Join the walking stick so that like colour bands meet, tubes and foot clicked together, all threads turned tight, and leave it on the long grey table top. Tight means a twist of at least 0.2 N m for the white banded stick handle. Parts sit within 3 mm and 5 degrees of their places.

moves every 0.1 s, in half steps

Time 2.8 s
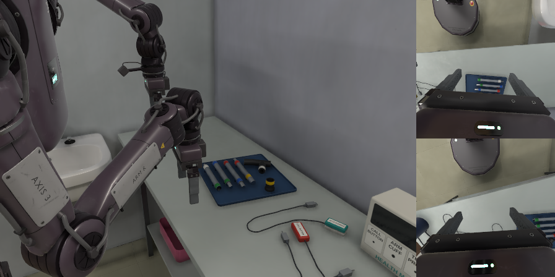C524 R488608421500600500471500596110e448580344 L461586492500600500471500596110e399476504

R498498498 L497498496
hold
Re516498498
Re525498493
R499500496e525496494
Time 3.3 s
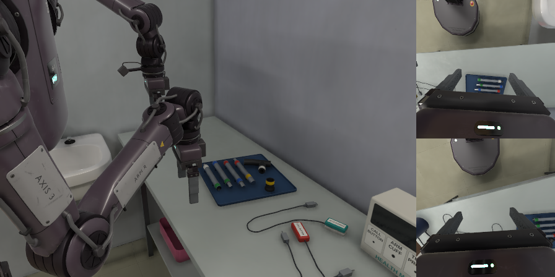C524 R488607422500600500471500596110e451579343 L461586492500600500471500596110e399476504

Re520496497
hold
L498498498
hold
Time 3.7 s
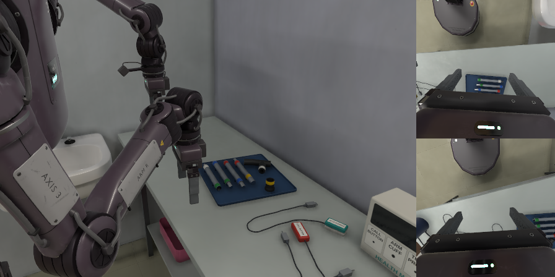C524 R488608421500600500471500596110e454579342 L461586492500600500471500596110e399476504

hold
hold
B501503497
B504510491
B509519482
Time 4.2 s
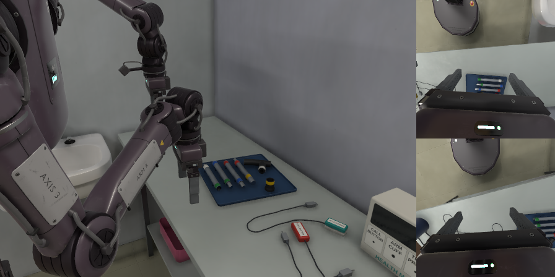C524 R489607422500600500472500596110e453579344 L462586493500600500472500596110e401476506

B513529473
B517537465
B520543459
B522547455
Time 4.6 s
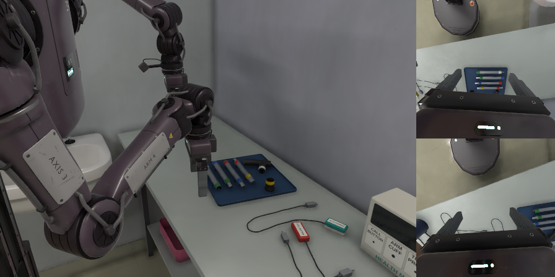C524 R496608430500600500482500598110e453579356 L477586504500600500482500598110e417476522

B523549453
B524549453
B523547455
B521543458
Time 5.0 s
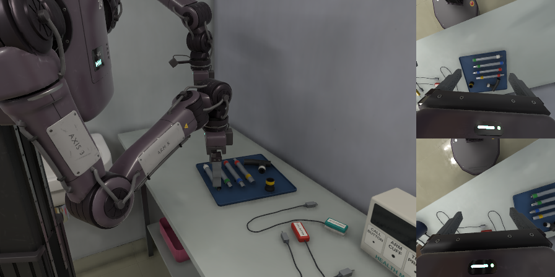C524 R507608441500600500496500600110e453579373 L498586516500600500496500600110e442476543

B518538462
B514532469
B510524477
B506515486
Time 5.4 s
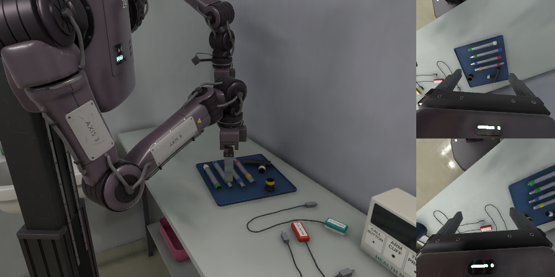C524 R515608446500600500506500600110e455579383 L514587522499600500506500600110e460476554

hold
hold
hold
hold
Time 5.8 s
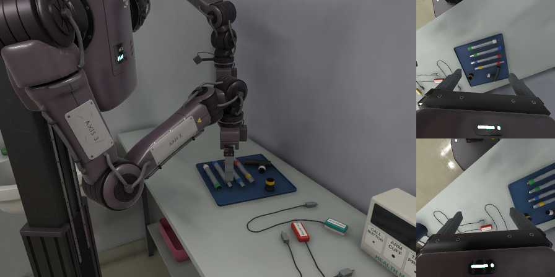C524 R515607446500600500507500600110e455579384 L515586522500600500507500600110e462476555

hold
hold
hold
hold
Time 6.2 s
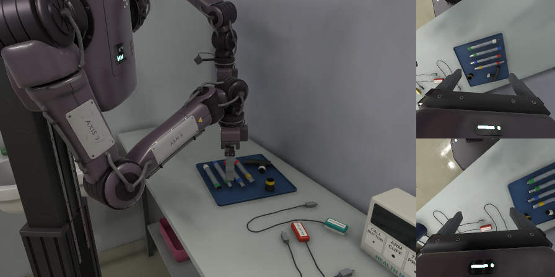C524 R516608447500600500507500600110e455579385 L516586523500600500507500600110e462476555

hold
hold
R498500498
R498506500e503506504 L498508500e504510499
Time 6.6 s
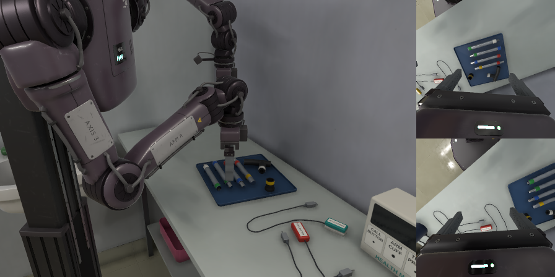C524 R515608446500600500507500600110e455579385 L515586522500600500507500600110e462476555

R498518500e503520504 L498520500e504522499
R498532498e503534504 L498532498e502534500
R498542498e502540502 L498540498e504542499
R497550496e498542502 L496550499e508548501
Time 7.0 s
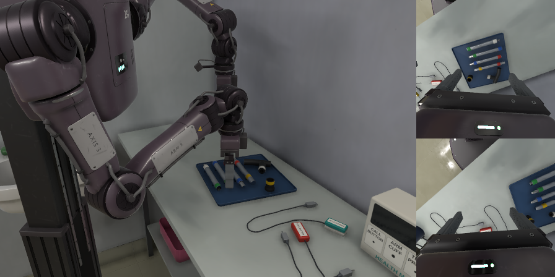C524 R515615447500600500507500600110e455586385 L515593522500600500507500600110e462483555

R497546496e500540502 L496546499e506544501
R498540498e503538504 L498538498e504540499
R498538498e503538504 L498536498e502540500
R498538498e503540504 L498538498e502540500
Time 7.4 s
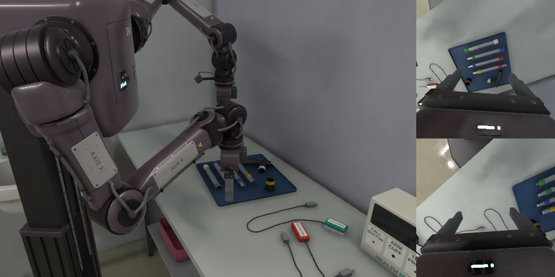C524 R515625446500600500507500600110e455594385 L515603522500600500507500600110e463492555

R498538498e503540504 L498538498e502542500
R500538498e503540504 L498536498e502540500
R498540498e503540504 L498538498e502540500
R498540498e503540504 L498538498e502542500
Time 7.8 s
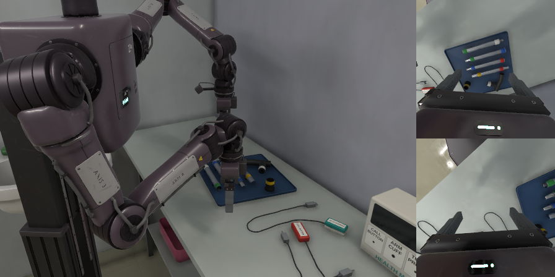C524 R516634446500600500507500600110e455604385 L515612522500600500507500600110e463501555

R498538498e503540504 L498538498e502542500
R498538498e503540504 L498538498e502542500
R498534498e505540503 L496534499e500538498
R498524498e506536503 L496524499e498532498
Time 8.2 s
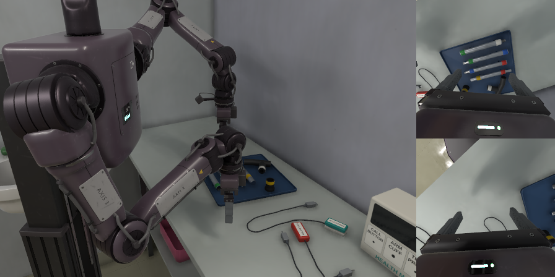C524 R516642446500600500507500600110e455613385 L515621522500600500507500600110e462510555

R498510498e506520503 L498510498
hold
hold
hold
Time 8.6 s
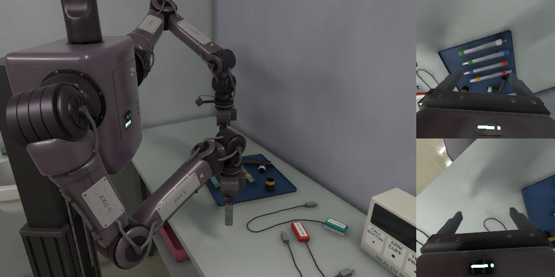C524 R516644446500600500507500600110e455615385 L515622522500600500507500600110e462513555

hold
R501500496502498498460 L498504502499506494460
R505498493501494494460 L497512510500514486460
R511496490501488490460 L497522521501524476460
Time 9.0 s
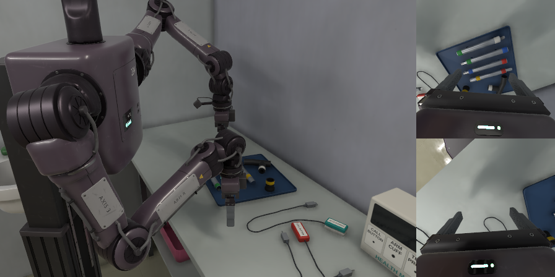C524 R517644446503600501504499600109e455616384 L515625524507600500514499599110e459514556

R517494490502484488500 L498530527501532466500e450486503
R520494487504482483460 L498536531504538457460e455470492
R524494485504482481460 L499538534508542453460e466472490
R526494484502480482462 L503538536512544452467
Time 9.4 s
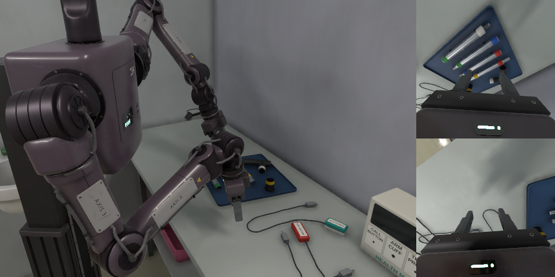C524 R522642443515599504490497599051e454616380 L516633531538593497541486590057e449509556

R526494484501478480500 L505538538516544451500
R526494484501478478500 L515532532513546464500
R526492484499478478500 L529524518511550480500
R528492484499478478500 L546516498508556499500
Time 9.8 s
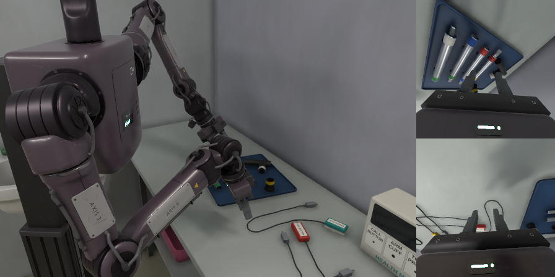C524 R528641440530595508472501596035e452616375 L521640537554583487566468568045e449514558

R528492482499478478500 L558508482504560516500
R522494483498482482500 L556500480499554520500
R516494488498486486500 L546496484496542519500
R513494490498488486500 L541496486498538516500
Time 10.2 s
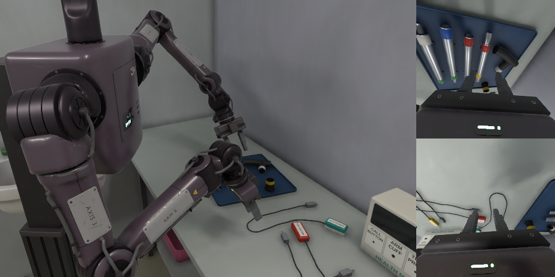C524 R534640437541591512461506592035e451616369 L533640533534589469590479538045e453524561

R511494492498490486500 L541496486498534514500e507626519
R511496492499492490500 L533496491496528513500e497670508
R509496493499492492500 L524496495495524511500e511674488
R509496493497492490500 L520496487493526509500
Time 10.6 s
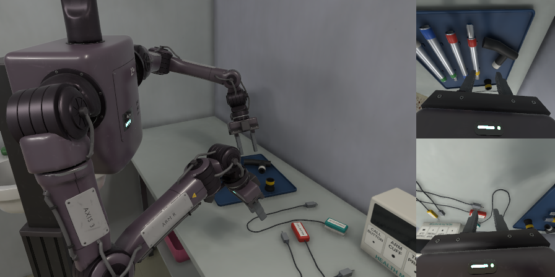C524 R536639436547587513455511589035e450616366 L541640532519590460598488519045e455555562

R509496491497492490500 L520498483493528511500
R509496491499492492500 L523496479495528511500e581550461
R509496493499494492500 L522498483495526509500e579506469
R507496493499494492500 L519500489495522507500e569478476
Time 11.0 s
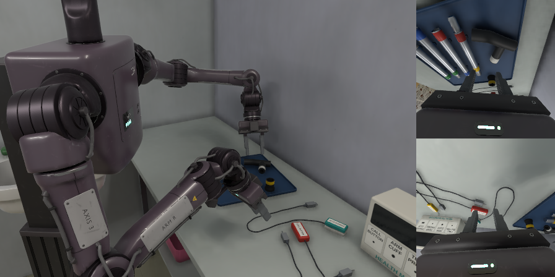C524 R539638435551585514451515586035e451615363 L546640529503588452600495499045e470566555

R505496495499494492500 L517500494495520505500e567468477
R503496495497494492500 L519498491495518505500e573462472
R505496493497494492500 L520500495495518507500e579464459
R507496493499494494500 L520508495495518507500e583470444
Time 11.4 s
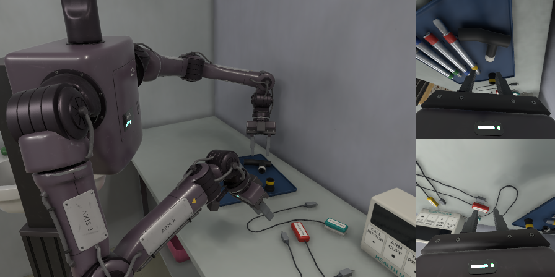C524 R540638434555582515448519583035e451615360 L551641527492585448599500485045e485559550

R505498495499496496500 L516512496496514503500e566482449
L506510499e534494471
L494510501e513498490
R496498499
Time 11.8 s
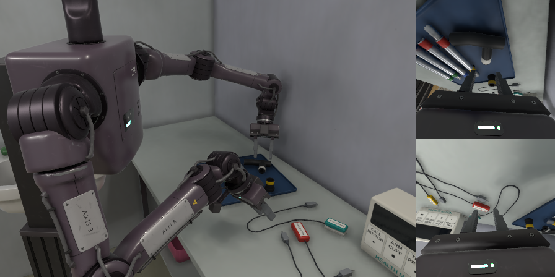C524 R541638434556581516447520583035e451615359 L553643528489584448598500480045e494556544

hold
L497500496
hold
hold
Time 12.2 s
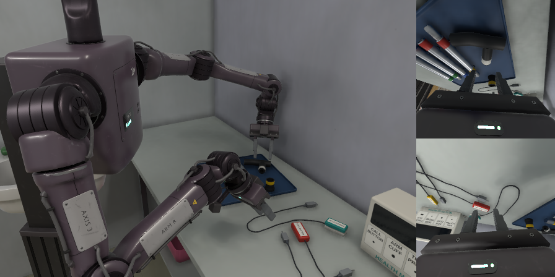C524 R541638434556581516447520583035e451615359 L553643527490585448598500480045e494556544

hold
hold
hold
R495498497 L493496495
L493494495
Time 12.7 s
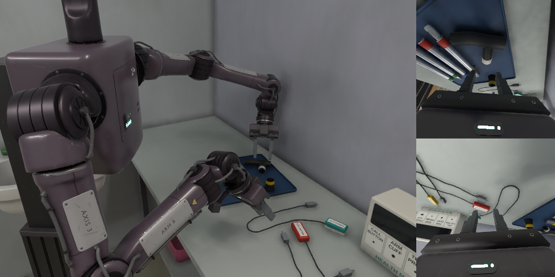C524 R541638433556581516447520583035e451615359 L553643527490585448598500480045e493556544

L494496497
hold
R498498498
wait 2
Re515494490
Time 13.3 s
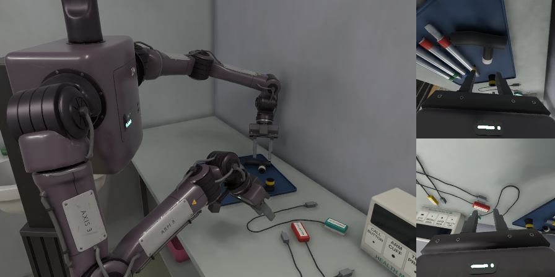C524 R541637433556581516447520583035e451615359 L552643527490585448598500480045e493556545

Re524490483
Re524490485
Re525490491
R498498500e527490492
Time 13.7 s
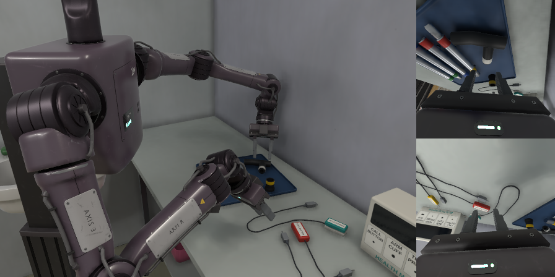C524 R541637433556581516447520583035e456612354 L552643527490585448598500480045e493556545

Re529488492
Re531488494
Re535486493
Re541480490
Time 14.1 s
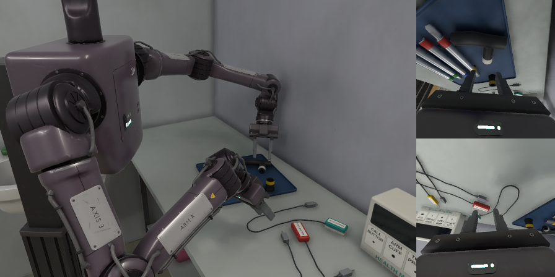C524 R541637434556581516447520583035e463608352 L552643527490585448598500480045e493556545

Re545476490
Re549470487
R498498498e553464487
Re557458486
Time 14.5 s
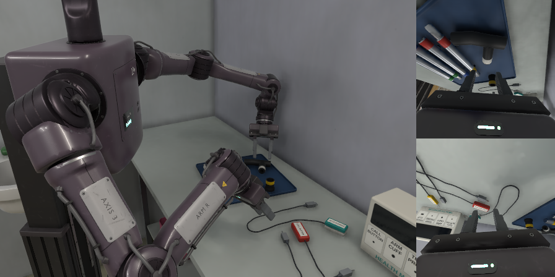C524 R541637434556581516447520582035e474601349 L552643527490585448598500480045e493556545

Re557452486
Re559444486
Re559436488
Re557432490
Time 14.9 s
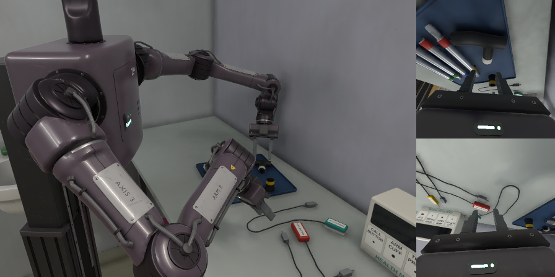C524 R541637434556581516447520583035e486589345 L552643527490585448598500480045e493556545

Re554428495
Re551426501
R498498500502500500500e549418503
Re546414510
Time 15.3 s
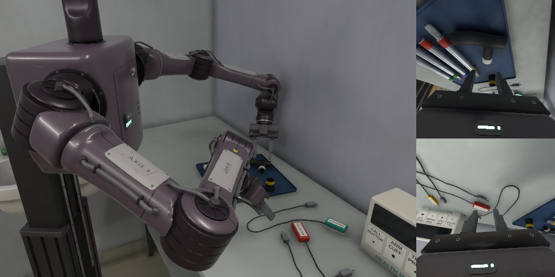C524 R541637434556581516447520583035e497572345 L552643527490585448598500480045e492556545

R498498498500500500500e537426517
Re520460511
hold
hold
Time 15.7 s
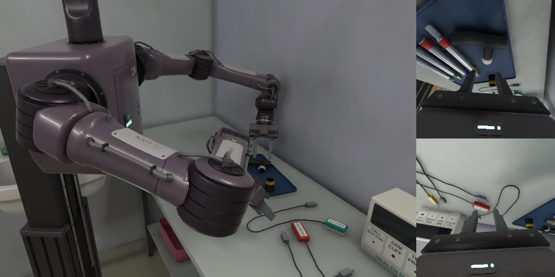C524 R541637434556581516447520583035e502562347 L552643527490585448598500480045e492556545

L495498497
L495506497
L496518499
L498532498e519506479
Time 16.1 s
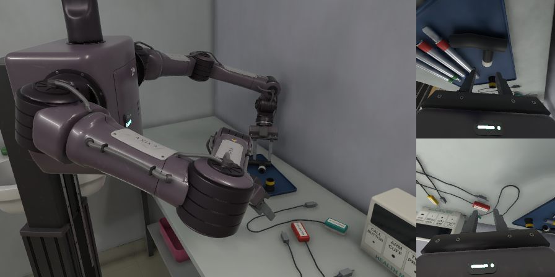C524 R541637434556581516447520583035e502563347 L552646527490585448598500480045e493557544

R498498498 L498540498502500500500e521508479
L500540500e521512475
L498538500502498500460
L498524498500498500460
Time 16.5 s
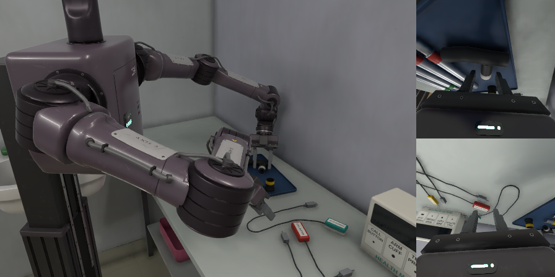C524 R541637433556581516447520583035e502562347 L553655528490585448598500481045e496559540

L496512499500500500460
L495504497
L495500497500500500460
L495496497500500500472
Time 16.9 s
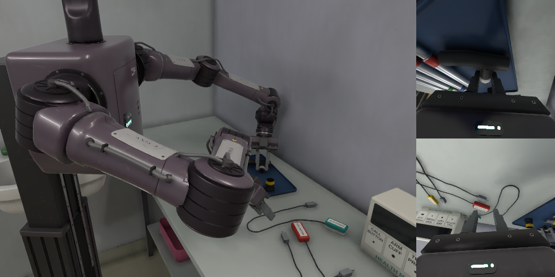C524 R541637433556581516447520583035e502562347 L553656528489585448598500481025e497560539

hold
hold
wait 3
R500498498497496505500 L495488497
R500498498492492513500 L495478497
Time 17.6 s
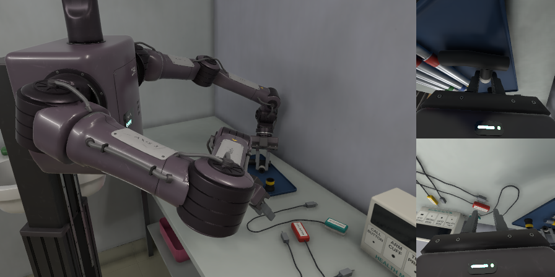C524 R541637433555582516446520582035e502562347 L553656528489585448598500480024e497560539

R501498496485486524500 L495464495500500498500
R501498496480480533500 L492452487499500496500e476466534
R501496496477474541500e527460549 L486448470499498492500
R501494496478472547500e531438562 L481448446496498486500
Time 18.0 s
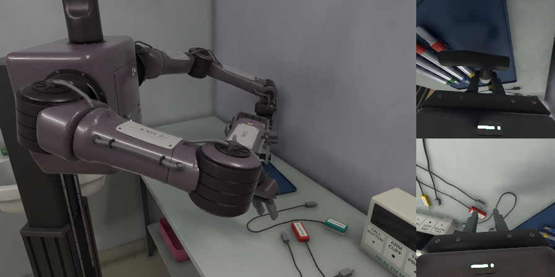C524 R542637433532594510430516570035e506557355 L552647525492585448598497481024e489553548

R501496494482474543500e527438567 L477456422495496480500e424500551
R499502494487478536500e519450564 L473466405494496475500
R499508494492484527500 L469470389494496471500
R499512496494490517500e508486545 L467468375492494469500
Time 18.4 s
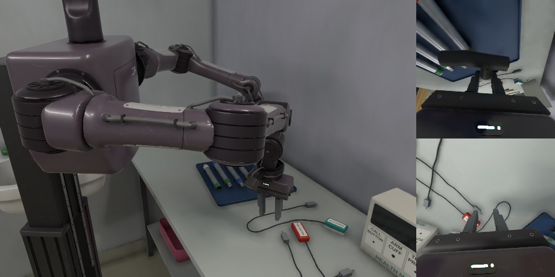C524 R543638432504600501417503556035e510547367 L547639505509583446596479484024e472552558

R497516496497494508500e507490533 L464470370491494467500
R498512498e502498516 L462470372493494467500
R498508498e504500512 L463472376495494466500
L464474382496494468500
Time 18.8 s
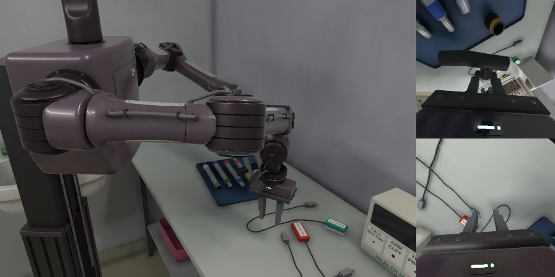C524 R542641432500600500415500553035e511545371 L540633478532576444589455490024e464551561

L470476401496494472500
L475482423497496480500
L483488452498498488500
L491494475499500492500
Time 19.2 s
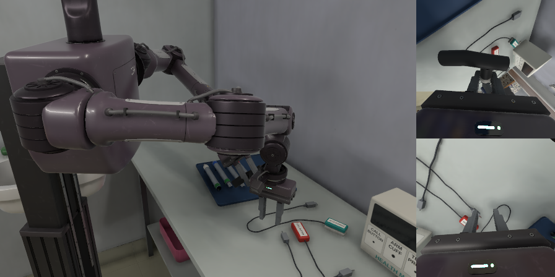C524 R543641432500600500416500554035e511545371 L536629461546569444581442494024e466554560

L495498491
hold
L498498498
hold
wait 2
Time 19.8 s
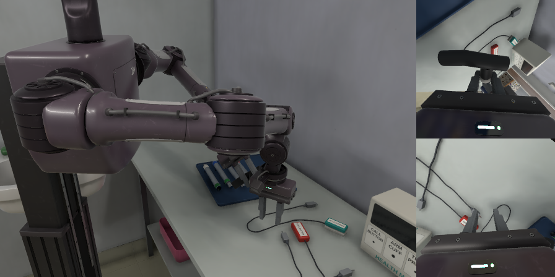C524 R543641432500600500416500554035e511545371 L535629460547568443580440494024e466554560

hold
L500500498
hold
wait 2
B500500502
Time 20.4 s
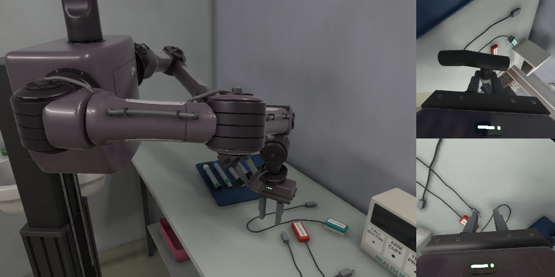C524 R543641432500600500416500554035e511545371 L536629460547568443580440494024e466555560

B500500508
B500500518
L498498500 B500500529
B500500539
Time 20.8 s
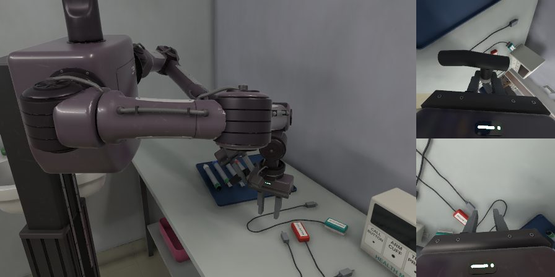C524 R543641440500600500412500548035e514545375 L534629467550568447580440499024e460554562

B500501548
B500501557
B500500564
B500500569
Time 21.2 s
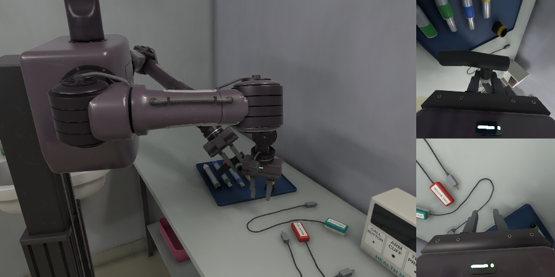C524 R539641462500600500405500531035e522545392 L526629487559568457579440514024e437554566

B499501573
B499501576
B500500578
R497498496 B500500578
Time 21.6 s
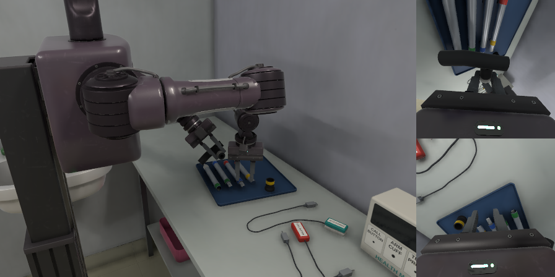C524 R529641489500600500400500508035e529545416 L510629510568568472574440532024e406554567

B500501576
B500501573
B500500568
B500500562
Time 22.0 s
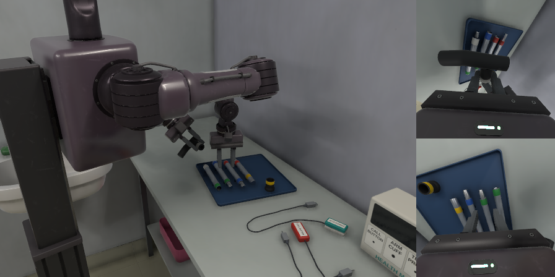C524 R515641511500600500401500486035e531545441 L492629528572568487565440547024e377554560

B500501555
B500501547
B499500538
B499500528
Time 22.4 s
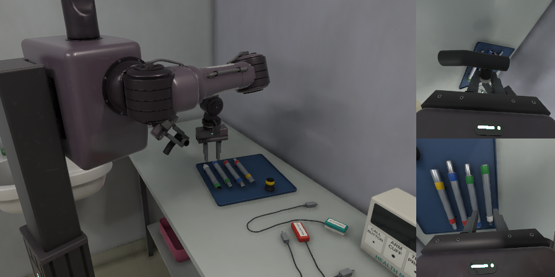C524 R503641523500600500404500473035e528545457 L478629537573568497558440556024e359554552

B500500517
hold
hold
hold
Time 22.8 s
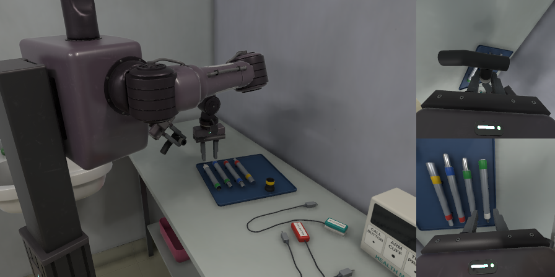C524 R502641525500600500404500471035e528545460 L476629538573568498557440557024e355555550

hold
hold
R499508496
R499518496
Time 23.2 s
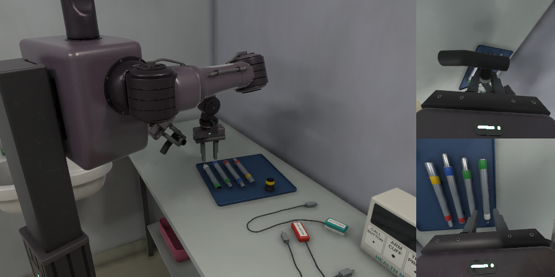C524 R502642524500600500404500471035e527545460 L476629538573568498557440557024e355554550

R501534494
R501546494
R499550494
R499546494500502500500
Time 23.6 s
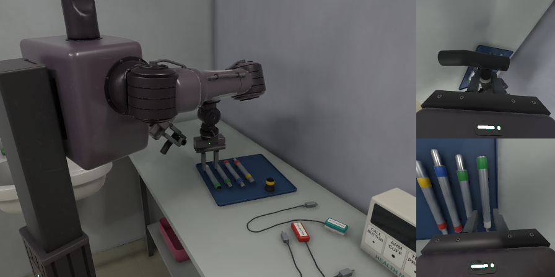C524 R502652524500600500404500471035e526551461 L476629538573568498557440557024e355554550

R497536494
R499524494500500500465
R501514496
R500506498
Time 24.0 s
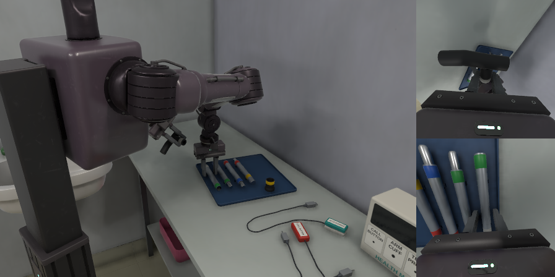C524 R502658523500600500404500472026e525554461 L476629538573568498557440557024e355554550

R500502498
hold
hold
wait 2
R499490496
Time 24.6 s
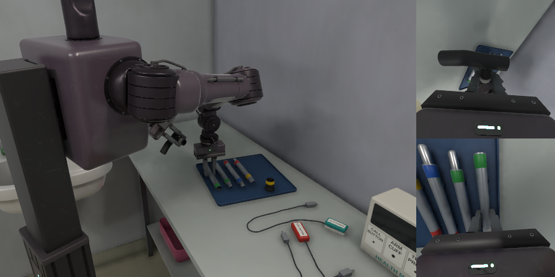C524 R502658523500600500404500471019e525555461 L476629538573568498557440557024e355554550

R499478496 L499498496
R499462496504498497500 L499498494
R497452494505494493500e511468492 L499500494
R495444491510486486500e513458492
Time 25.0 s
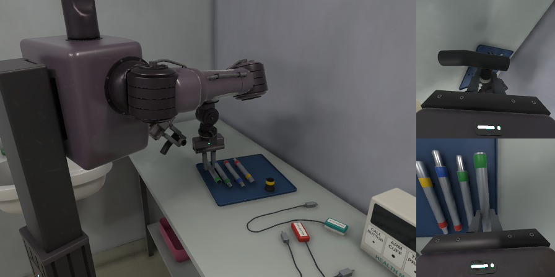C524 R502649523504600503405504468019e527550460 L476629537573568498557440557024e355555550

R492442485517478477500e513454490
R491442481522470467500
R489446477525464460500 L499498496
R485452478524464456500
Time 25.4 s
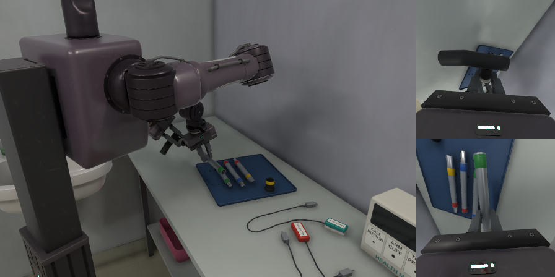C524 R499637519526594524420534450019e530540457 L476629537573568498557440557024e355554550

R482454484522466457500
R479464493517474463500e462468533
R478474501511482474500e457470536
R479484509506490485500e460478532
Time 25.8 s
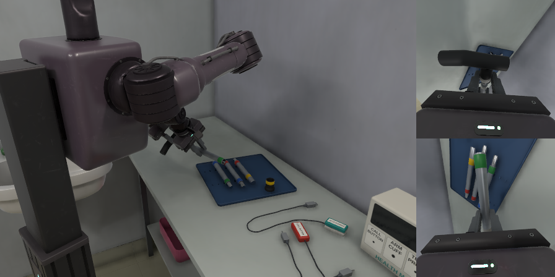C524 R495630519541582541441558443019e523532464 L476629537573568498557440557024e355555550

R482492513503496494500e467484525
R485498510e480494515
R489498508e487500510
hold
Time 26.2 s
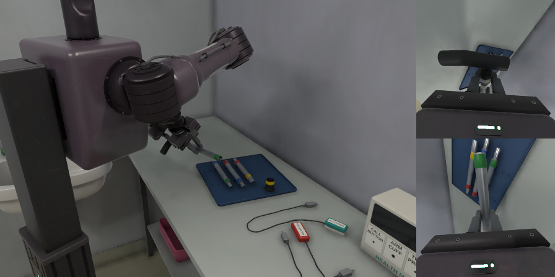C524 R492630521542581541443559443019e517530468 L476629537573568498557440557024e355555550

hold
hold
R500500498
R500500500
R496500503
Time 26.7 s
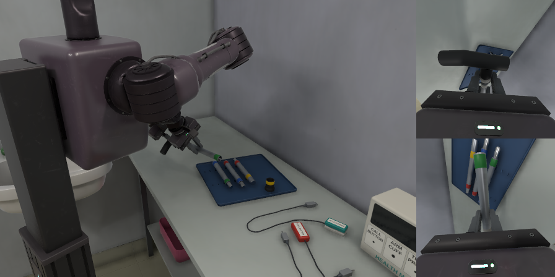C524 R492630522542581541443559443019e517530468 L476629537573568498557440557024e355555550

R495498505
R491498507498500500500
R489500510496500503500
R489500510491500509500
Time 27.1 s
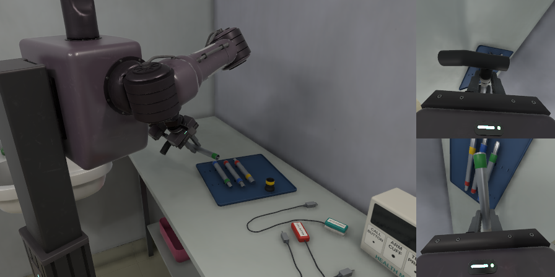C524 R490630524540583540442556442019e516531469 L476629537573568499557440557024e355555550

R491500505484500518500
R494500501475500526500
R496500499470500532500
R496500499468500535500
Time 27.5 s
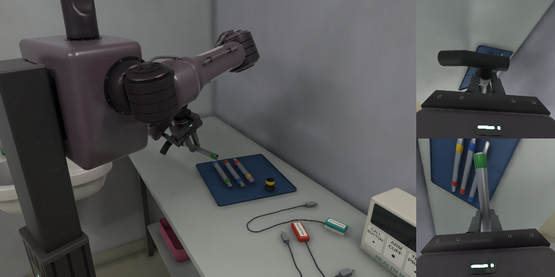C524 R489630524522595521433530432019e521532465 L476630537573568499556440557024e355555550

R494500499468500535500
R494498499474502528500
R494498499483502521500e493506507
R496498499491502511500
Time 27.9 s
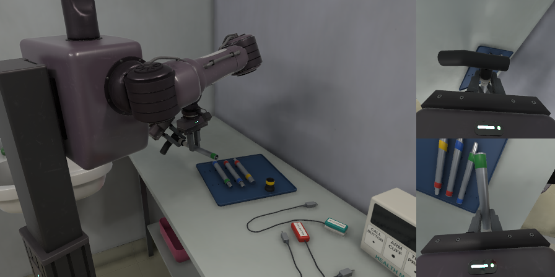C524 R488630524504600503430505429019e523534464 L476630538573568499557440557024e355555550

R496498499497502505500
hold
hold
R500498498500500500510
R501498496500500500508
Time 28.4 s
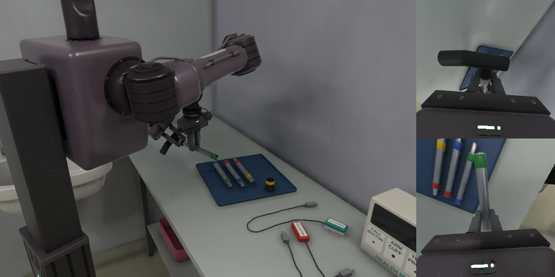C524 R488630524503600502430503429019e523534464 L476629537573568499557440557024e355555550

hold
hold
hold
R498500498502500502500
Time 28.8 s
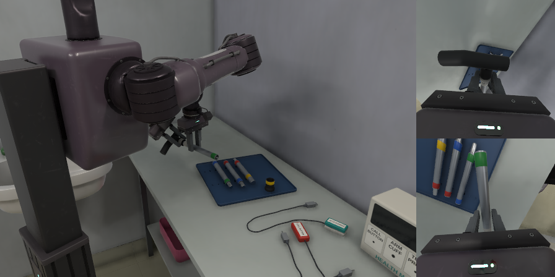C524 R488630524503600502429503429027e523534464 L476629537573568498557440557024e355555550

R486498512509500509500
R473496526516500516500
R466496533521500517500
R466496529519500518500
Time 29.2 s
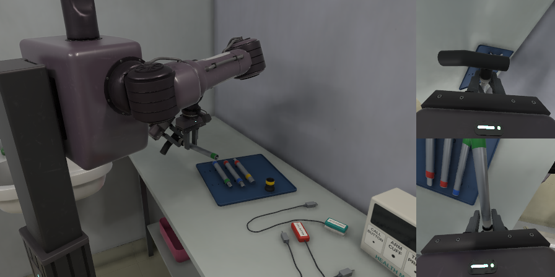C524 R483630529493599512429504430027e526537462 L476629537573568498557440557024e355555550

R471496508512500513500
R478504487
R484526486
R491552491
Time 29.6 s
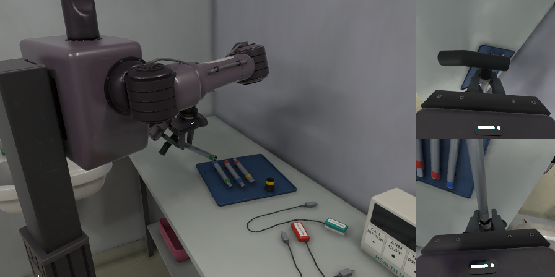C524 R479632530488598518429504430027e528540460 L475630536572569497558441556024e355555550

R495568493e489534512
R499566496e487532512
R515540510e487518512
R530510524
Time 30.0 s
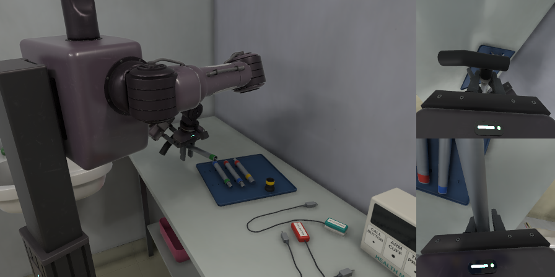C524 R480644532487598517429503430027e526546462 L476630537573568498557441556024e355555550

R525472519
R513444506
R506430501
R502432498
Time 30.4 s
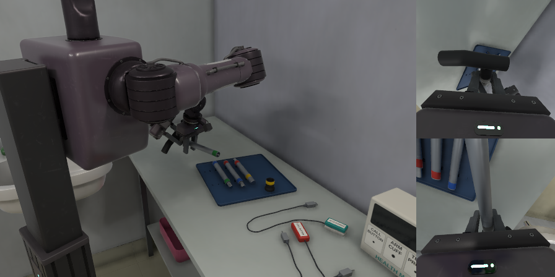C524 R482635534487598517429503429027e526541462 L477628538574567500555439557024e355555550

R488456484
R474486469
R478524473500500500500
R490550487e495524509 L500498500500500500500
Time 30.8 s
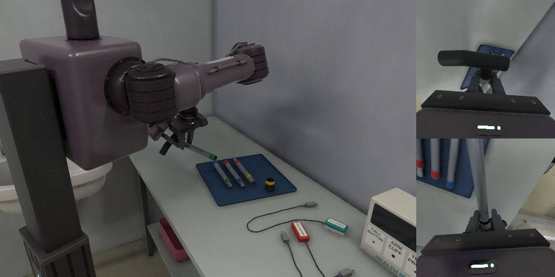C524 R479632530488598518429504430027e528540460 L475630536572569497558441556024e355555550

R495566493e487528512
R499566496e487534512
R515542508
R531510522
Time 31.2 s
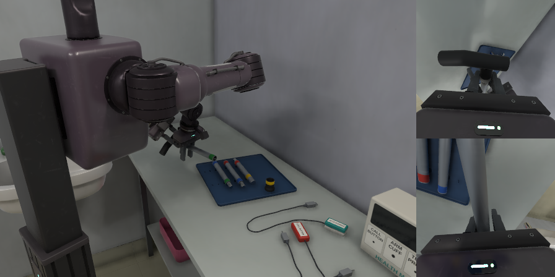C524 R480644532487598517429503430027e526545462 L476630537573568498558441556024e355554550

R525472519
R513446506
R506430503
R504432499
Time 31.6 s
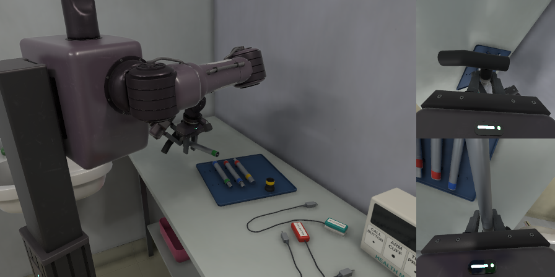C524 R482635534487598517430503429027e526541462 L477628538574567500555439557024e355554550

R497454492
R490480487 L492506489
R492494487
hold
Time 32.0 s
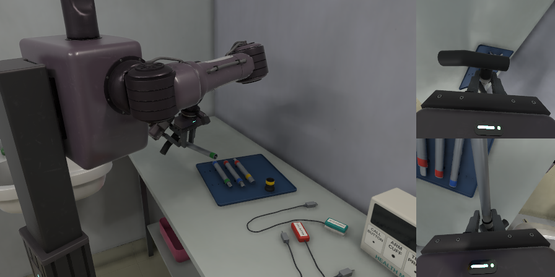C524 R481630532488598517429503430027e527539460 L476629537573568498557440557024e355554550

hold
hold
R488498487e496492503
R479502479e496494503
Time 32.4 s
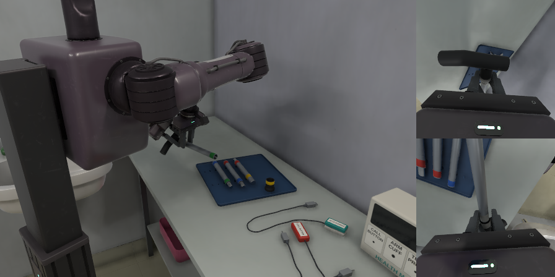C524 R479630531488598517429503430027e527538460 L476630537573568497557441557024e355555550

R485526482500502498500e499516504
R490552489e495532511
R495568493
R499566496
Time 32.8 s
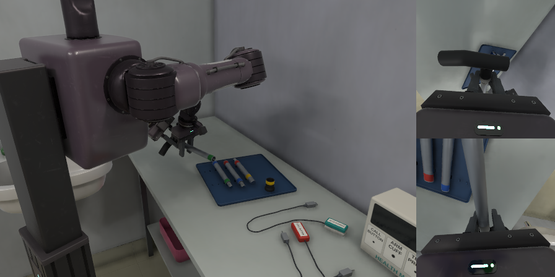C524 R479640530489598518428504431027e526542461 L475630536572569496559442556024e355554550

R515542510
R529512522
R523482519
R511460507
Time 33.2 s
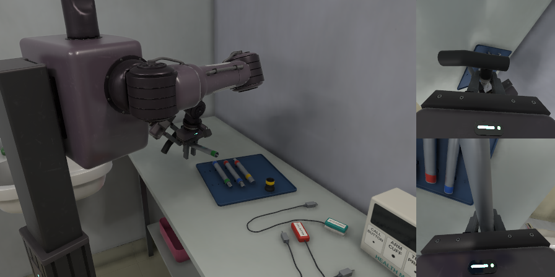C524 R482642533488598516429503430027e525545463 L477628538574567499555439557024e355554550

R505446503
R502444500502500500486
R495462493
R490482485e500488498
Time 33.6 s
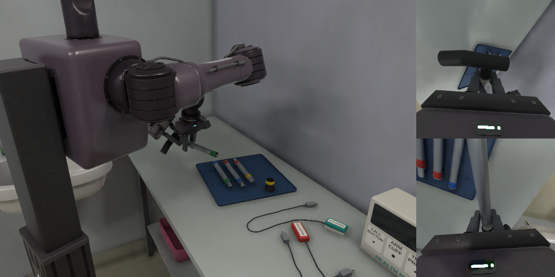C524 R481634532489598517429504430020e526541461 L477628537574567498556440557024e355554550

R490492489
R495492495500500502500
hold
R498494498500500502494
hold
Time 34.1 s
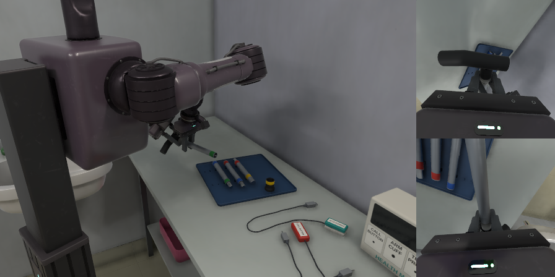C524 R481634532489598516429503430019e526540461 L476628537574568498557440557024e355554550

hold
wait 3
Re496488503
Re489464508
Re481446511
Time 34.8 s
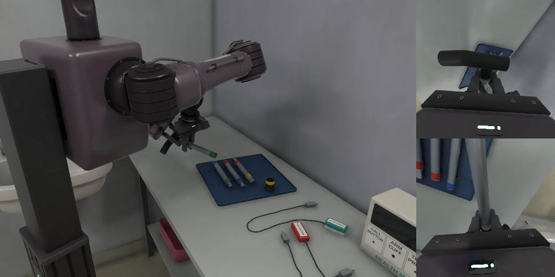C524 R481634532488598516429503430019e525537462 L476629537574568498557440557024e355554550

Re476446513
Re473446512
R497494496500500502500e475456509
R497494496495500507500e487482506
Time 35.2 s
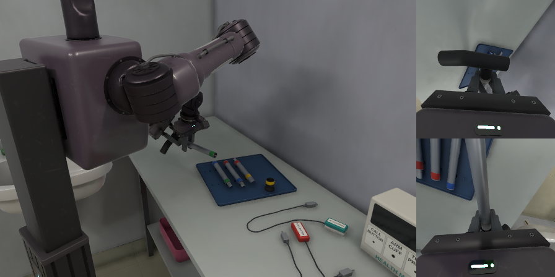C524 R481634532488598516429503430019e520525464 L476628537574568498557440557024e355554550

R495492495490500514500
R493492493481500523500
R493494491474500530500
R491492491467500537500
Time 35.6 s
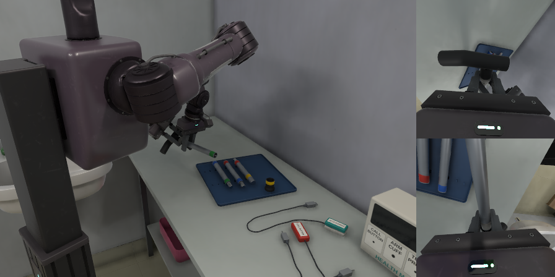C524 R480634531475597503430483431019e520528465 L476628537573568498557441557024e355554550

R488492489463502539500
R488490487459502542500
R490490487461502542500
R490490489468502535500
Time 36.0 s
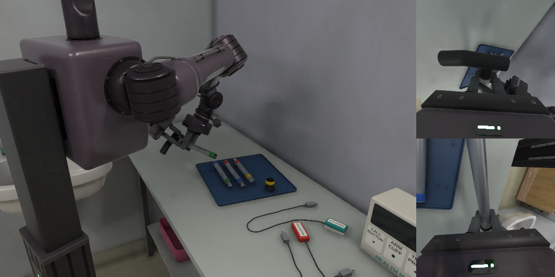C524 R478633529449583477440447441020e513537472 L476629537573569497558442557024e355554550

R493490491476502528500
R493492491482502519500
R493494491489500512500
hold
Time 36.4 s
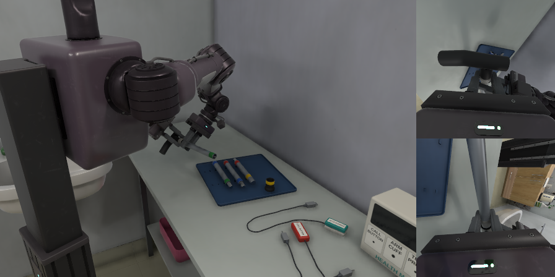C524 R477632529439572468447432449019e506543476 L476629537573569497558442557024e355554550

R495496493497500505500
hold
hold
R495498493498500502516
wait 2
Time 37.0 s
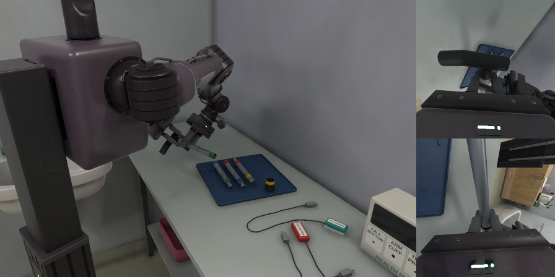C524 R477632529438572467448432449019e505543476 L476629537573568497558441557024e355554550

hold
hold
hold
hold
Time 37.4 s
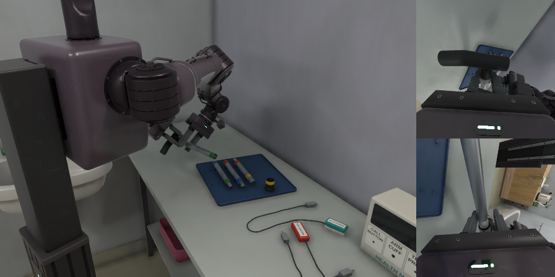C524 R477631528438571467448431450035e505543476 L476629537573568498557440557024e355555550

hold
R501498496
R506492499
R510486501
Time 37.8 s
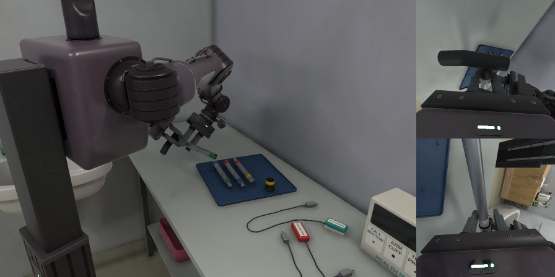C524 R478630529437571467449431450035e505543476 L476629537573568498557440557024e355555550

R517480504 L498500498
R527478504501502496500 L494504503499502504500
R538484499502506486500 L484512514493506511500
R549498491503512475500 L472522528486510518500
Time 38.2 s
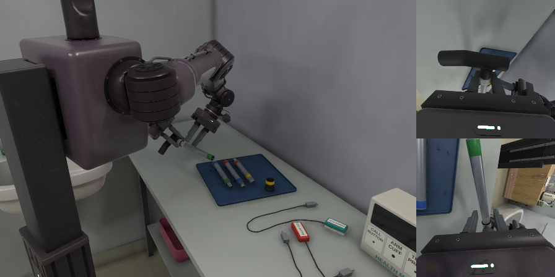C524 R485627530442575469442435451035e506540476 L474632540569572493562446557024e355554550

R558514484507516465500 L456534544479516527500
R567526475510520454500e560464464 L443544556475520536500
R574532468513524448500e564466451 L436548565471520542500
R576536467515526445500e554476454 L434550564471520542500
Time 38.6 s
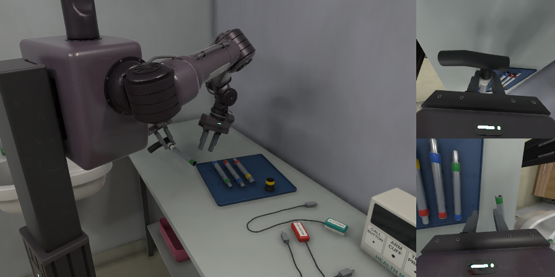C524 R500634525468594485416465458035e518532467 L461642553545583469580477555024e361555553

R571536472515526449500 L443552552475518536500
R561532475516522455500 L455552540482514529500
R548530479513518466500 L471550524490510517500
R530528486511512478500 L485544510497504508510
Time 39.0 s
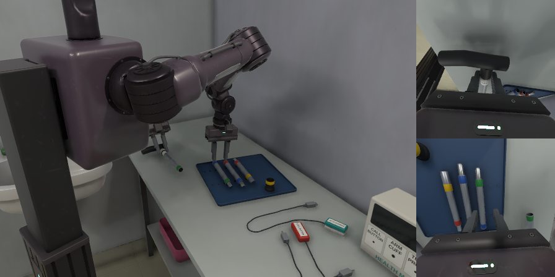C524 R512641521495600498405495471035e527530460 L452653560527585454587498549024e375559558

R515524490505506489500 L492536501501502504500
R505516495501502496500e501522504 L498522498
R502510498e502520502
R501506496e499516504 L500494498
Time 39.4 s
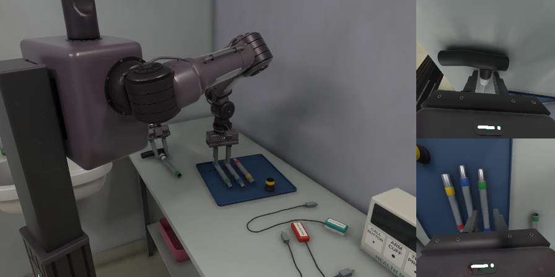C524 R513645521499600500404499472035e528533459 L452657561526585454588499548034e377561558

Re500512502 L501480496
L504468487
R500498498 L512462472502500502500
L522464453
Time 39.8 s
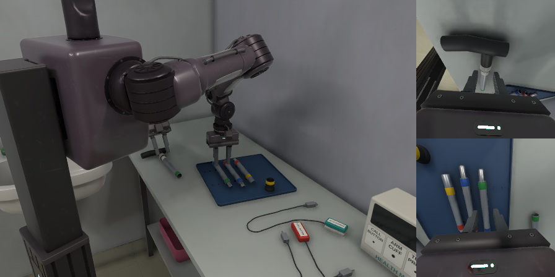C524 R514645521498600500404498472035e529534459 L454650557525586455588499548034e375559558

L535470431504500501500
L543478415506500503500e515500504
L546484411506500503500
L543492417506500501500
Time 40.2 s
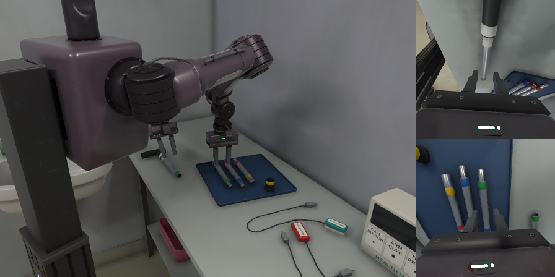C524 R514645521498600500404498472035e528534459 L464646540524588459588499548034e377559558

L531504433504500501500
L522510455
L511514476502500500500
L503514490
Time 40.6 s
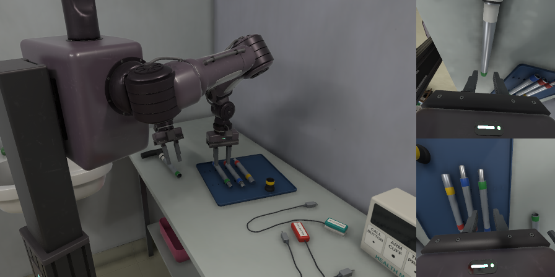C524 R514645521498600500404498472035e528534459 L468649532523589461588498548034e381562558

L499508496
L500504498
R499498496
hold
hold
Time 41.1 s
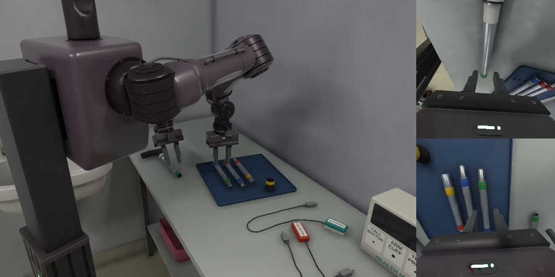C524 R513645521498600500404498472035e528534459 L468650532523589461588498548034e382563558

R500508498 L499504496500500502500
R502518498 L497512496
R501532496500500498500 L497520496498502502500
R502540498 L497524496
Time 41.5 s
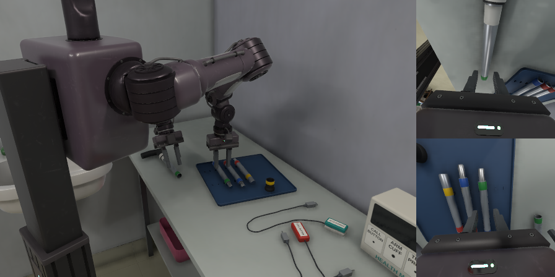C524 R514649521499600500404499472035e528537460 L468653531522589460588500547034e383564558

R502542498502498498500 L497522496
R502538498502498498465e497540506 L497518496500500500465
R499526496 L499510496
R499512496 L501506496
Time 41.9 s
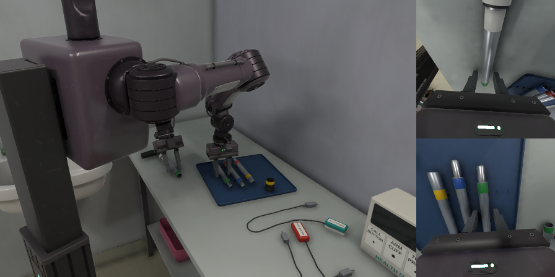C524 R514657521500600500404500471035e527544461 L467657531522589460588500547034e384566558

R500504498 L500502498
hold
hold
R499498496
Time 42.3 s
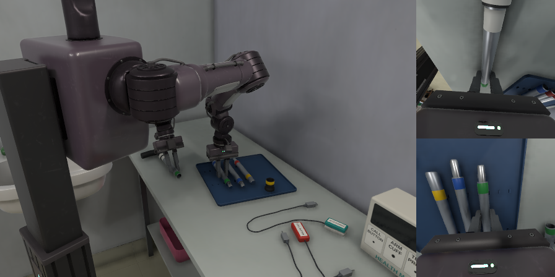C524 R514658521500600500404500471019e527545461 L467658531521589460588500547018e384566558

hold
hold
R499488496
R499478496
R499466496500496500500 L500496498
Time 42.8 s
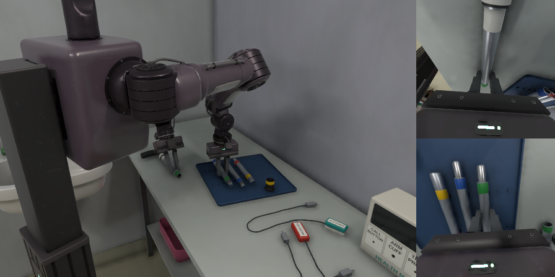C524 R514655521500600500404500471019e528543460 L467658531521589460588500547018e384566558

R495456495500488500500 L500494498498500500500
R491454491500470500500 L502492498498498500500
R486462484500450500500 L502494498498498498500
R481476478500428500500e494460501 L500496498
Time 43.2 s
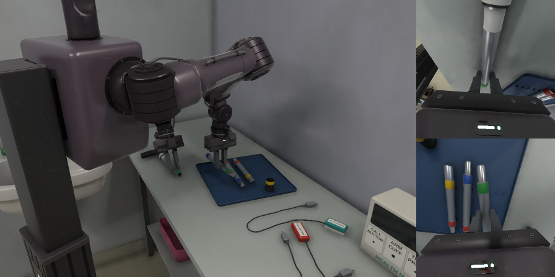C524 R512646519500600500417500444019e529536458 L467657531522588458588500548018e384566558

R474488473500410500500e494470501
R470494470500400500500e498482498 L499496496
R470498470500394500500e503496495
R472500470500392500500e498492500
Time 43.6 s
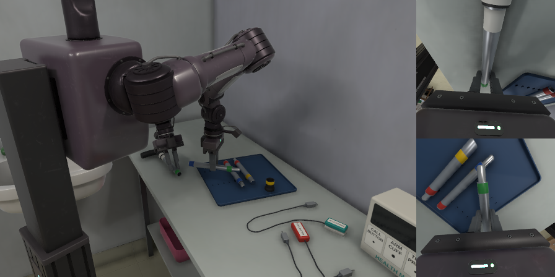C524 R505645513500600500480500402019e529531457 L467656531523588458588500548018e383566558

R470502470498392500500 L500500498
R470502470500392500500e493488505
R467504468500392500500e493490505
R469506468500394502500e496496503
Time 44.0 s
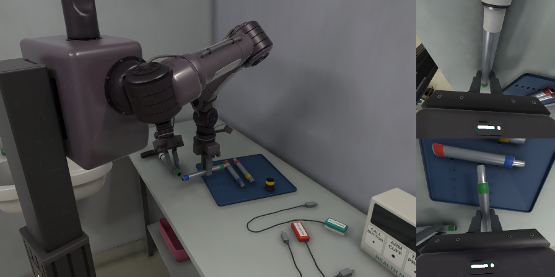C524 R499647506500600500558500419019e527527458 L467657531523588458588500548018e383566558

R470508470500394502500e498502502
R470510470500392502500e500508502
R472510470500392500500e495506507
R472510472500396500500e495504507
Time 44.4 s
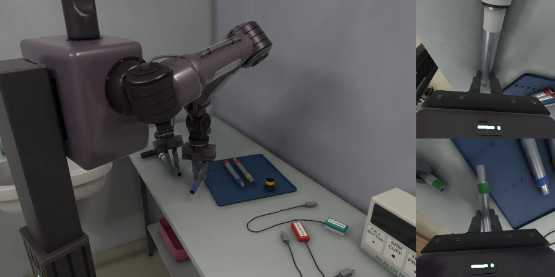C524 R492649500500600499599500486019e527527459 L468657531523588458588500548018e383566558

R470512474500400500500e489502512
R473516477500416500500e493514511
R478518487500436500500e492518513
R483522496500460502500e488520516
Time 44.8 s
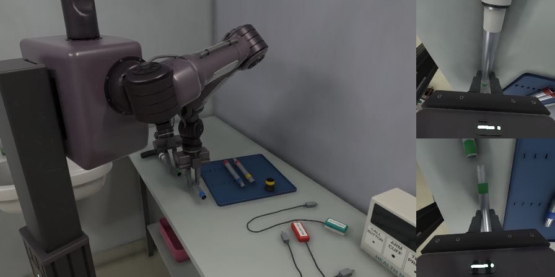C524 R487653497500600499591500542019e525529461 L467656531523588458588500548018e383566558

R488524504500478500500e495528511
R493520507e501534506
R497514505e501528504
R500508502e500516502
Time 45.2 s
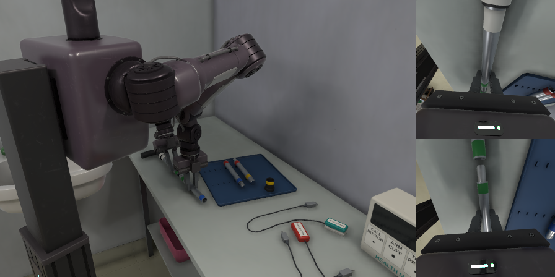C524 R485657498500600499588500548019e524535463 L468656531523588458588500548018e383566558

hold
hold
R500498498
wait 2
R498498498
R498500500502498502500e509514493
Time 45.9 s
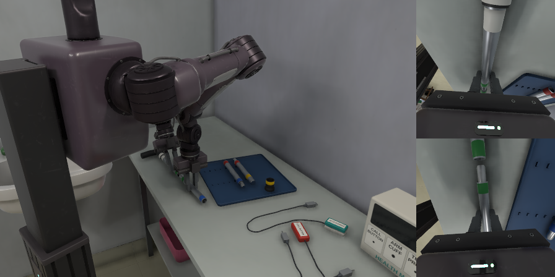C524 R485657498500600499588500548019e524536463 L467657531523588458588500548018e383566558

R497500505e507520495
R493500509e506518497
R492498513502500500500
R486500518
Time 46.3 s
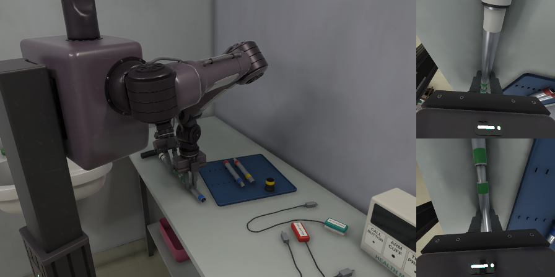C524 R484658501499600500587501549019e525539462 L467657531522588458588500548018e383566558

R487498522 L499496496
R487498522 L501498494
R487498522 L503498492
R489498520 L505498489
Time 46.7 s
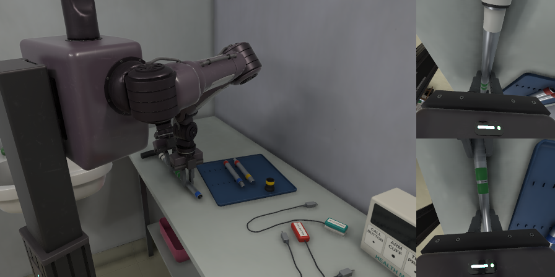C524 R481658506500600500587500548019e522540465 L467657531522588458588501548018e384566558

R487498522 L508496483
R485498524 L513496474
R483496525 L516494468
R481496527 L515494464
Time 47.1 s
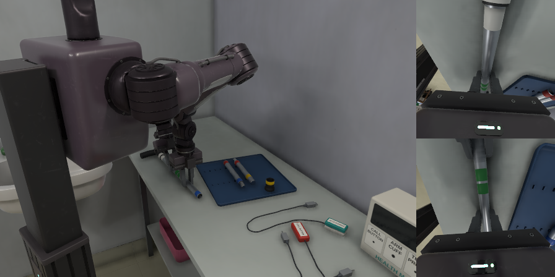C524 R481658507501600498587500549019e520541467 L467657532521590461587501549018e384566558

hold
R481494527 L517492463
hold
R481494527
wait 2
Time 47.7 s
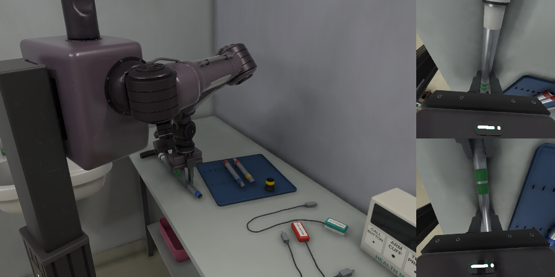C524 R481658507502600497587500549019e520541467 L467657532520590462587501549018e384566558

R483494525 L515492466
R485494520 L514494468
R488494514 L511494474
R491496507 L507494481
R496496503 L504494487
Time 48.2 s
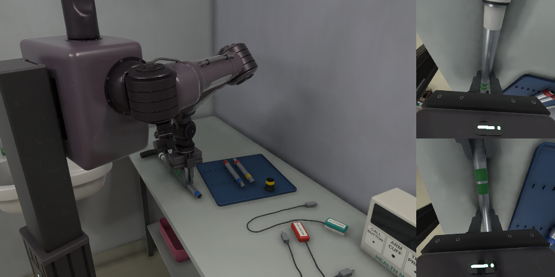C524 R481658506501600498588500548019e520541467 L467657531521589460587501548018e384566558

R497496496 L501496494
R499498496 L499498496
R499500496505500503516 L498500498498500498517
hold
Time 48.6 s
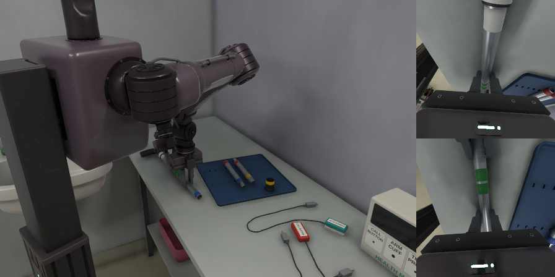C524 R481658506500600499588500548019e521541466 L467656531522588459588501548018e384566558

R500498498
R500494498 L500496498
R500488500 L501490496
R502478500502504500500 L501478496
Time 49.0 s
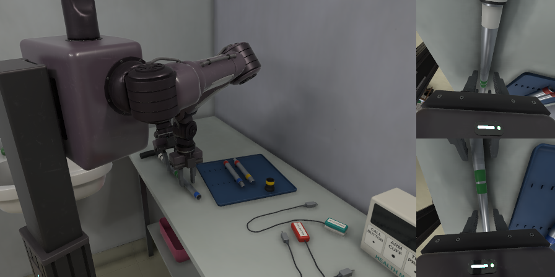C524 R481656506499600500588500548035e522540465 L467655531522588458588501548035e383566558

R506468501502512500500 L500468498
R519464505500530500500 L500464498
R530464512500550502500 L500468498
R545472520500572500500 L503478492
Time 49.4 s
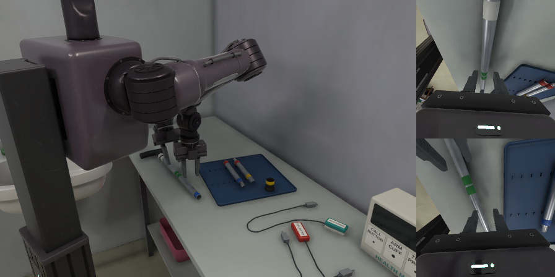C524 R486649509499600501598501520035e525537462 L467648531523588458588500548035e382563558

R558482524500592500500 L506490485e510494503
R562488528500602500500 L516494468
R564488528500606500500 L525494448
R562488528500608500500e509522489 L536492426
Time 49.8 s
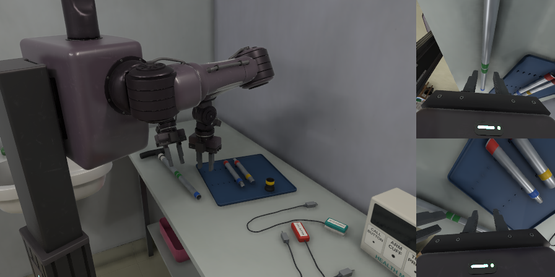C524 R500646516500600500584500445035e530542458 L472647523522588458588501548035e385563558

R562488526500608500500e505518495 L546490409502500500500
R555488521500606500500 L551492400
R550488513500606500500 L549494400502500502500
R543488506500608500500e505518493 L541498416
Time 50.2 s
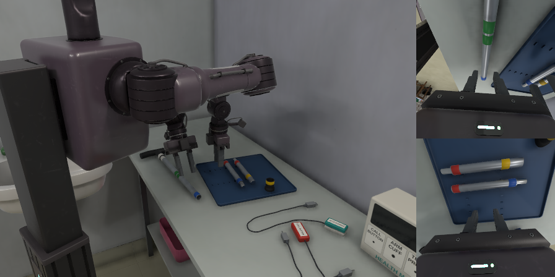C524 R512644521500600500517500401035e532546455 L483646502522589459588500548035e399569557

R538488501500608500500e504504497 L531506433
R534488499500608498500e500490502 L518512457
R532488498500608498500e502496500 L509514479
R530488500500604500500e502496502 L503512492
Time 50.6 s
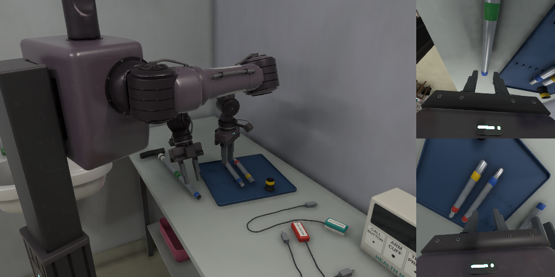C524 R520642521500600500439500421035e533545454 L487649495522589460588501548035e407573555

R530492498500598500500e500496502 L499510496
R526498498500582500500e498498500 L500506498
R518506498500564500500e497504506
R510512497500540500500e497510505
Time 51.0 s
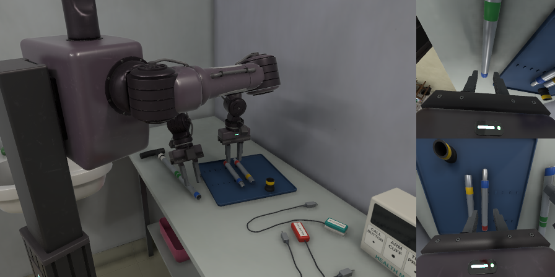C524 R525642521500600499406500466035e533545453 L487650495522589459588501548035e407574554

R504514497500520500500e495510505
R502512498
R500506498
R498504498
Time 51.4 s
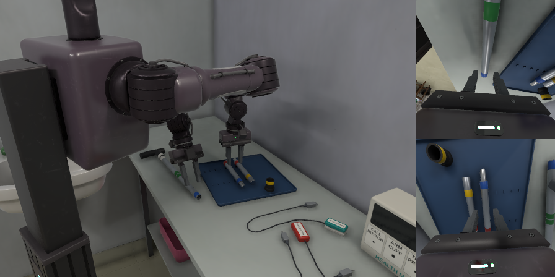C524 R525645521500600499404499471035e533546454 L487650495522589460588500548035e407573554

hold
hold
hold
R499506496 L498506498
R499518496502502498500 L498514498
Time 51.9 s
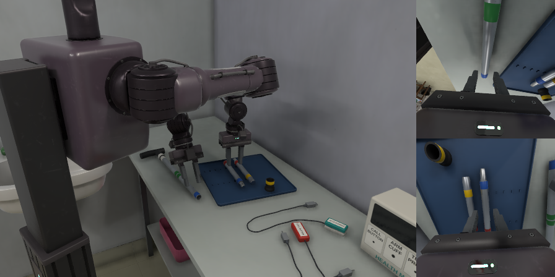C524 R525646521500600500404500471035e533547454 L487651495522589460588501548035e407574554

R497532496 L498520498
R497540496 L497524496500500498500
R500542498 L497524496
R500538498500500500465 L498520498500500498465
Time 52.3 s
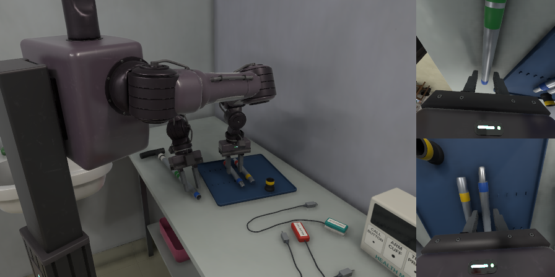C524 R525655521501600500404500471035e532552455 L487656494522589459588500548035e406576553

R498524498 L500512498
R498512498 L498506498
hold
R499500496
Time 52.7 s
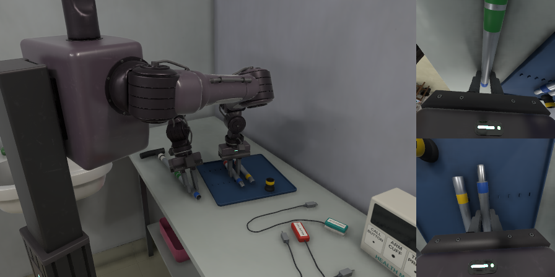C524 R525658521501600500404501471019e531554456 L487658494523588459588500548019e406577553

hold
hold
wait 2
R499490496
R499478496 L500498498
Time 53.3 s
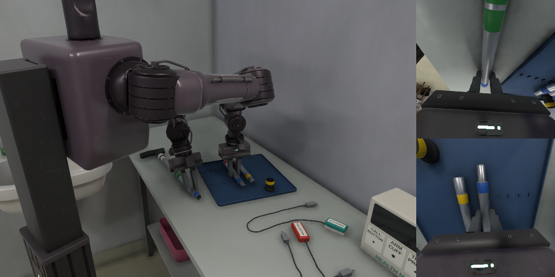C524 R525657521501600500404500471019e531554455 L487658494523588459588500548018e406577553

R497464496502496500500 L500496500
R497454494500490500500 L502494500
R498454484500472500500 L502494500e506490503
R496462472500450500500 L500494500
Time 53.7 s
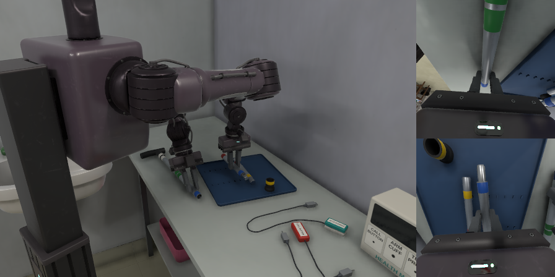C524 R525648519501600501410501456019e534548453 L487657495523588459588500548018e406576553

R495476460500428500500e519462479 L500494498
R493488452500410500500e517462475
R493494448500400500500e513466476
R495498446498394500500e515468474 L500498500500500500500
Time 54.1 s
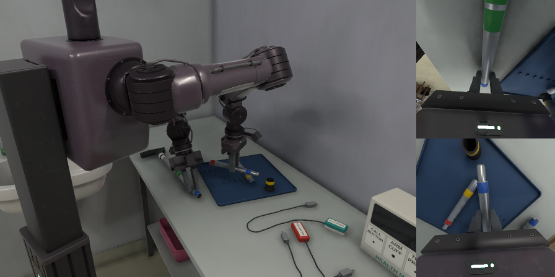C524 R524645509500600501459501409019e538539446 L487657495523588459588500548018e406576553

R492500445498392500500e511468476
R490500443500392502500e509468477 L498498500502500500500
R485502435500392502500e512472468
R481504432500394500500e515490464
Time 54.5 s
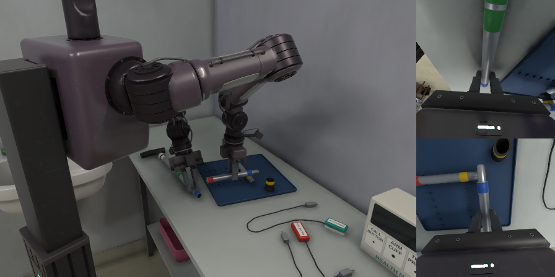C524 R522646496499600500539501408019e541532440 L487657495523588459588499548018e406575553

R472508425500394500500e521508451 L500498498
R467510418500392502500e526526438
R464510414500392502500e522532438
R464510414500392500500e518530439
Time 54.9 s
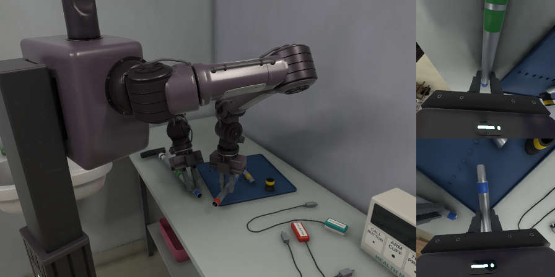C524 R515648478499600500594501465019e546536427 L488656495523588459588499548018e406575553

R462512416500394500500e514534440 L498500498502500502500
R463512422500400500500e509526450
R467514438500416500500e506516469
R474518455500434500500e503522477
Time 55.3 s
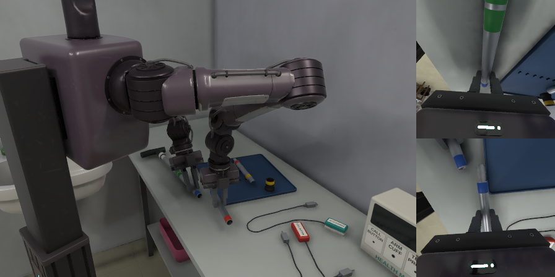C524 R508651462499600499594501533019e549541416 L488656494523588459588500548018e407575553

R479524477500458500500e499530492
R485524494500478500500
R490520503
R495516505500498500500
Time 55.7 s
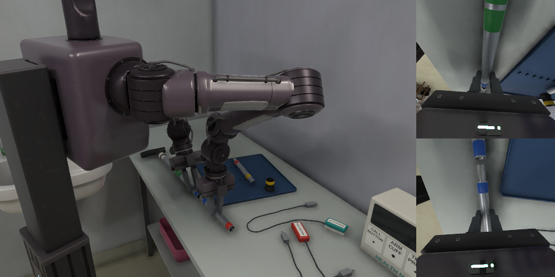C524 R506657461499600499588501547019e549546416 L488656495523588459588500548018e407576553

R497508505
hold
hold
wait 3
R498500500 L496498503
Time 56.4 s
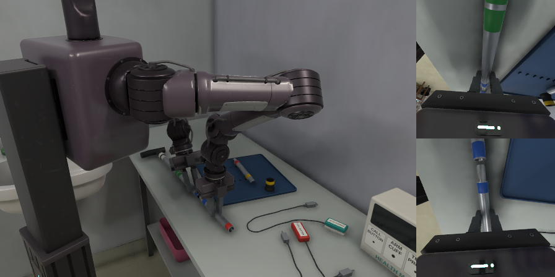C524 R505657462499600499588501548019e548547417 L488656495523588459588500548018e407576553

hold
hold
hold
R498498500
R496498503
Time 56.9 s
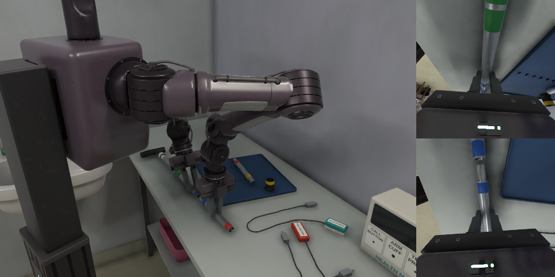C524 R505657462499600499588501548019e548547417 L487656495523588459588500548018e406575553

R495498507502498500500
R493500511
R490500515
R487498520
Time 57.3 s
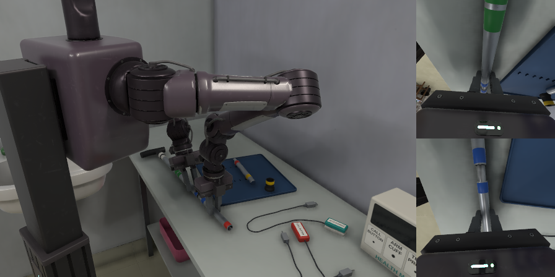C524 R504658464499600500588501548019e548548420 L487656495523588459588500548018e406575553

R485498522502500500500 L498500498
R485500524 L499500496
R487500524 L501498492
R487498522 L503498490
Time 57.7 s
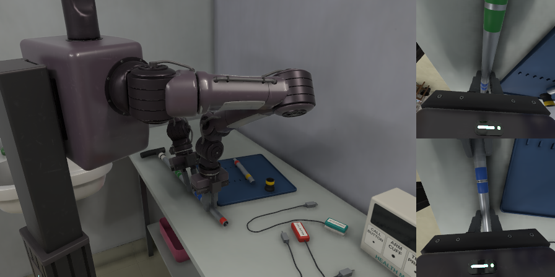C524 R502658469500600500587500548019e547549425 L487657495523589460588500548018e407576553

R485496522 L506496483
R483496526 L509494477
R484496528 L512494470
R484494528 L516492468
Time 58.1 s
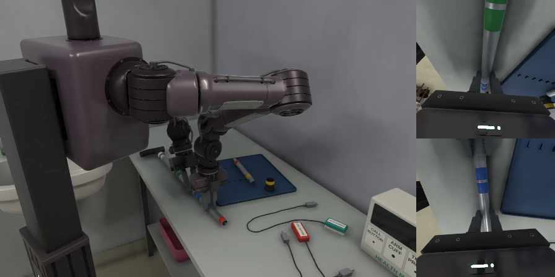C524 R501658470500600498588501548019e546549428 L487657496521590461587500549019e407576553

R484494530 L515492466
hold
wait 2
R483492526 L512492468
R485492522 L510492472
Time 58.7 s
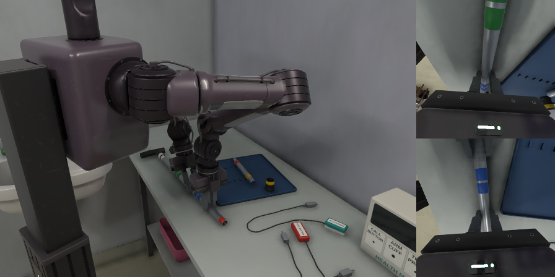C524 R501658470501600497588501548019e546549429 L487657495521590462587500549018e408576553

R490494517 L509492479
R493494511 L506492485
R497494505 L503494490
R500496498 L499496496
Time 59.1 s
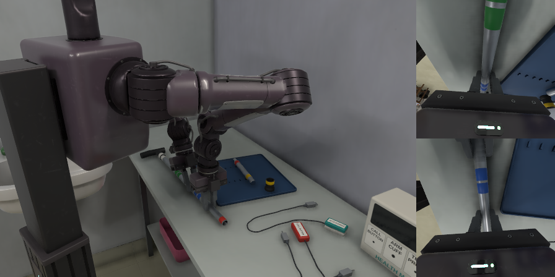C524 R501658470501600498588500548019e546549428 L487657495522590462587500548018e408575553

R500500498 L498498498
R499502496505500503516 L496500499494502497516
R500502498
L498498498
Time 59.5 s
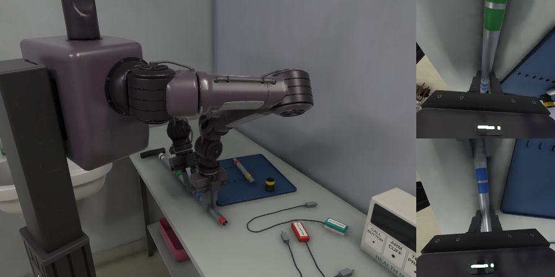C524 R501658470500600499588501548019e546549427 L487657495522589460588500548019e407576553

R500496500 L498494498
R498490500 L498488498
R501478504 L498478498
R506466511 L498468498
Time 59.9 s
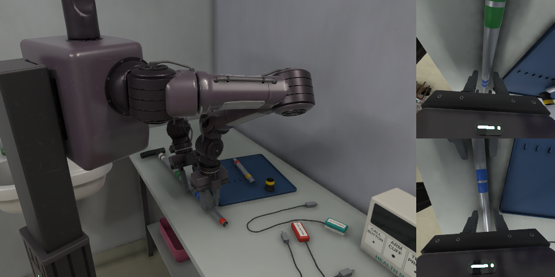C524 R501656470499600500588501548035e547548425 L487654495523588459588500548035e406575554

R516460530500504500500 L498466500
R529460551500506500500e496472519 L500470500
R545468577500508500500e491476538 L500480500
R557474595500510498500e485482551 L498490498
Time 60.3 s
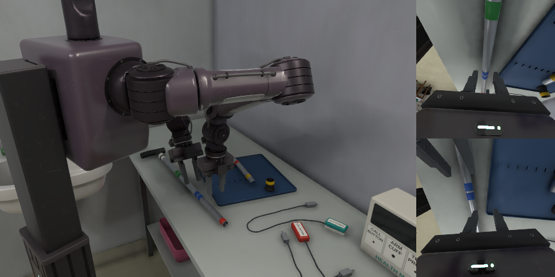C524 R508648482499600501590501545035e546542429 L487648495523588459588500548035e406573555

R563478604500512498500
R563480608500512500500
R564480610500512500500
R563480608500510498500
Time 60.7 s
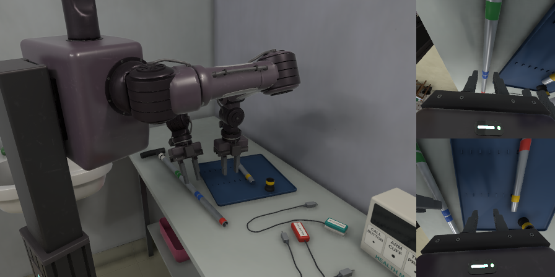C524 R522643506499600500593501536035e541541442 L487648495523588459588500548035e406573555

R560484599500510498500
R552492586502510498500
R539500563502508498500
R528508541 L500498498
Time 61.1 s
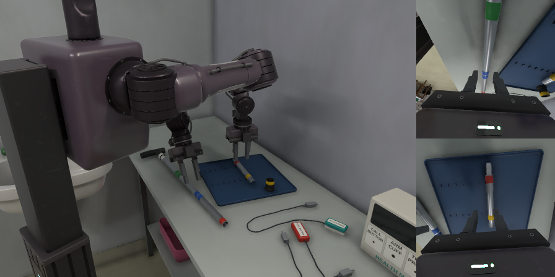C524 R533642525500600500595501530035e531543457 L487648495523588458588500548035e406573555

R515514518
R505514503502502500500
R501510496
hold
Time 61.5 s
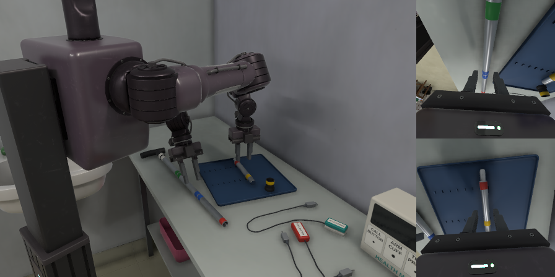C524 R535645528500600500596500529035e528545460 L487648495523588458588500548035e406572555

hold
hold
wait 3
L499498496
hold
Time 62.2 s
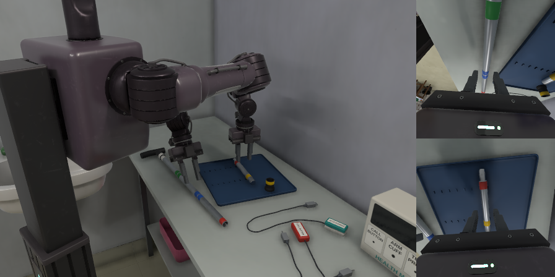C524 R535645528500600500596500529035e528545459 L487648495523588458588500548035e406573555

hold
hold
R497508494
R497518494
R497532496
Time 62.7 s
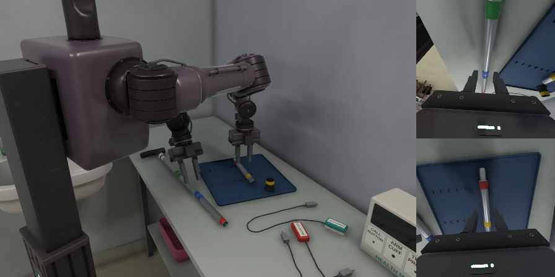C524 R535647528500600500596500529035e528547460 L487648495523588458588500548035e406573555

R500540498
R497542496
R497536496500500498465
R497524494
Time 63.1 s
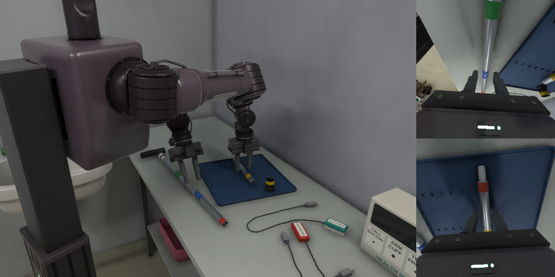C524 R535656528500600500596500529035e525552462 L487648495523588458588500548035e406573555

R497512496
R500504498
hold
hold
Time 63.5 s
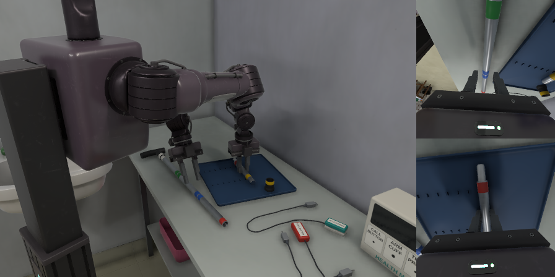C524 R534657528501600500596500528019e525553462 L487648495523588459588500548035e406572555

hold
hold
R498492498 L506498485
R499480496 L514498470
R501462496502500500500 L525496450
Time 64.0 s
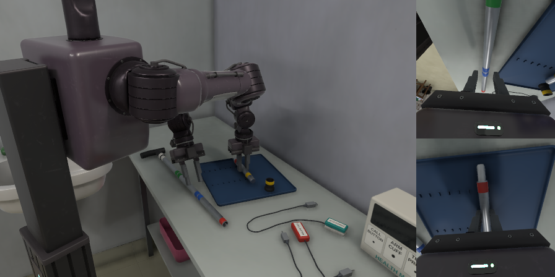C524 R535655528501600500596499529019e525552461 L490648491523588458588500548035e408573554

R501450492506502499500 L535492429502498500500
R508442485516506498500 L544490409e580512465
R513440478528508498500 L551492400e589510456
R519442473540510497500 L551494402
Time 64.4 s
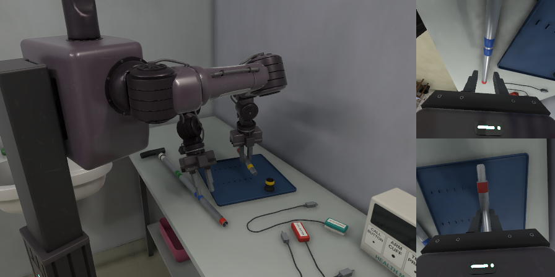C524 R537643525503599516597494524019e537544449 L500646472523588459588500548035e424576547

R522444469550512497500 L546498411
R522444467556514498500 L533504433
R521446465558514498500e533506342 L520510455500500500500
R519450465558514498500e513516347 L507514477
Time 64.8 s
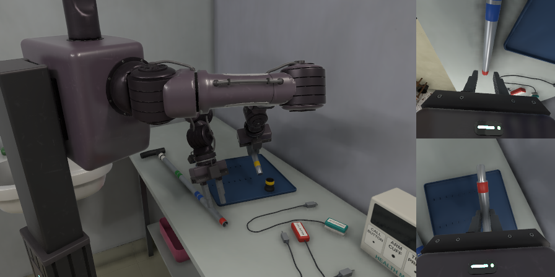C524 R543631518508583555599485508019e549543416 L507648458522589459588500548035e437579537

R519454465559512500500e494528355 L501514494
R521462465561510502500e482530367 L498510500
R525468462561510504500 L498504502
R525474460561510504500
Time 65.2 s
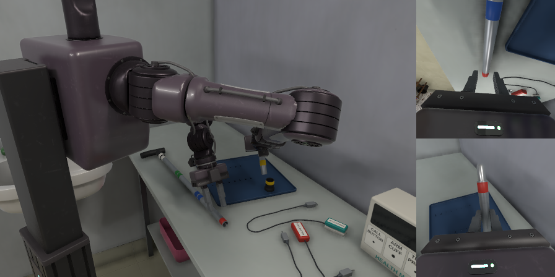C524 R548622510512552585599488493019e546549387 L508650458523589459588500548035e437580536

R525478458561508504500
R523480459559504504500
R521484461555502503500
R514494468545502502500
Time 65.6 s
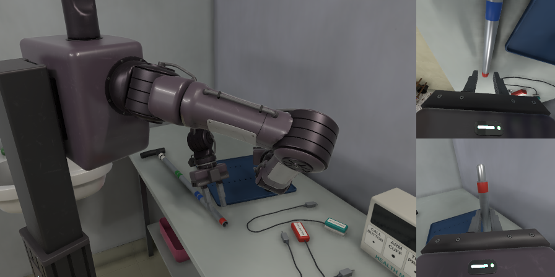C524 R554618501515513598599497485019e542556378 L508650458523589459588500548035e437580536

R507506477533500502500
R502512488520500501500
R497514494
R496512499502500500500
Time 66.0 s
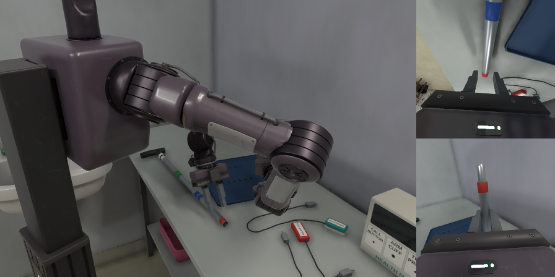C524 R555621498515501599599500485019e541562381 L508650458523588459588500548035e437580536

R496506501
R498502500
hold
hold
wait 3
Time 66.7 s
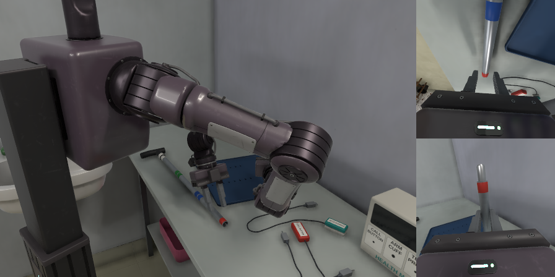C524 R555622498515501599599500485019e541563381 L508650458523589459588500548035e437580536

R494498503 L496498501
hold
hold
hold
hold
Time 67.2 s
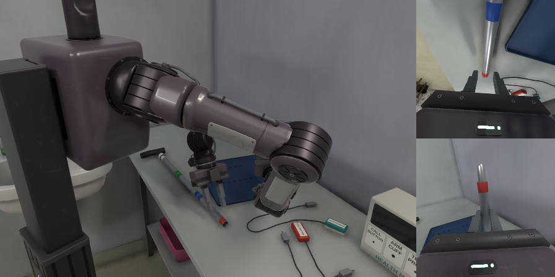C524 R555622499515501599599500485019e541563382 L507650458523589459588500548035e437580536

R498500500502500500500
R498504500
R496510503
R496516501
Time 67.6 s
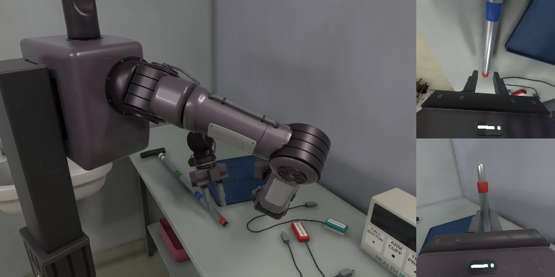C524 R555624499515500599599500485019e541565383 L507650458523589459588500548035e437580536

R498522500
R496526501500498500500
R496528501
R498528500500500500500
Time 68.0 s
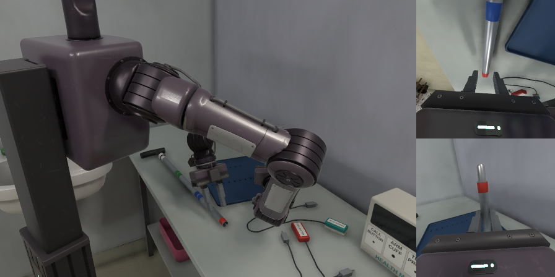C524 R555630499514500599599500486019e541568386 L507650458523589459588500548035e437580536

R498528500
R496524501
R496532501e499520522
R498536502
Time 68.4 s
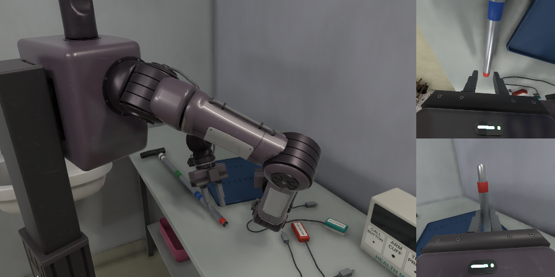C524 R555631499514497599599500486019e541571388 L507650458523589459588499548035e437580536

R498540500
R498542498
hold
hold
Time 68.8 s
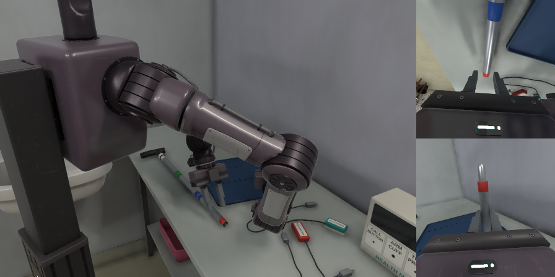C524 R555631499514495599599500486019e540573390 L507650458523589459588499548035e437580536

R495532497
R495522497 L501500504
R495500497
R495476495490500501500
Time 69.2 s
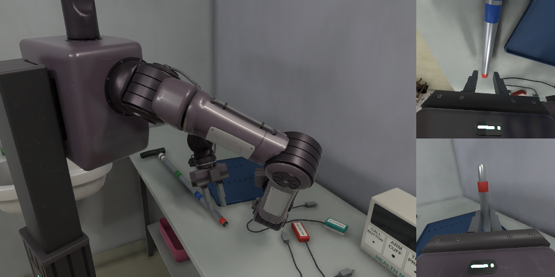C524 R555631500514499599599500486019e541571389 L508650459523588459588500548035e437580536

R490456485486500500500 L496504499
R486444474481500495500 L496512499
R478462455471498492500 L496520501
R471480439460496491500 L496524503
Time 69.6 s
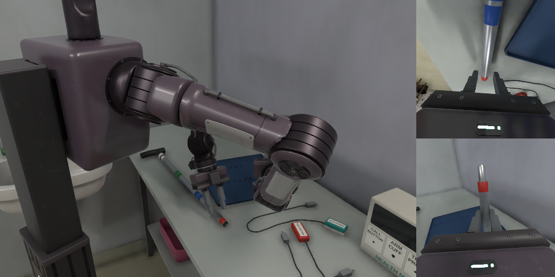C524 R553622492515517597599493486019e540557375 L508654459523589459588500548035e437581536

R465498424450494489500 L498524502
R462508414442492488500 L498520502500500502465
R459512409440490488500 L498512500
R459516405438486490500 L498506500
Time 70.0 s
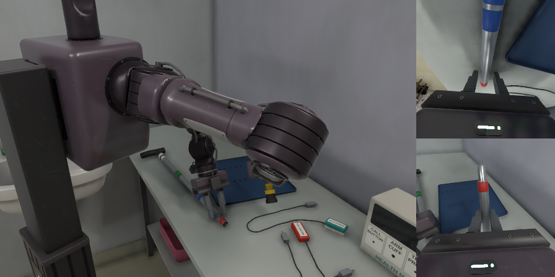C524 R545624472512555583598480498019e527545354 L508658459522589459588501548035e437582535

R459526405438484490500
R460536402438484492500e468492474
R462548400439482494500e489500493
R464554400439480496500e511502509
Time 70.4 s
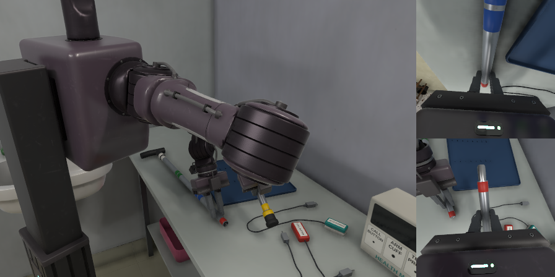C524 R536633450508585552595478521019e519542347 L508658459522589459588501548019e437583534

R462560400439480498500e529506522
R462560402442480502500
R463556410446480503500
R470552425452482503500 L498498500500500498500
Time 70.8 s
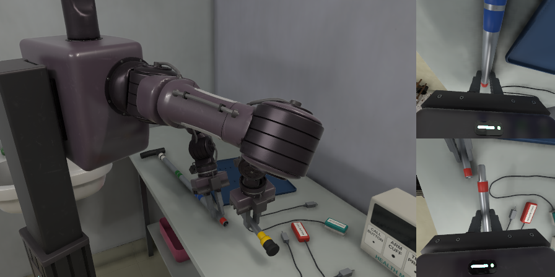C524 R529645430503599514590492542019e525544352 L508658459522589459588501548019e437582535

R475548449464486503500 L496496501
R478542473478492503500 L496494501498500498500
R485532492488496502500 L498492500
R490524503 L498490498498500498500
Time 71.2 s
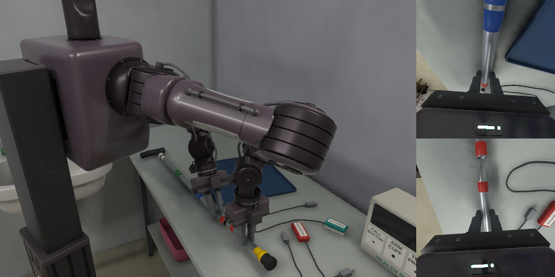C524 R526654425501600499588500548019e533547361 L508657459522588459588501548019e436582535

R493514507 L498492498
R495508505 L498494498
hold
hold
L498498500
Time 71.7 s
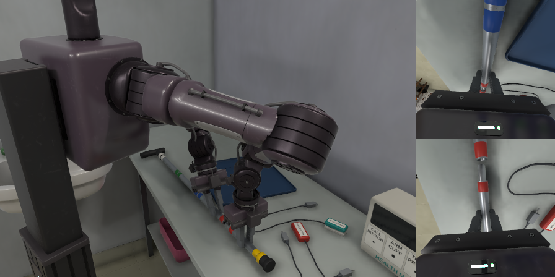C524 R525656426501600499588500548019e534548363 L508656459522588458588501548019e436582535

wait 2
R498500502
R499500504502500500500 L496498501500500498500
R497500506
R495500509502500500500
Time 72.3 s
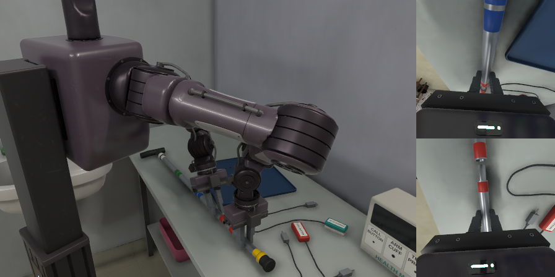C524 R525656426500600500588500548019e535548363 L508656459523588458588500548019e436582536

R492500515502500500500
R489500520502500500500
R487500526 L500498498
R482498533 L503496492498500498500
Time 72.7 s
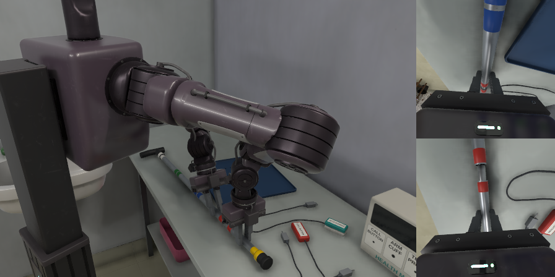C524 R524657429501600499588499548019e537550367 L507656460522589459588500548019e435582536

R479496537 L506492483
R475496540 L510490472
R475496542 L515488462
R472496546513498506500 L518488455
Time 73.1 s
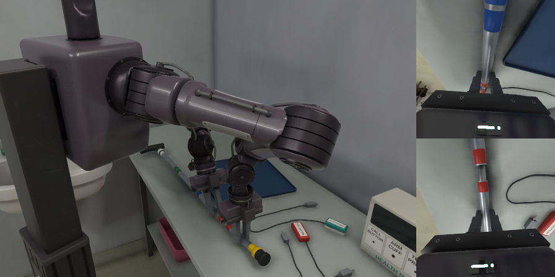C524 R523656431504600495588499547019e540551372 L506657462520590462588501548019e436581536

R473498550 L520488453
R471498552 L521488449
R498498502500500500500 L498500500500500498500
L498500500498500498500
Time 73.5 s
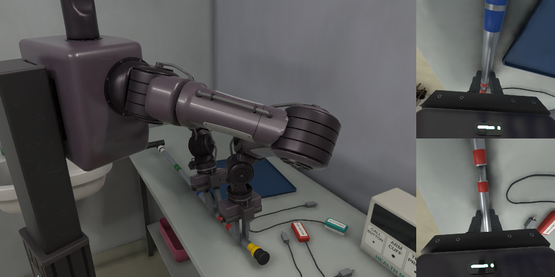C524 R523656431504600494588499547019e540552373 L506656463520591464588500548019e437581535

hold
hold
R496498499
hold
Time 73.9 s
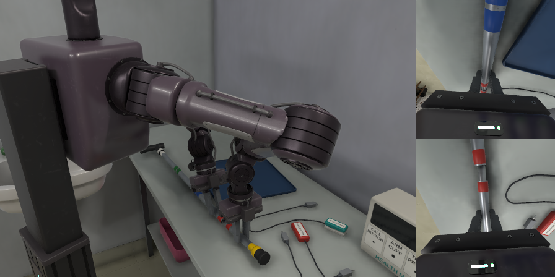C524 R523656431504600495588499547019e540552372 L506657462520590462587501549019e436582536

hold
R498498500
R498498498
R497496496502500500500 L496494501
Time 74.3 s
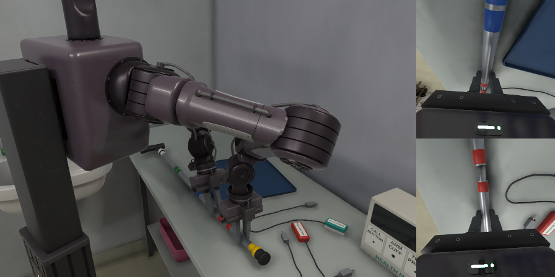C524 R523656431504600495588499547019e540552372 L506657462520590462588501548019e436582536

R497496494502500502500 L496492501500500498500
R497496494505498503500 L494492501
R497498496509498505500 L494494501500500500500
R495498495511498505500 L494494501500500500500
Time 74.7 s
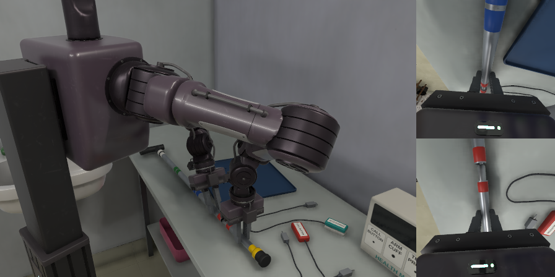C524 R523656430501600500588499548019e537550367 L506656462522589460588500548019e435582537

R495496495511498505500 L494494499
R495496497506500503500 L494494499502500500500
R498498498504500501500
hold
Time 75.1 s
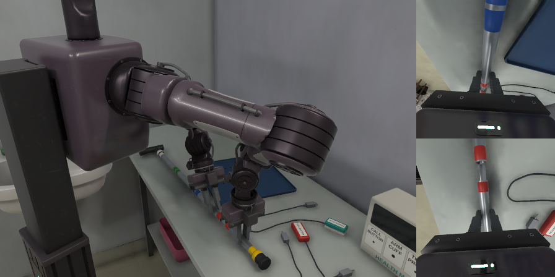C524 R523656429498600505588499548019e534548362 L506655462522589460588500548019e434582537

hold
R498498500500500500500
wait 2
R496498503
hold
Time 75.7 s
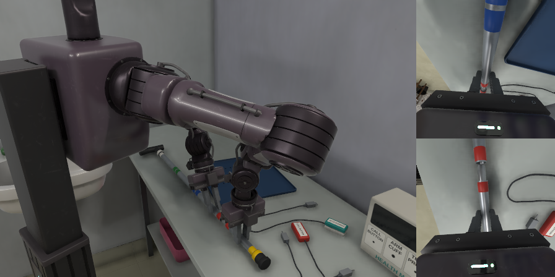C524 R523656429498600505588499548019e534548362 L506655462522589460588500548019e434582537

R495498507
R491498511
R490498514
R490498514
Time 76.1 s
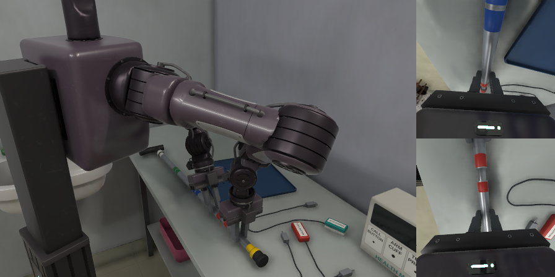C524 R522656432498600505588499548019e535549364 L506655462522589460588500548019e434582537

R490498514
R491498511
hold
hold
hold
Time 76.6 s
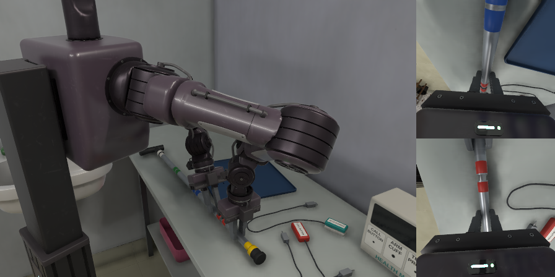C524 R521656434498600505588499548019e536550366 L506655462522589460588500548019e434582537

R495498505
R493498509 L498498500
R491498511 L500498498
R490498515 L499498494
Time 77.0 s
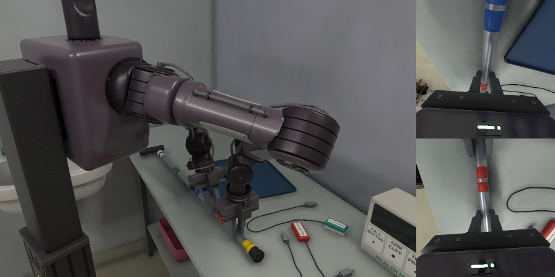C524 R520656435498600505588499548019e537551368 L506655461522589460588500548019e434582537

R488498518 L501498492
R485496522 L504496485
R483496525 L509494479
R483496526 L510492472
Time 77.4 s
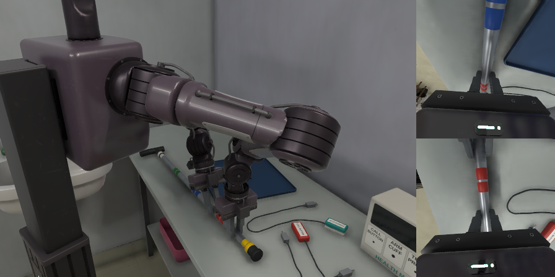C524 R519656436499600503588499548019e539552371 L505656462520591463588500548019e435581536

R483494526 L512492470
R483494526
R484494528506498503500
L512490468
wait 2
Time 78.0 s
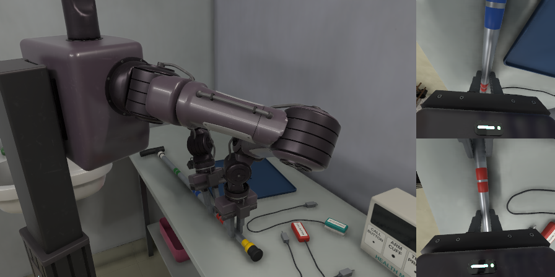C524 R519656436499600502588499548019e540552372 L505656462520591463588500548019e436581536

R483492525 L510490470
R485494520 L508490473
R488494516 L507492479
R493494509 L504492485
R496494503 L501492490
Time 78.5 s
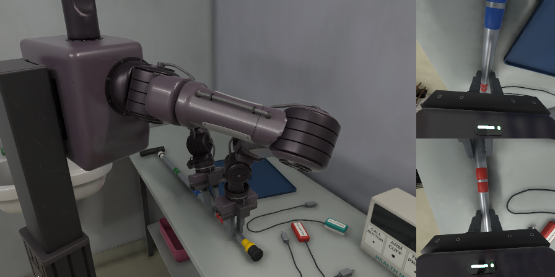C524 R519656436499600503588499548019e539552371 L505655462520591463588500548019e436581536

R498496498 L499494496
R498498498 L498498498
R498500498504500501516 L496500501494500497516
R496502499 L496500501494500497500
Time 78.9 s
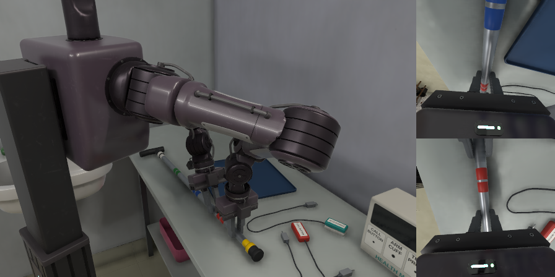C524 R519656436499600504588499548019e539551370 L506655462522590461588500548019e435582537

R496500501
R496496501 L498494500
R498488502 L498488498
R500474502 L498476502
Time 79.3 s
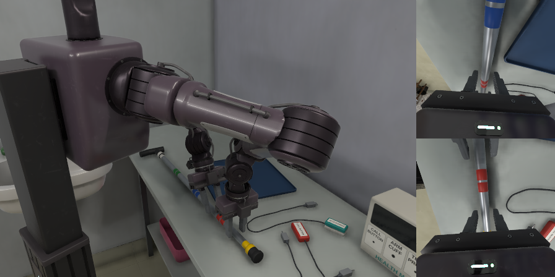C524 R519654436498600505588499548035e538551369 L506654462522589460588500548035e434582537

R505462505 L502462512
R519448518 L506452529
R534438530 L511446549
R548436542 L520444572
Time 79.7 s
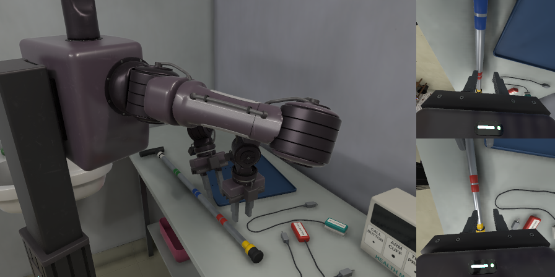C524 R525642441498600505588499548035e538549369 L508643470523589460588500548035e433577541

R555442547 L526448585
R550452542e520484532 L526454583
R539464531e516486528 L520460574
R523478517 L514470555
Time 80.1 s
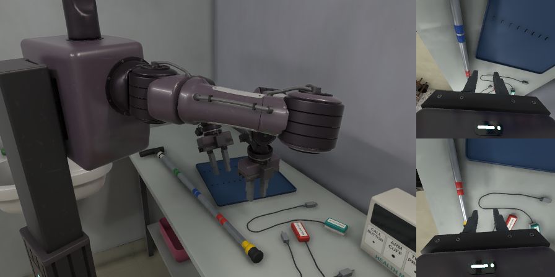C524 R536633450498600505588499548035e542546375 L513634488522589460588500548035e431569547

R507490507 L509480535
L502490516
L499496504
hold
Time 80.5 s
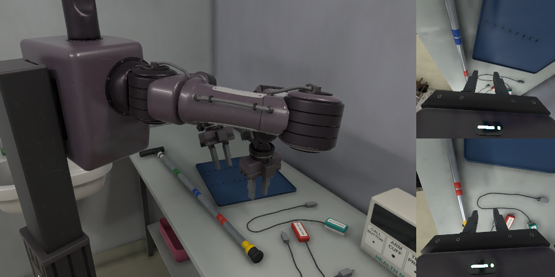C524 R536633450498600505588499548035e542546375 L514632491522589460588500548035e431567548

hold
R498498500
hold
hold
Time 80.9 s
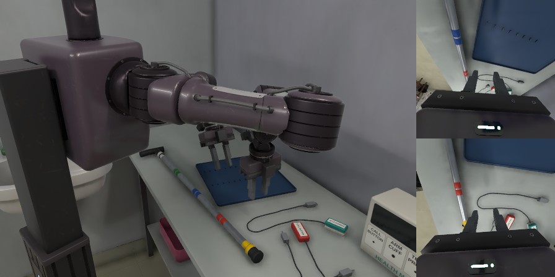C524 R536633450498600505588499548035e542546375 L514632491522589460588500548035e431567548

hold
hold
hold
hold
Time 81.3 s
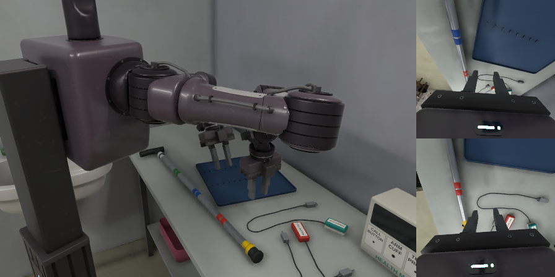C524 R536633450498600505588499548035e542546375 L514632491522589460588500548035e431567548

done
